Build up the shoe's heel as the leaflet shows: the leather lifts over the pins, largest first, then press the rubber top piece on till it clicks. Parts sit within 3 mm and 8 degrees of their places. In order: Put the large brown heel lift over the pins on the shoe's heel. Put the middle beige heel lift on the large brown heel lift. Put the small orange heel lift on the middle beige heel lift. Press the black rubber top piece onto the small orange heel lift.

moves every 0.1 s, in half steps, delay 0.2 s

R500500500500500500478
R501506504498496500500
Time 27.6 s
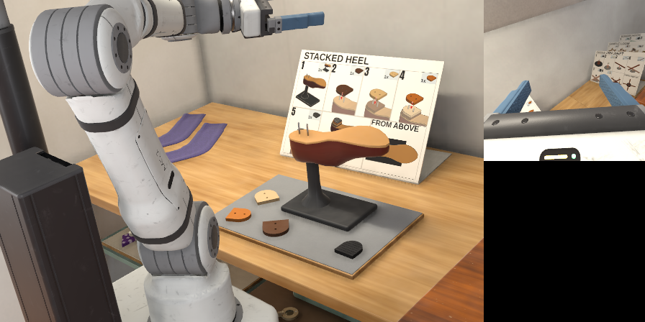C524 R521558536598507519518522404110e446542434

R500516512494492503500
R501532522487482506500
R503550534481472509500
R502562540477466509500
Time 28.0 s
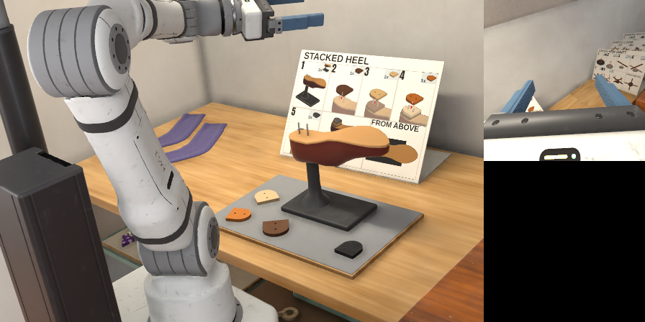C524 R521561539596510526524518404088e445542433

R498570547475462512500
R497574547473460512500
R494576545473460510500
R494576543473460510500
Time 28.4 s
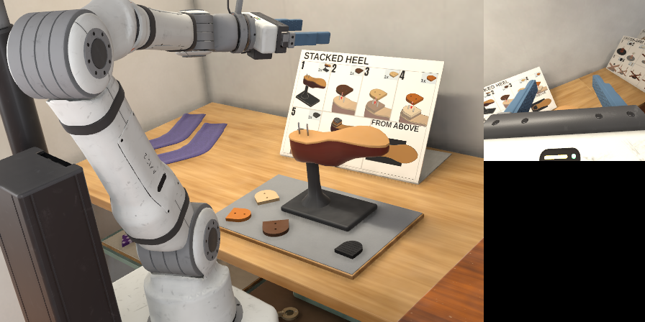C524 R521576548585523547547503412088e438542435

R494578543473458510500
R491578540475458510500
R487578534475456510500
R484578531475456510500
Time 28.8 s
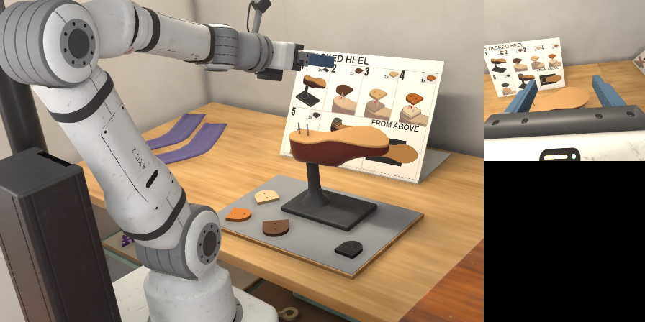C524 R519595558563541565574491434088e434539445

R484578527477456509500
R481582523477456507500
R476584517477454507500
R472584514477454507500
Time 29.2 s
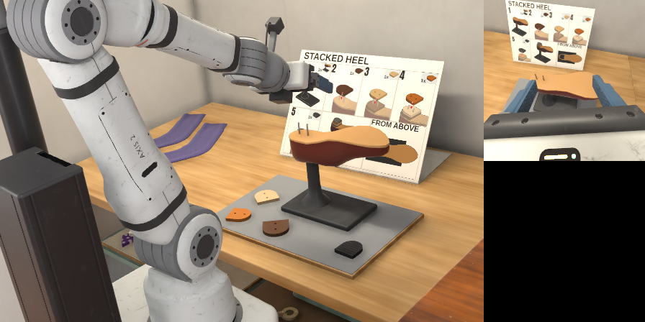C524 R516610563541555573590486460088e437535458

R471584510477454505500
R471584506477454505500
R470584504478454505500
R470586504480456505500
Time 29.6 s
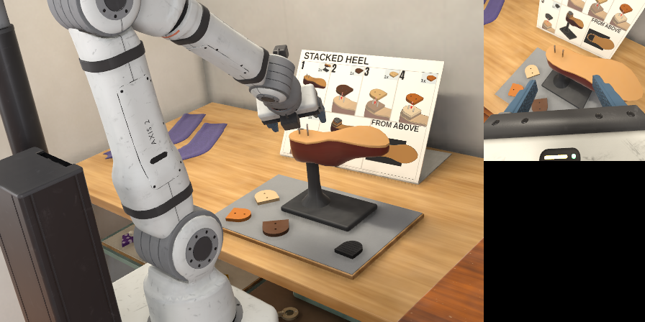C524 R510628565513569571599486495088e448532471

R468588502482456504500
R468588501482454504500
R470586500482454504500
R472588502484456504500
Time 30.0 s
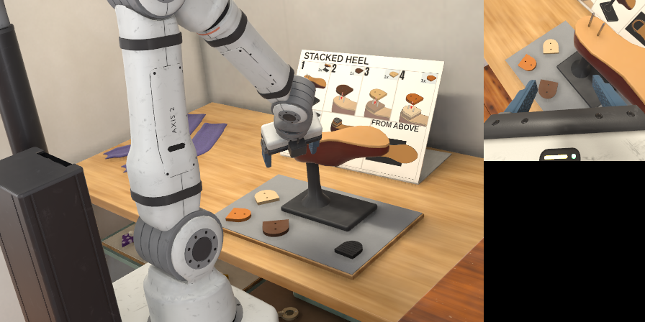C524 R503647566488578561595491530088e464532486

R474592502486458504500
R478590505490462503500
R483586510492468503500
R488570512496478501500
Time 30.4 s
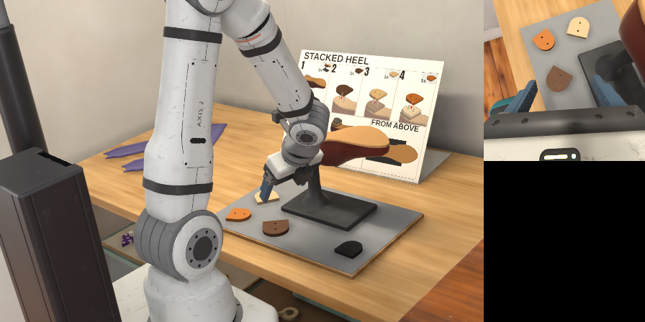C524 R497667566469583546581498559088e481539504

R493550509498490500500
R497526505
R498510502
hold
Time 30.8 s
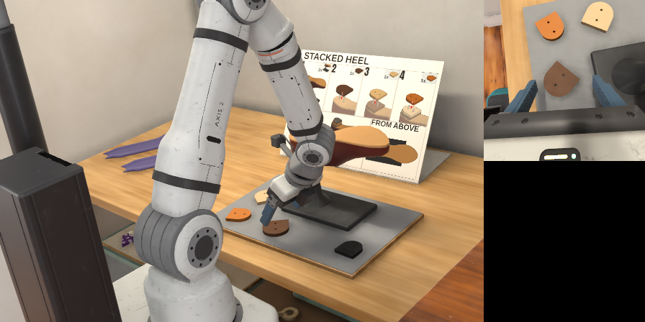C524 R496678568464584541574500567088e489545514

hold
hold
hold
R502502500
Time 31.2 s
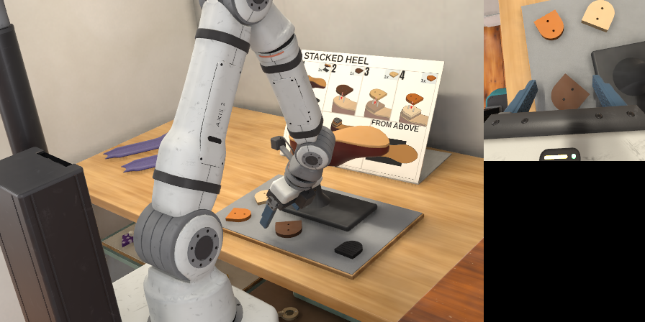C524 R496679569464584541575500567088e489545515

R510514497
R517526494500502500500
R517526494
R512520496
R506512497
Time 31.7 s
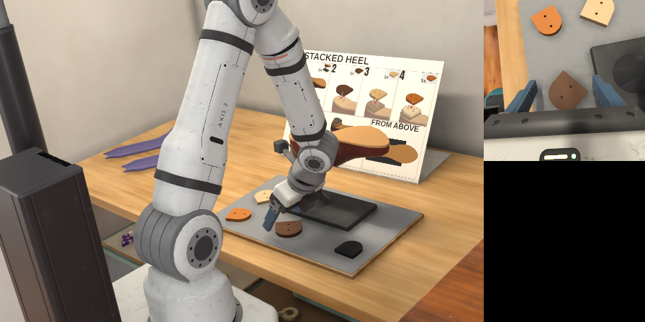C524 R498683568464584541575500566088e493548517

R504512499
R502508502
R503506504498502500472
hold
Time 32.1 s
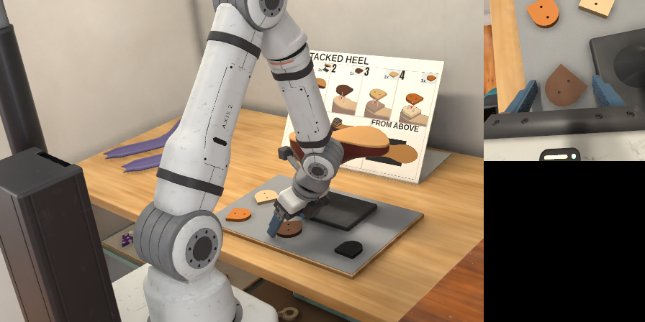C524 R499684567464584541575499566087e495549517

hold
R503504504498500500500
hold
R498498498
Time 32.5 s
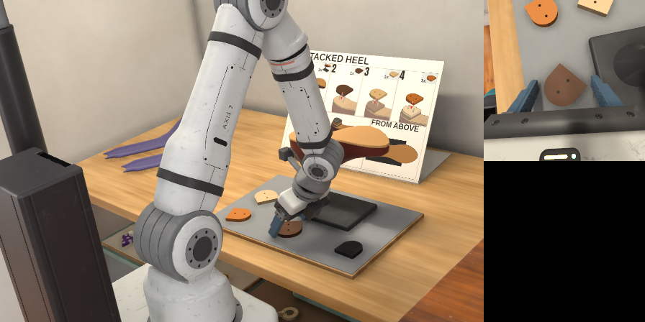C524 R499685567464584541576500566074e495549518

hold
hold
hold
hold
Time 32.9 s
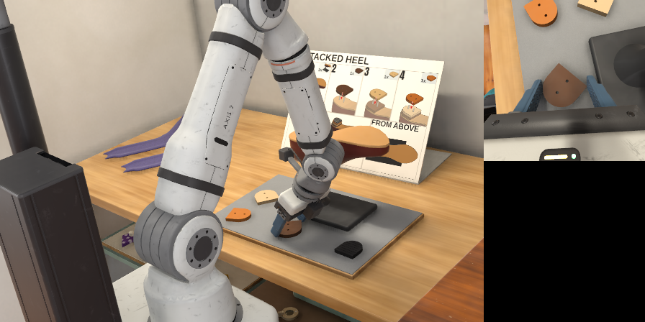C524 R499685567464584541575500566069e495549518

R500484500
R498468500500502500500
R492444499500512500500
R488428502500526500500
R487424510502538500500
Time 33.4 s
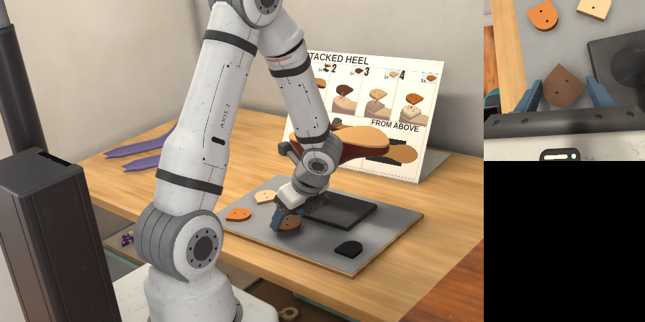C524 R499678567466584542578500563069e490545513

R491430519504548499500
R495440525504554499500
R498446527504556499500
R500450526506556501500
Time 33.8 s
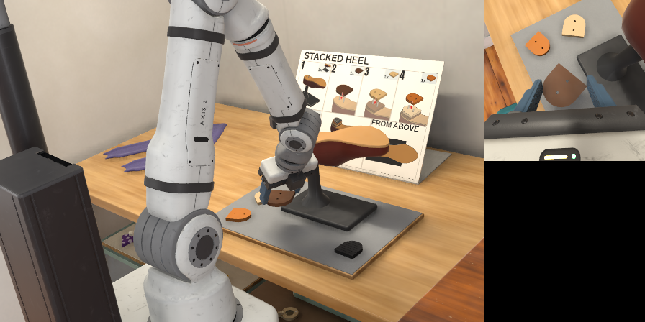C524 R497663571483583553594499533069e474536501

R502454528506556501500
R502458526504556499500
R501460524504556499500
R503460522504556499500
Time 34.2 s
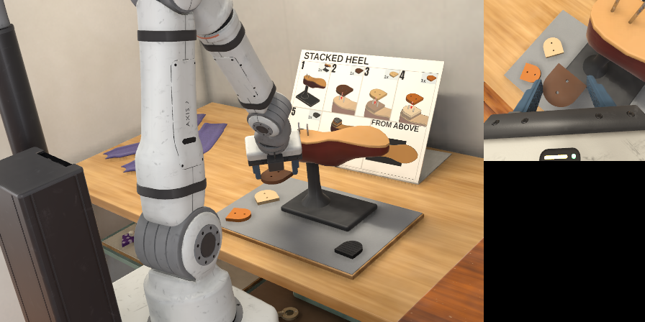C524 R497653577506581558600498492069e463533492

R505462522504556499500
R505464520502554500500
R504464518500554500500
R506464515500556502500
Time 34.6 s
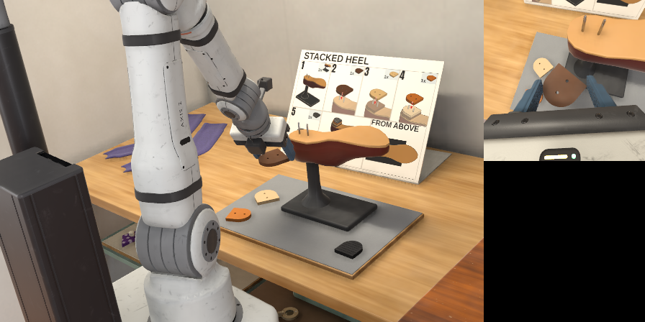C524 R497644582532580551585499447069e458532488

R508466515501556504500
R510470515499556504500
R512470514497556505500
R514472514497556505500
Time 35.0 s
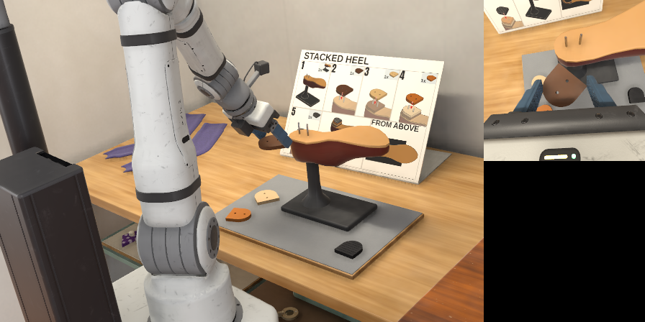C524 R499637585548581533556501417069e457533491

R516474514499556504500
R518478512498552502500
R516480510497548505500
R511484509497536505500
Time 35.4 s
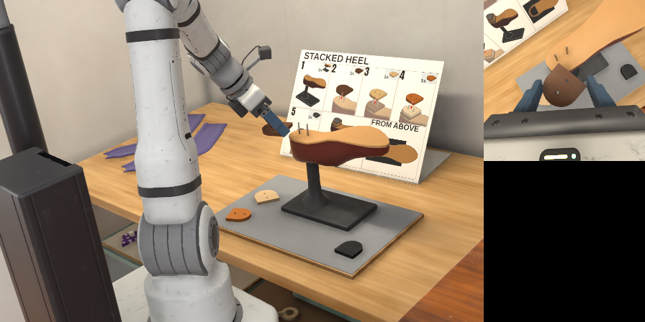C524 R502632587554583514523501403069e458534501

R507490505498524502500
R504496501
hold
hold
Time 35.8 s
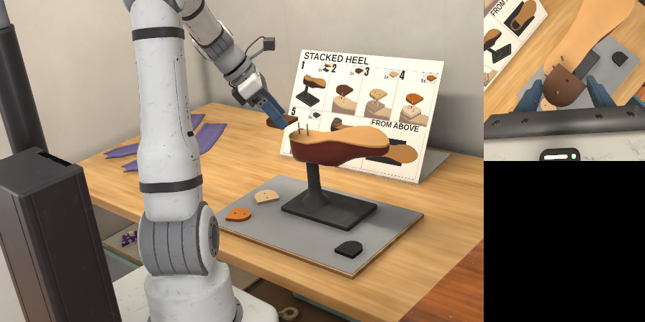C524 R504630589554584502504500400069e459536506

hold
R510500503
R525500505
R539500507
R546500508
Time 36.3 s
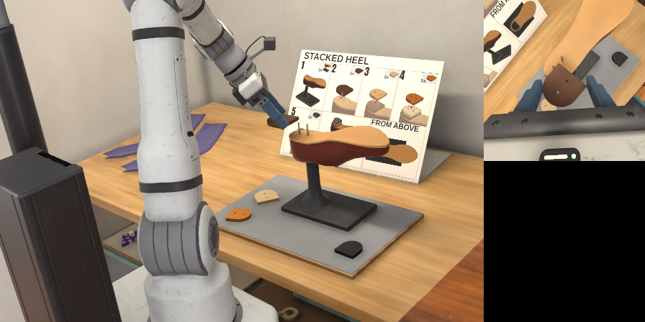C524 R505630589554584502504500400069e460536507

R541502506
R531504506
R519504503
R508506501
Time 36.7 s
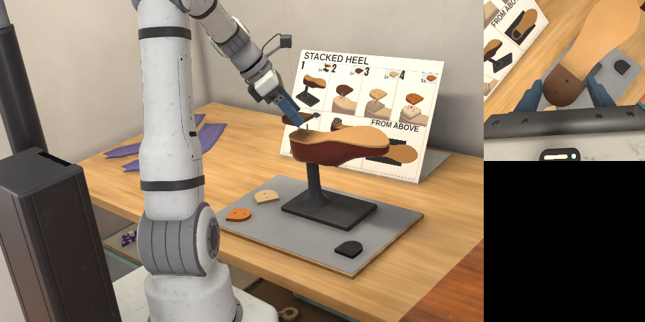C524 R514631590554584502504500400069e463537510

R502508500
R500510500
R500516500
R500522500
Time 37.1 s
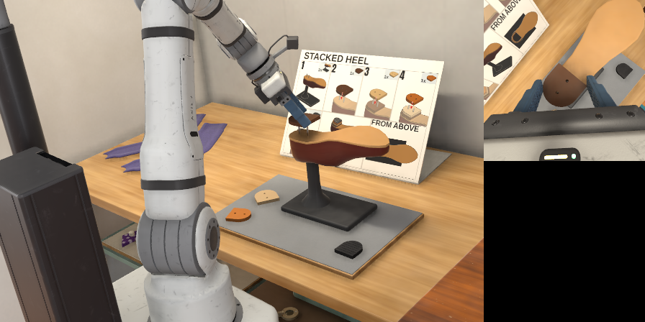C524 R516632591554584502504500400069e463538511

R500524500
R500522500
R500518500
R500514500
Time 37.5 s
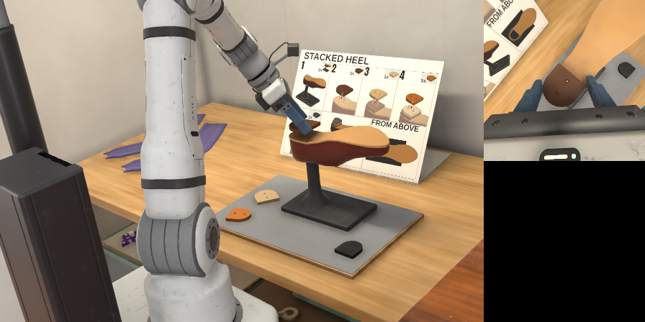C524 R516637591554584502504500400069e464538513

R500510500
R500506500
hold
R500502500500502500500
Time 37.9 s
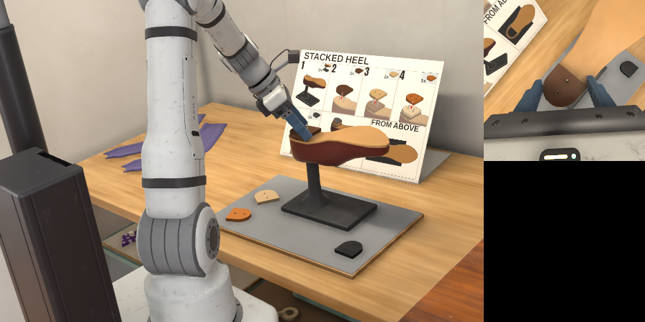C524 R516640591554584502504500400069e464539514

hold
hold
R500502500500500500514
R500502500500500500511
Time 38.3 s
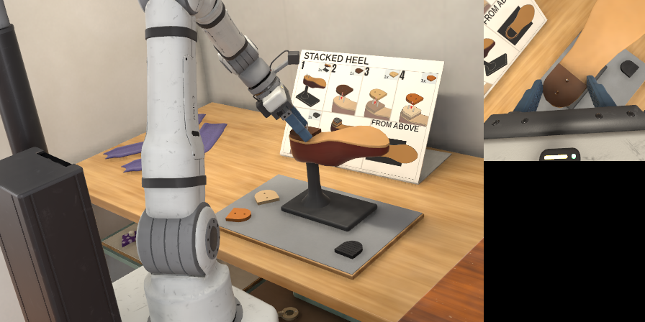C524 R516640591554584502503500400069e464539514

hold
hold
R500496500
R500484500
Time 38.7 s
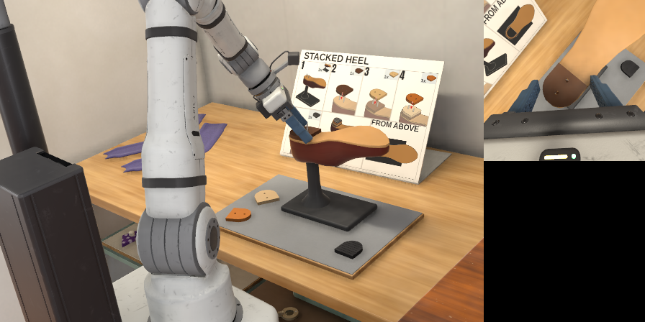C524 R516640591554584502503500400080e464539514

R496472501500502500500
R479472509498510500500
R460482518498520500503
R447514528498528500500
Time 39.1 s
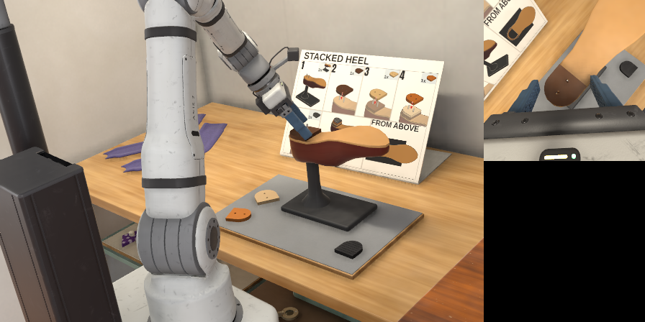C524 R515636591554584501502500400080e463539514

R443544528498532498500
R444564530498532498500
R448572530500530498500
R449578527500528498500
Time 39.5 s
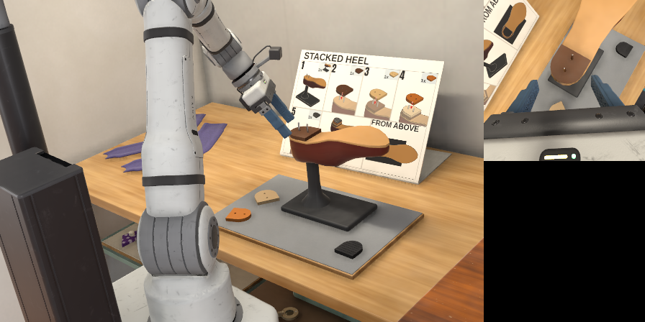C524 R504641597554583488481499402083e461544526

R451582527500528498500
R455586526500526498500
R461588524502524500500
R470590518502522500500
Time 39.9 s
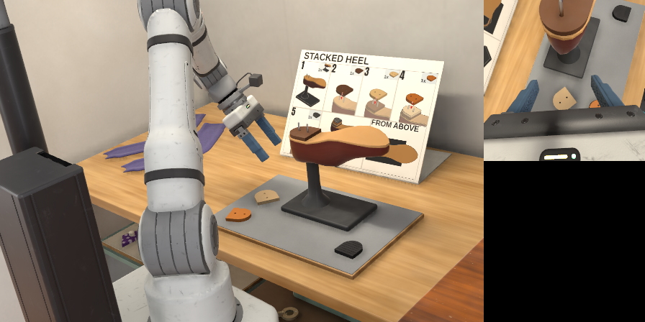C524 R493658603552582477460499408083e458556543

R481586511502516500500
R494566503500508500500
R502542498
R504520497
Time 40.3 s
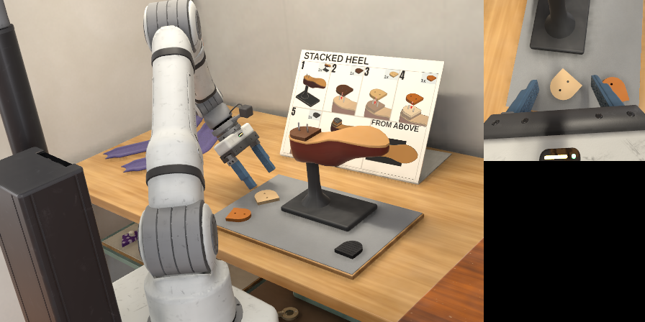C524 R487678606548582470448500415083e457567554

hold
hold
hold
hold
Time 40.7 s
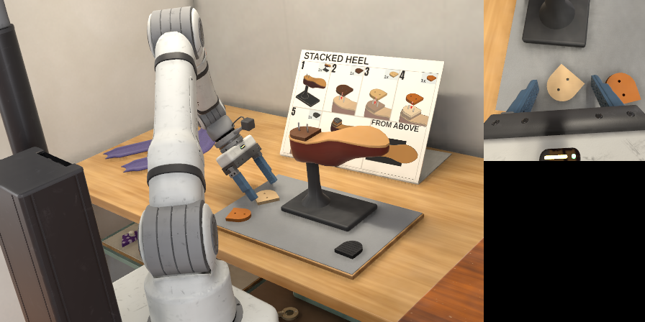C524 R488681606548582470448500415083e457568555

R502504498
R502510498
R502516498
R503516495
R503512495
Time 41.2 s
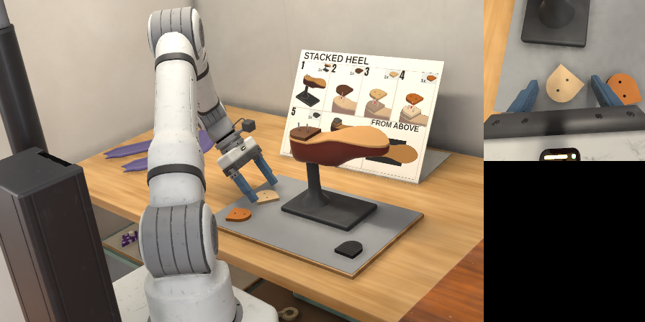C524 R488683605548582470448500415083e457569556

R502508498
hold
hold
R500500500500500500471
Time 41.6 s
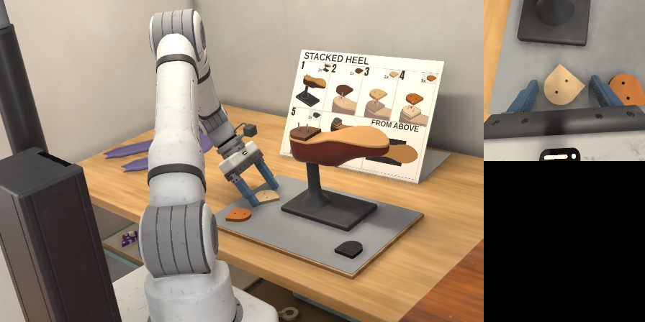C524 R489685605548582470448500415083e458570557

hold
hold
hold
hold
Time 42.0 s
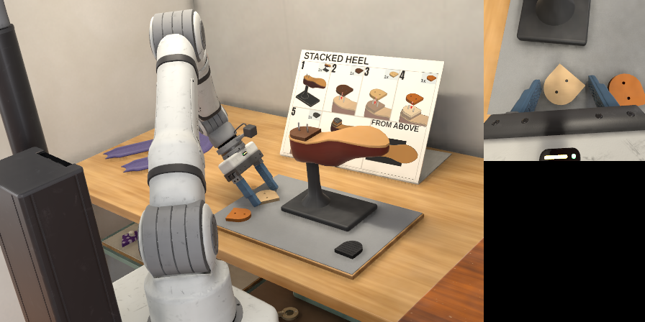C524 R489685605548582470448500415066e458570557

hold
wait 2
R500484500
R500466500
R499442496500498500500
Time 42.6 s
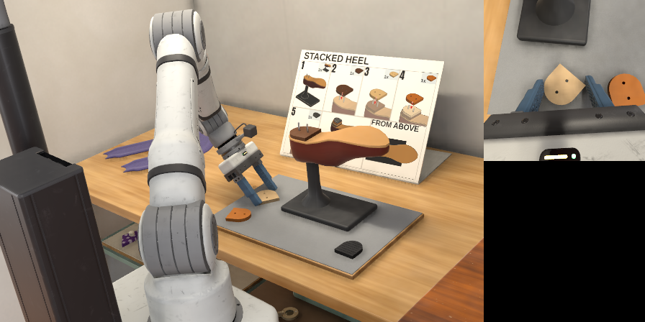C524 R489685605548582470448499415065e458570556

R499422494500492500500
R498406488500486500500
R499400482500480500500
R503402479500476500500
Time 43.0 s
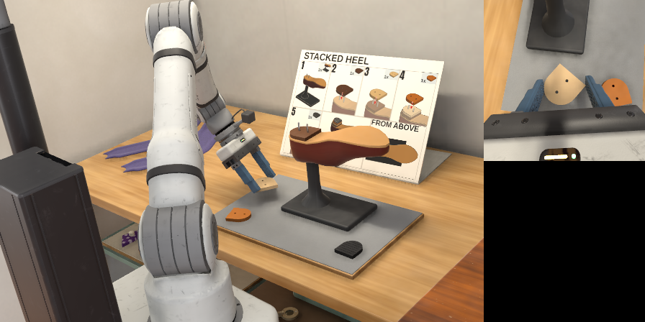C524 R489671604549583472451500413065e457560548

R505406477500474498500
R509412477500472498500
R512418474498468500500
R522426473498468500500
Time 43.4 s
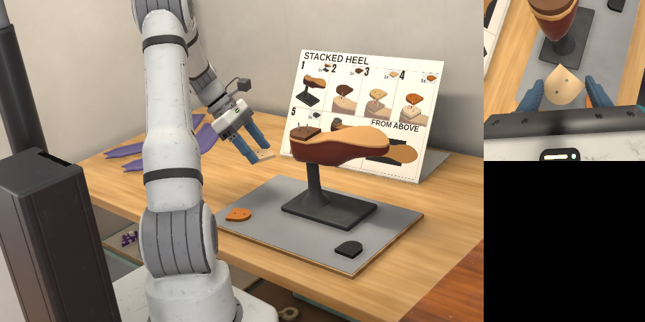C524 R489650600554582482468500405065e456547531

R532434471500468500500
R540448470500468500500
R544462472500472500500
R536476481500480500500
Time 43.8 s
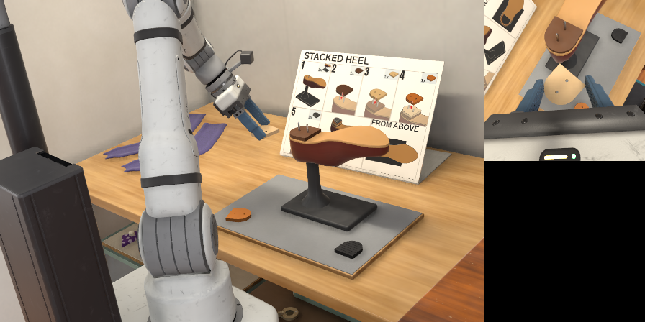C524 R495635594556582495492500400065e457538514

R525486488500486498500
R511494494
hold
hold
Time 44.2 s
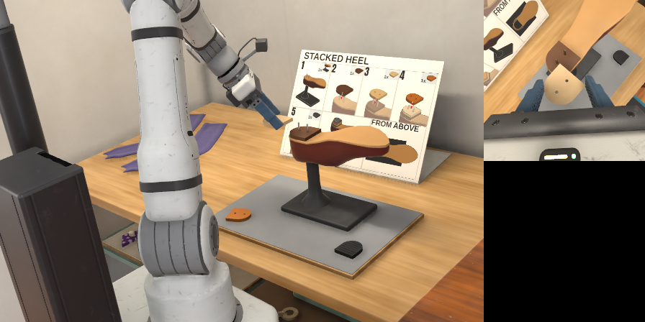C524 R502630590557582503506500400065e458536507

R514500502
R529498502
R545500504
R553500503
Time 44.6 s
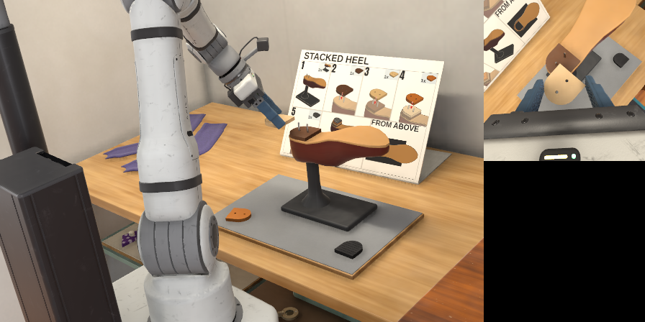C524 R504630590557582503506499400065e459536508

R549502503
R535504503
R518506501
R510506501
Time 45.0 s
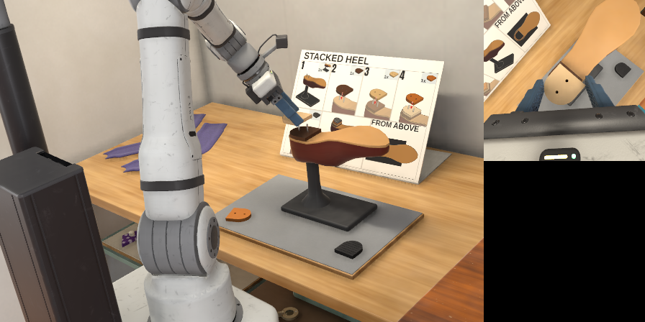C524 R514631591557582503506499400065e462537510

R504506499
R500510500
R498516500
R500520498
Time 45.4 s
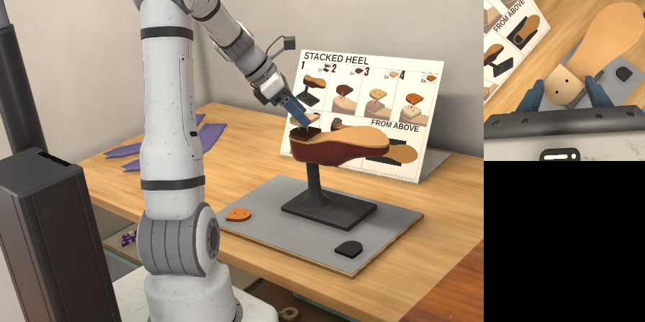C524 R516632591557582503506499400065e463537511

R502522500
R500520500
R500512500
R500508500
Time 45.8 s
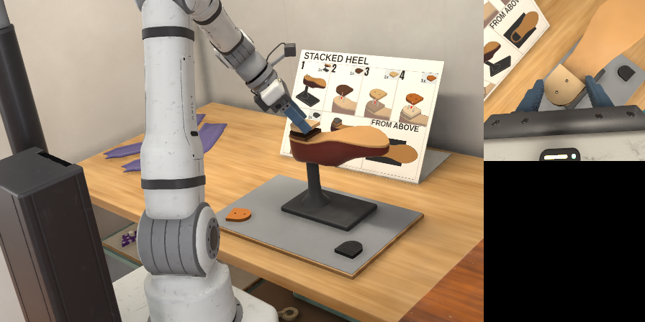C524 R516637591557582503506499400065e463538513

hold
hold
R500500500500498502514
R500500500500498502511
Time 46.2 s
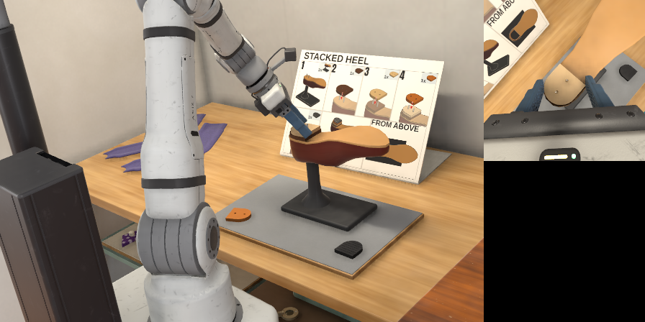C524 R516638591557582503506499400065e463538513

R500500500500500500500
hold
hold
R500500500
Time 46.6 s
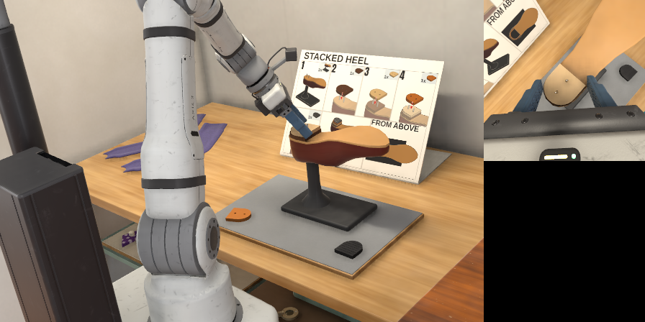C524 R516638591557582503506499400076e463538513

R500498500
R500488500
R496474501500502500500
R476470499500508502500
R451478499500512502491
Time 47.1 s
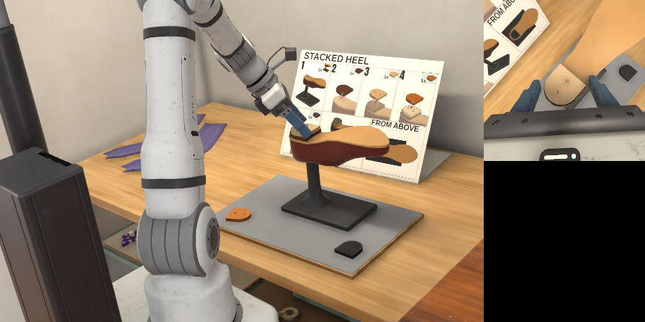C524 R516636591557582503506499400076e463538512

R433506497500518502500
R425534496498522502500
R423556497498522502500
R425564498500520502500
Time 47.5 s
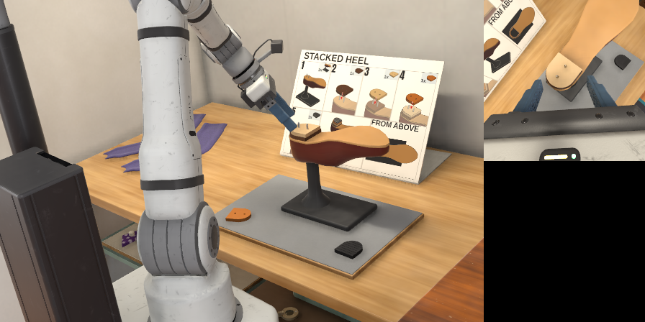C524 R504635590556583497496500400067e459538514

R429566496500520502500
R431568496500520500500
R435572497500520500500
R437576497500518502500
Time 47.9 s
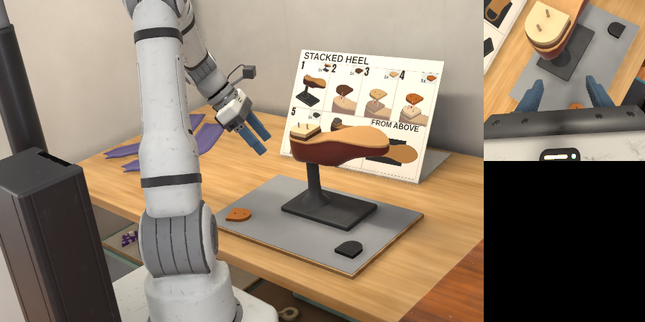C524 R487650590554583488478500402067e455543524

R441580496500518502500
R447582495500516500500
R459580494500514500500
R475576493500510500500
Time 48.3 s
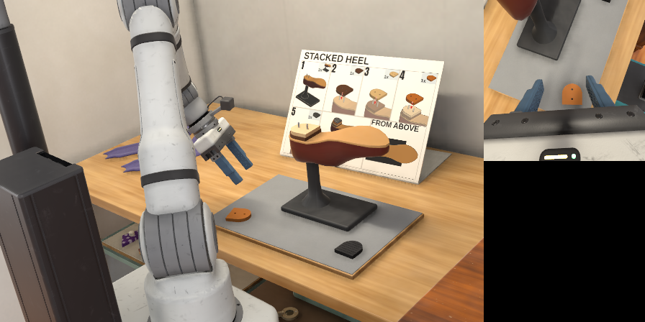C524 R475665589552583482467500406067e449551536

R491558493
R501536496
R504516497
hold
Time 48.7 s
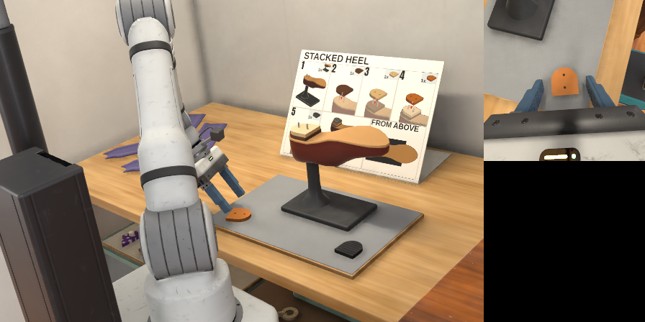C524 R471680588551583478462500408067e447557544

hold
hold
R502506500
R504512499
R506516499
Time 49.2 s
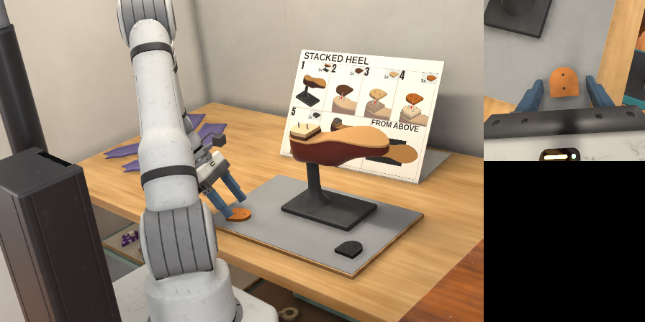C524 R471681588551583479462500408067e447557544

R504516501
R502512502
R502508500
hold
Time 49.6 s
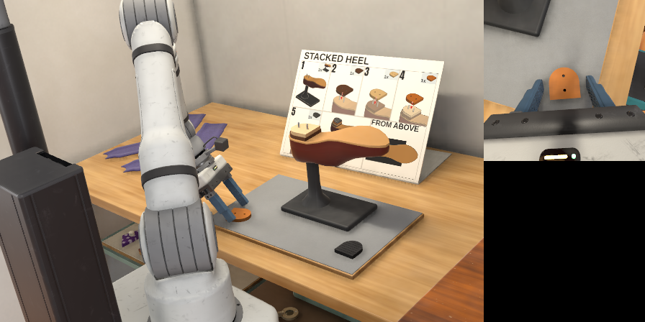C524 R472684588551583478462500408067e448559547

R500502500
R500500500500500500471
R500500500
hold
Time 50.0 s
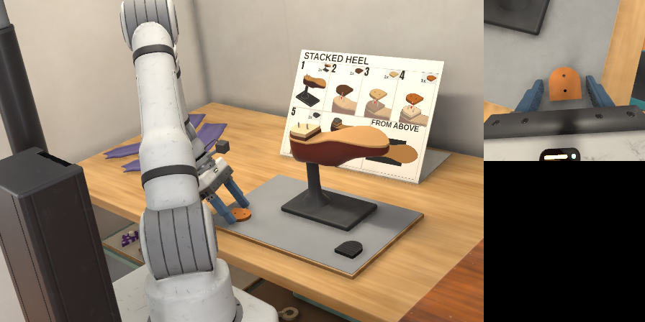C524 R472685588551583479462500408067e448560547

hold
hold
hold
hold
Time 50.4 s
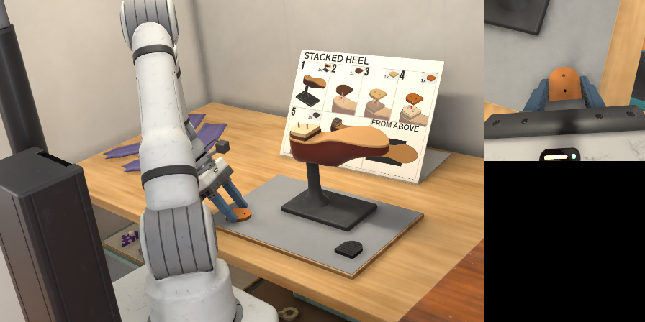C524 R472685588551583479462500408049e448560547

hold
R500484500
R500468500500496500500
R506444499502486500500
R514428498504474497500
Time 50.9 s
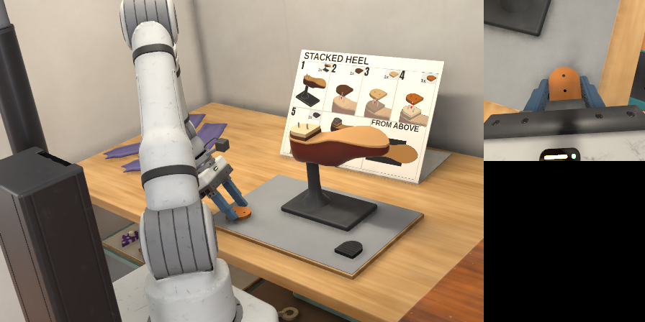C524 R472682588551583479463500407049e448558545

R520422497503462495500
R524426497505452493500
R526434498505448493500
R528438496505448493500
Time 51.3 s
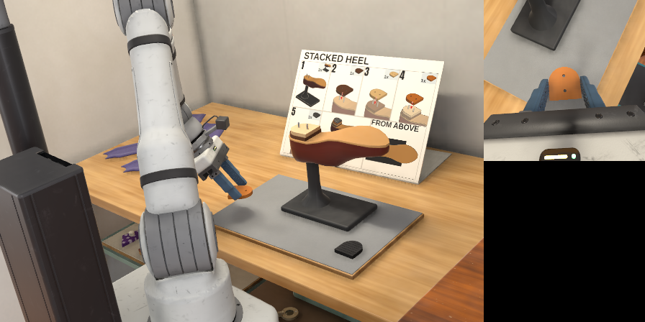C524 R476666587557582496489503401049e449546530

R528442498505446493500
R528446498505446493500
R528448498505446493500
R528450498505446493500
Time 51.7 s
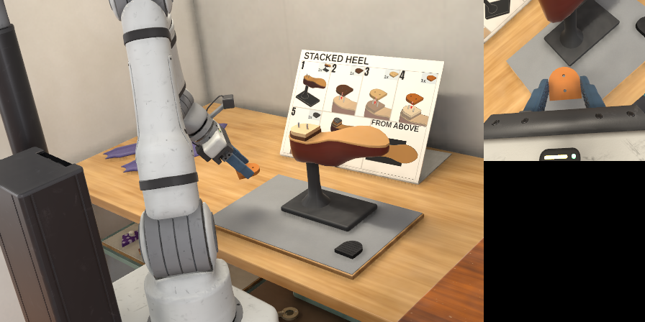C524 R482654587557579522529506404049e452538512

R528452496505446493500
R530454496505446493500
R530458498505446493500
R530460498505446493500
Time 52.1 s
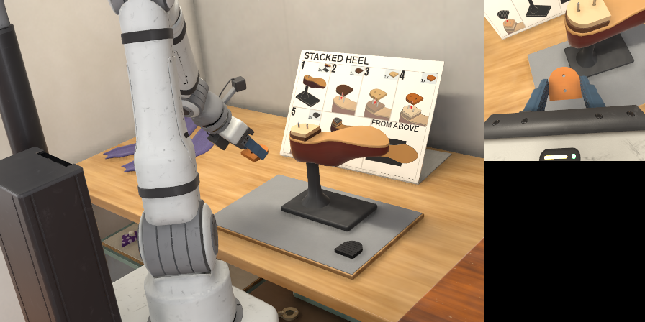C524 R488643586547575547565507424049e456533493

R530460498503446494500
R530462498501448494500
R532466498501448494500
R534468497499448494500
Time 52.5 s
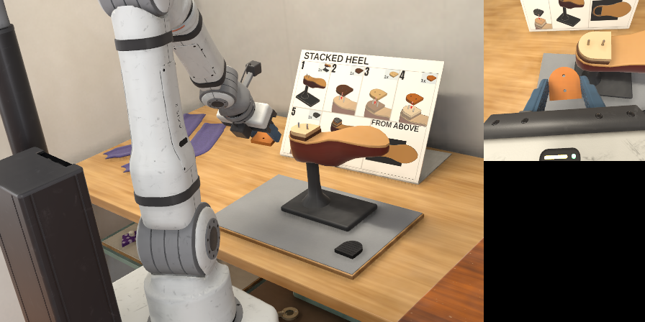C524 R495635586528572563590505456049e456532482

R536472499497448494500
R538478499495448495500
R540482498493446495500
R542486498493446495500
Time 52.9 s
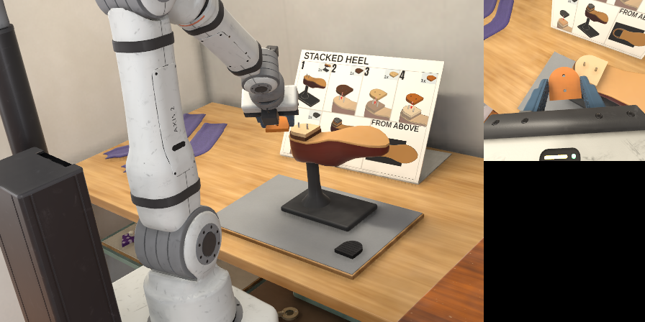C524 R503629585505573568600500494049e458532482

R542492498493446495500
R542496498491446495500
R544502496489446495500
R544506496490448497500
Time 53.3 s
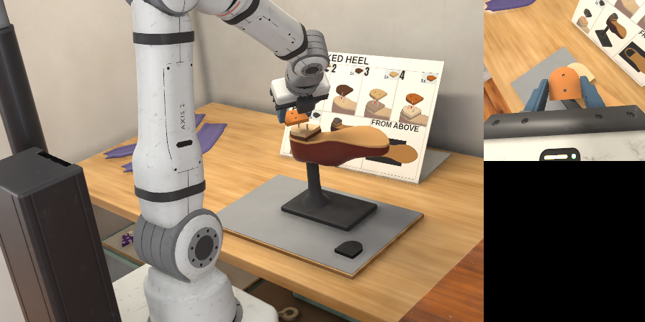C524 R512627584481577561594497534049e468533491

R542510496490450497500
R538512495490454497500
R526512496494466497500
R518508497496478499500
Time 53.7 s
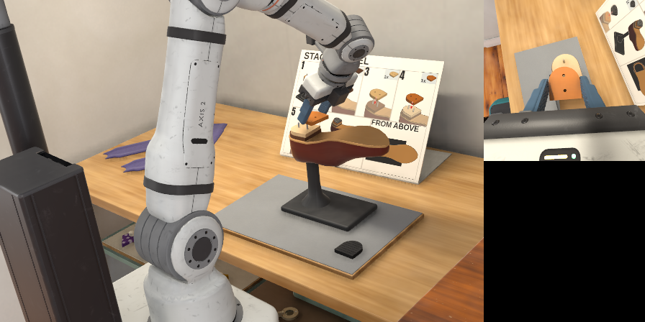C524 R522629583462582542573499569049e481538502

hold
R502500500
R500500500500500500500
hold
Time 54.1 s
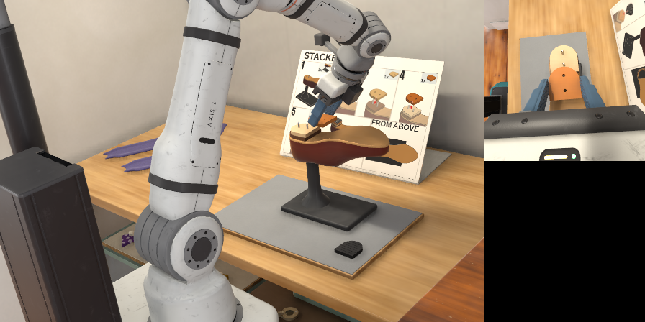C524 R523630583459583538568500573049e485540505

R498500502
R489500508
R480500517500498498500
R471500526
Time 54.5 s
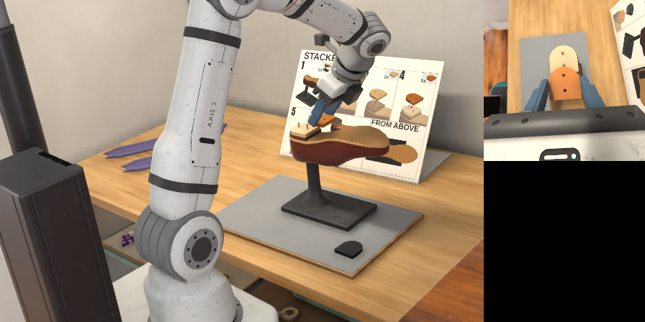C524 R523630584459583538568500574049e485540505

R466500533
R470502529
R477504521
R486506512
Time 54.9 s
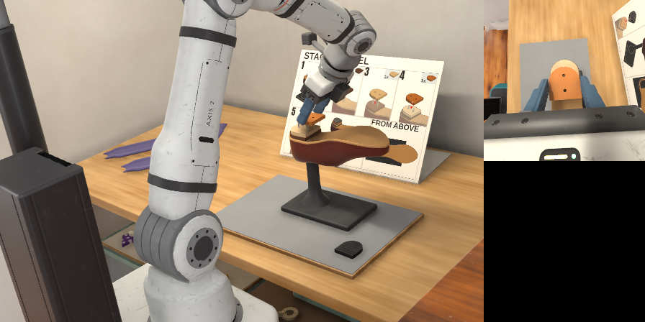C524 R516631590460584537567499574049e482540507

R493506505
R498508500
R500510500
R500516500
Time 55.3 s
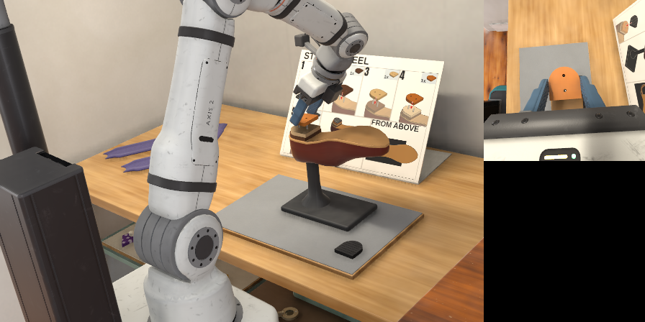C524 R514632591459583537567499574049e482540508

R500518500
R500516500
R500510500
hold
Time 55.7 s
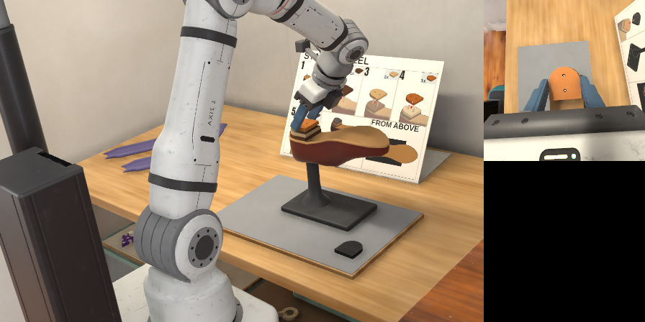C524 R514636591459583537567500574049e483541509

hold
R500500500500500500515
R500500500500500500511
hold
hold
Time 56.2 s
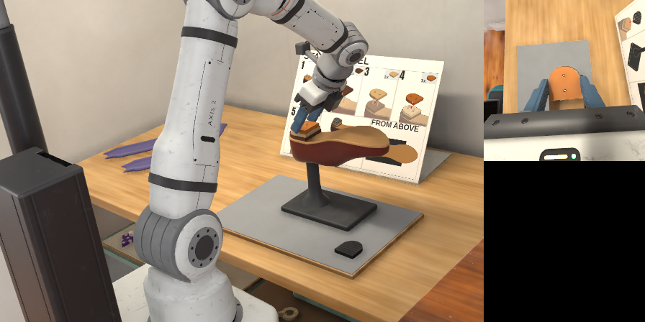C524 R514636591460583537567499574050e483541509

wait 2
R500498500
R500486498
R499472494
R495458478500506500500
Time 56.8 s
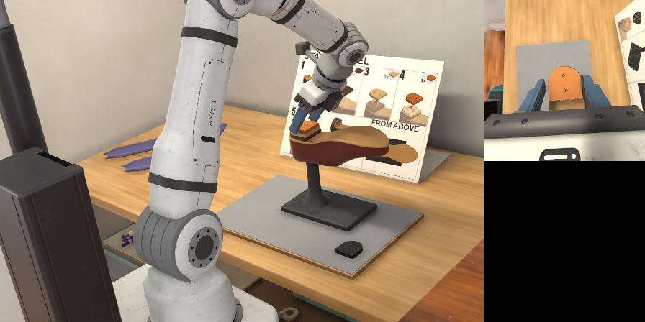C524 R514636592459583537567499574060e483541509

R490454457500512502500
R485470434502520500500
R485496419502526500515
R488518417502528500500
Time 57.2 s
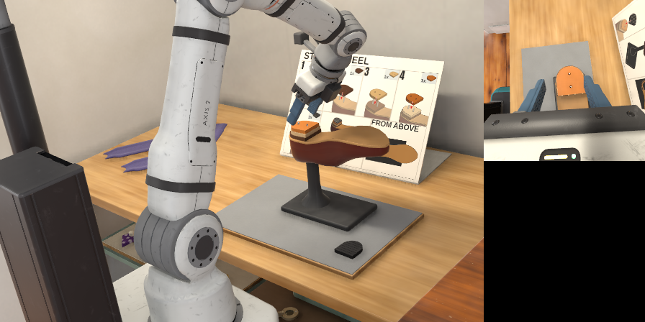C524 R512627583463583541573499568060e476536499

R495532418500526500500
R501542421500526500500
R508548426500528500500
R515556431500528500500
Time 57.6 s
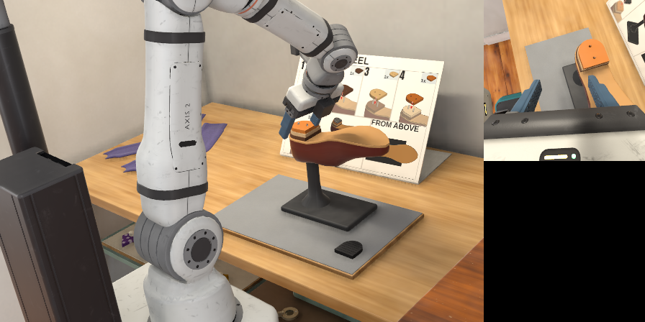C524 R511632567471582548584498554075e467533488

R521562434498526500500
R528568440498526500500
R533570447498526500500
R538574452498526500500
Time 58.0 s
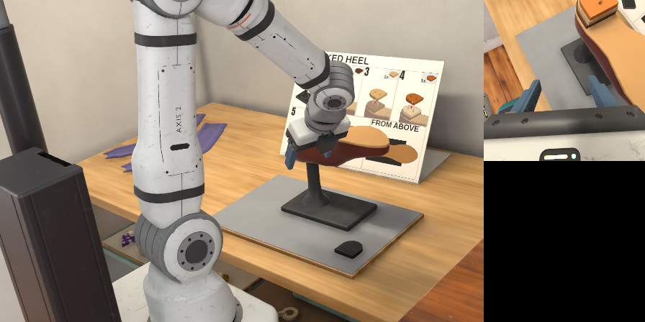C524 R515644552481582554593498536075e468533486

R540576456496526501500
R539580460496524501500
R536582467496522501500
R531582477496518501500
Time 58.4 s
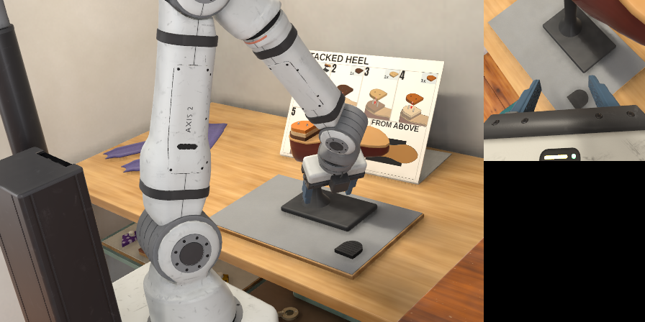C524 R523660542491583555599500517075e482536489

R525576490496514499500
R514558500
R505538503
R501516504
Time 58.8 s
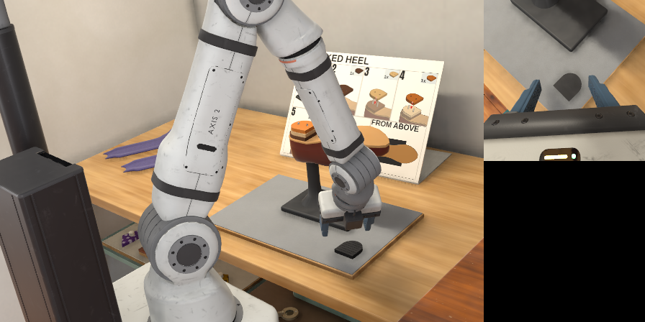C524 R529678538497584554600500505075e498543494

hold
hold
hold
R498506502
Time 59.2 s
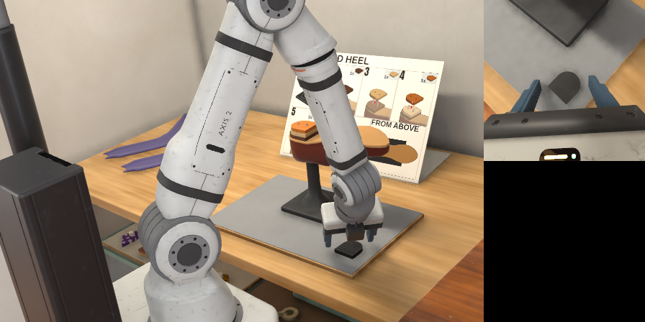C524 R529681539497584554600500505075e500544495

R498512502
R499516504500498500500
R499516504
R499512504
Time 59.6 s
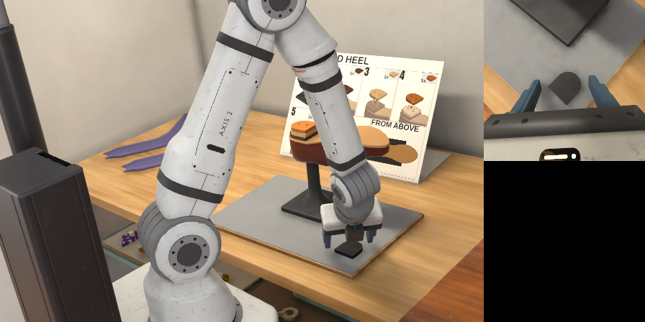C524 R529683539497584554600500505075e502546496

R498508502
hold
hold
hold
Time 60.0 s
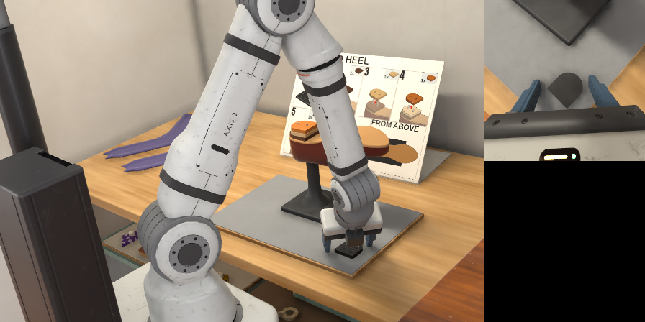C524 R528685540497584554600500506075e504547498

R500500500500498500471
hold
hold
hold
hold
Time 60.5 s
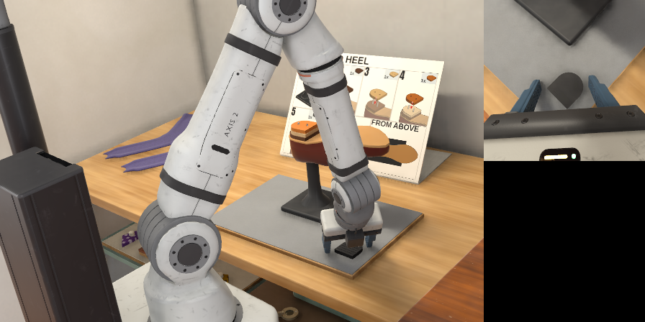C524 R529685540496584554600500507070e504547498

hold
hold
hold
hold
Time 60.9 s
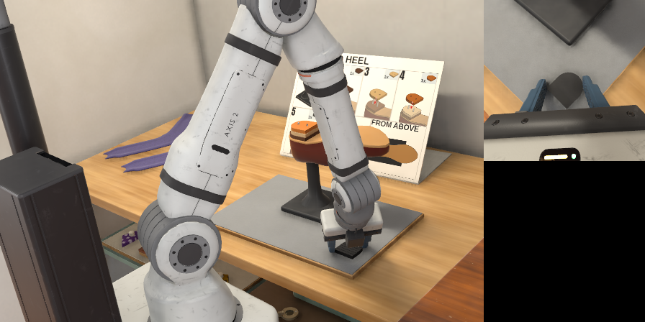C524 R528685540497584554600500507057e504547498

hold
R500486500
R500470500
R492448503502494500500
R487428508504488499500
R478416513504478497500
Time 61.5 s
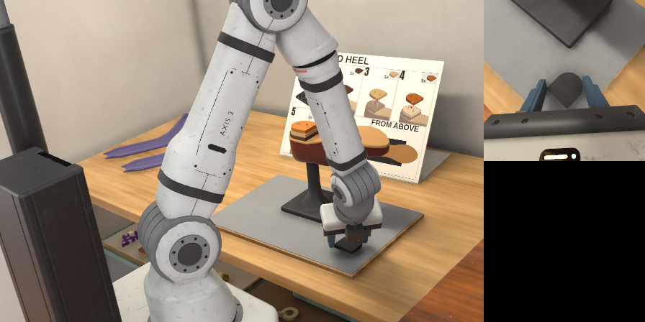C524 R528679541496584554600500508057e498543495

R470412518504470497500
R465414523504464497500
R463418527504460497500
R464422531504456497500
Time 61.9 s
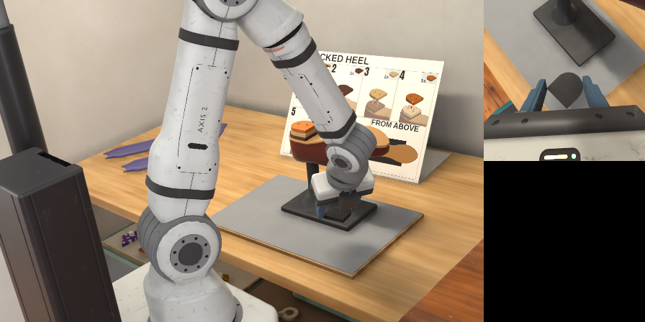C524 R522661544487583555596497528057e481536490

R467424535502454498500
R471430538502452498500
R478434544502452498500
R487440550500450500500
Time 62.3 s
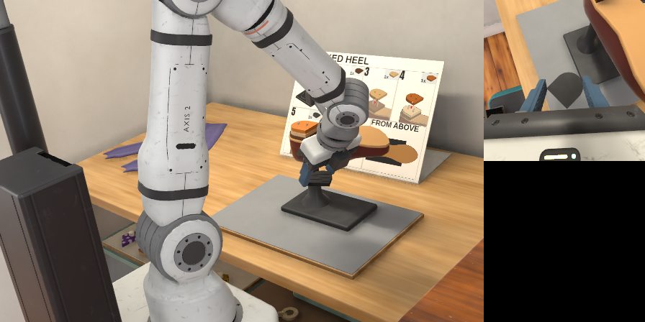C524 R515644552471583548581494558057e472534488

R496446555500450500500
R504456560500450500500
R511464561498452500500
R517472566498452500500
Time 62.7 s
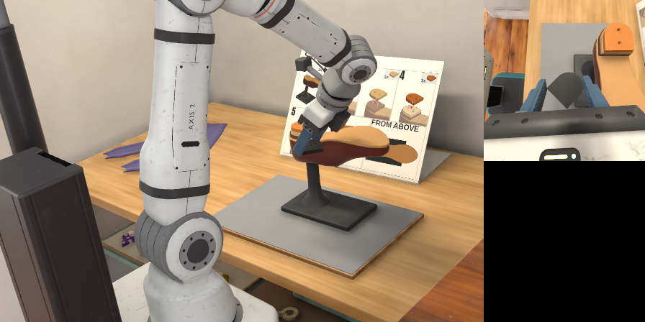C524 R514631565455583532550494586057e476535494

R520480568498452500500
R524490567498452500500
R526498567496452501500
R525506563496456501500
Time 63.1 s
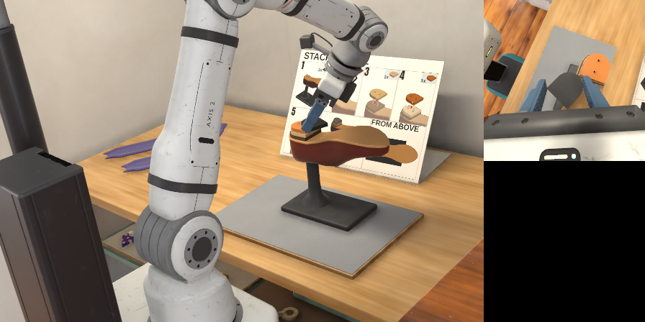C524 R518628577448584514520496598057e487542509

R520512558496462501500
R514512542498472500500
R510508525498482500500
R506504511500490500500
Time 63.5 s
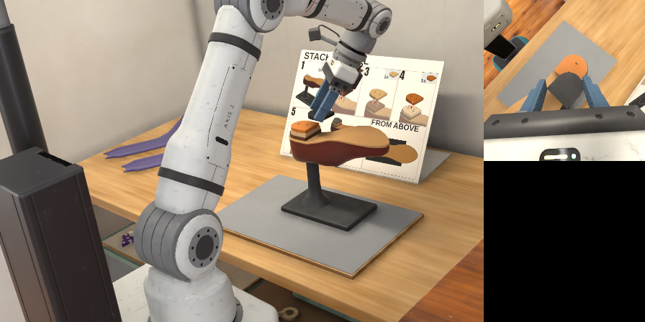C524 R523630590446584495490500600057e495553524

hold
hold
hold
hold
R490498497
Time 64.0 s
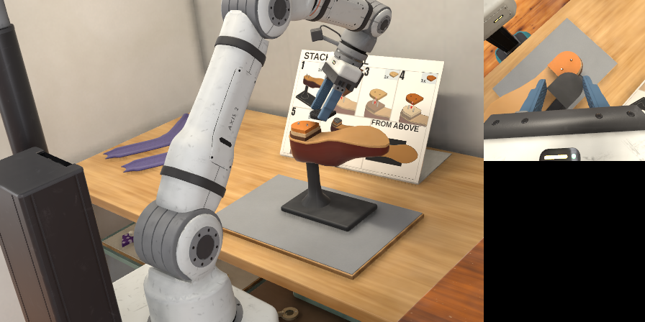C524 R523631591446584494488499599057e496555526

R477498497
R465500497
R461502495
R465502497500502500500
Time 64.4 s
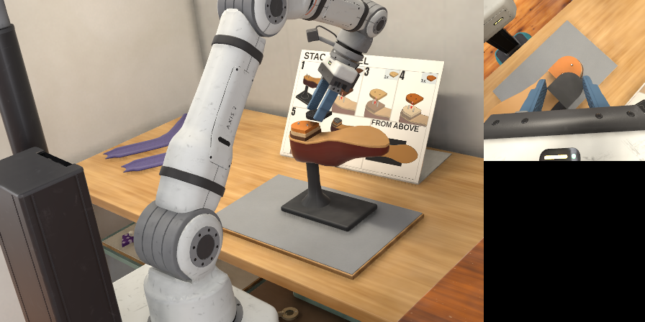C524 R519631590446584494488499599057e494553525

R473502498
R486504498
R494506499
R496508499
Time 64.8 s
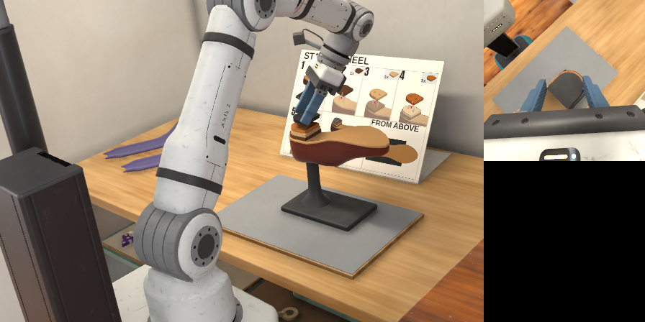C524 R513631590446584494489500599057e491551524

R498508500
R500508500
R500508500
R500508500
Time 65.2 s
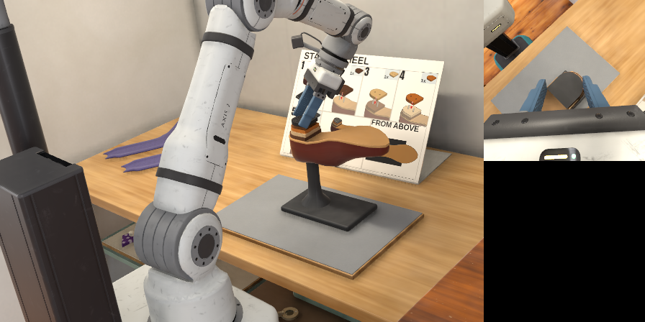C524 R513633590446584494489499599057e491551524

R500508500
R500510500
R498510500
hold
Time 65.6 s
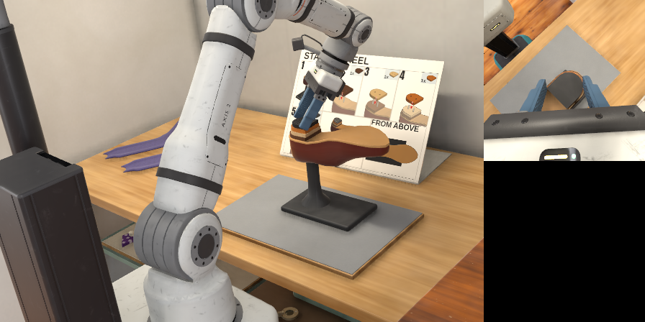C524 R513634590446584494489500599057e491551525

hold
R498506500
R498502500
R498498500
R498496500
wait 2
R500500500
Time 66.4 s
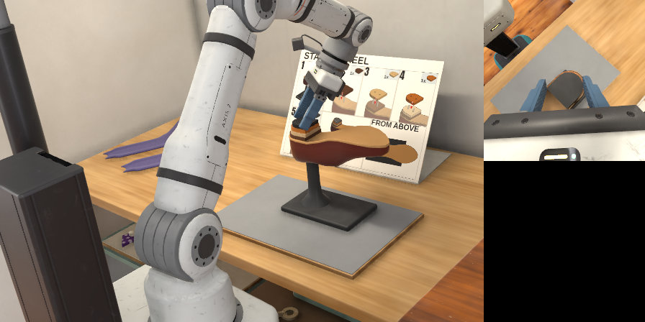C524 R513634590446584494489500599057e491551524

hold
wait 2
R500500500500500500516
hold
hold
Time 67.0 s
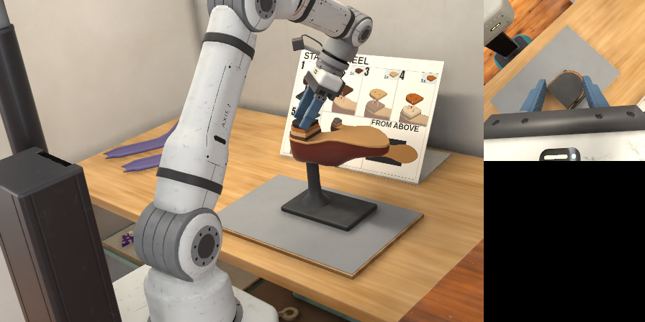C524 R513634590446584494489500599057e491551524

hold
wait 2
R500492498
R502478498
R508460497
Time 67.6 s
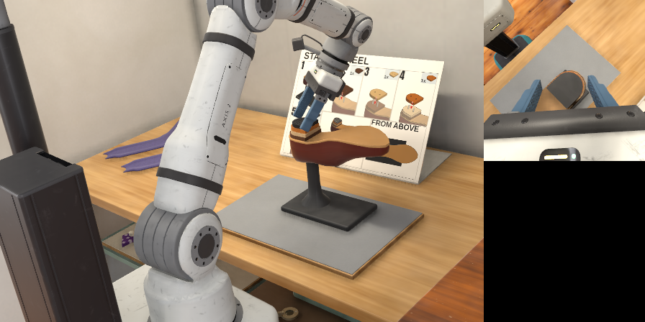C524 R513634590446584494489500599073e491551524

R513440492
R514428484
R514428474
R514438470
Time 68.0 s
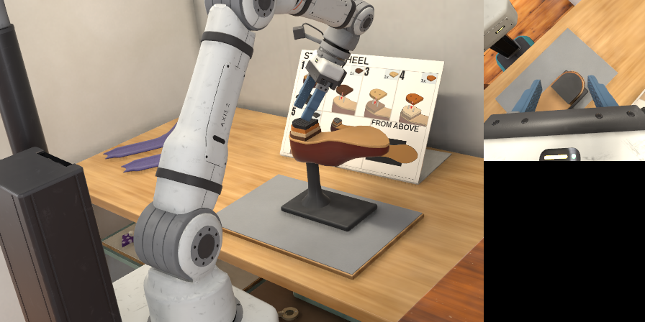C524 R515624589446584494489500599073e490549521

R511454474
R506470483
R503488492
hold
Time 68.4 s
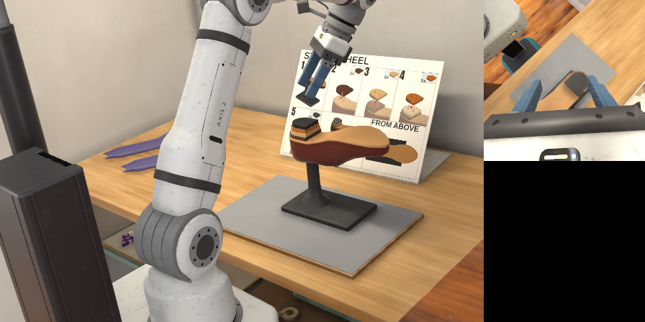C524 R517612583446584494489499599073e489546517

R500500500
hold
hold
hold
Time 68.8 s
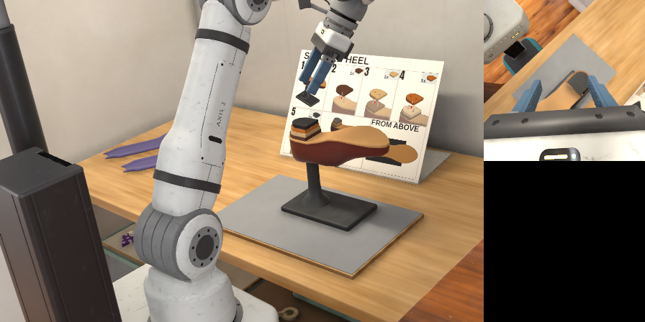C524 R518611582446584494489500599073e489546516

hold
hold
hold
hold
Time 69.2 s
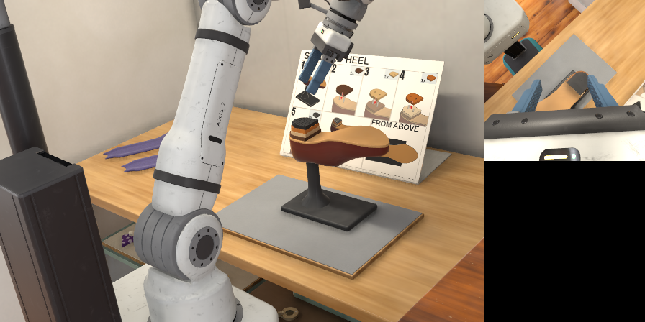C524 R518611582446584494489500599073e489546517

hold
hold
hold
hold
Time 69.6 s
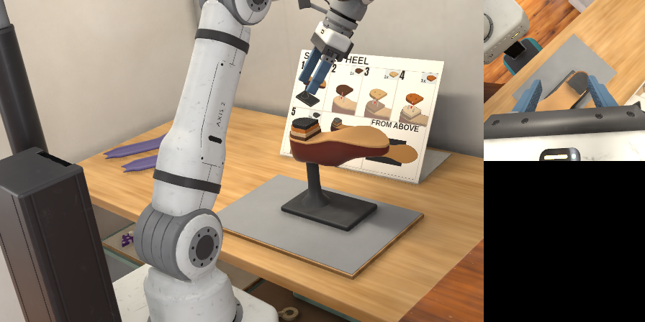C524 R518611582446584494489500599073e489546517

done
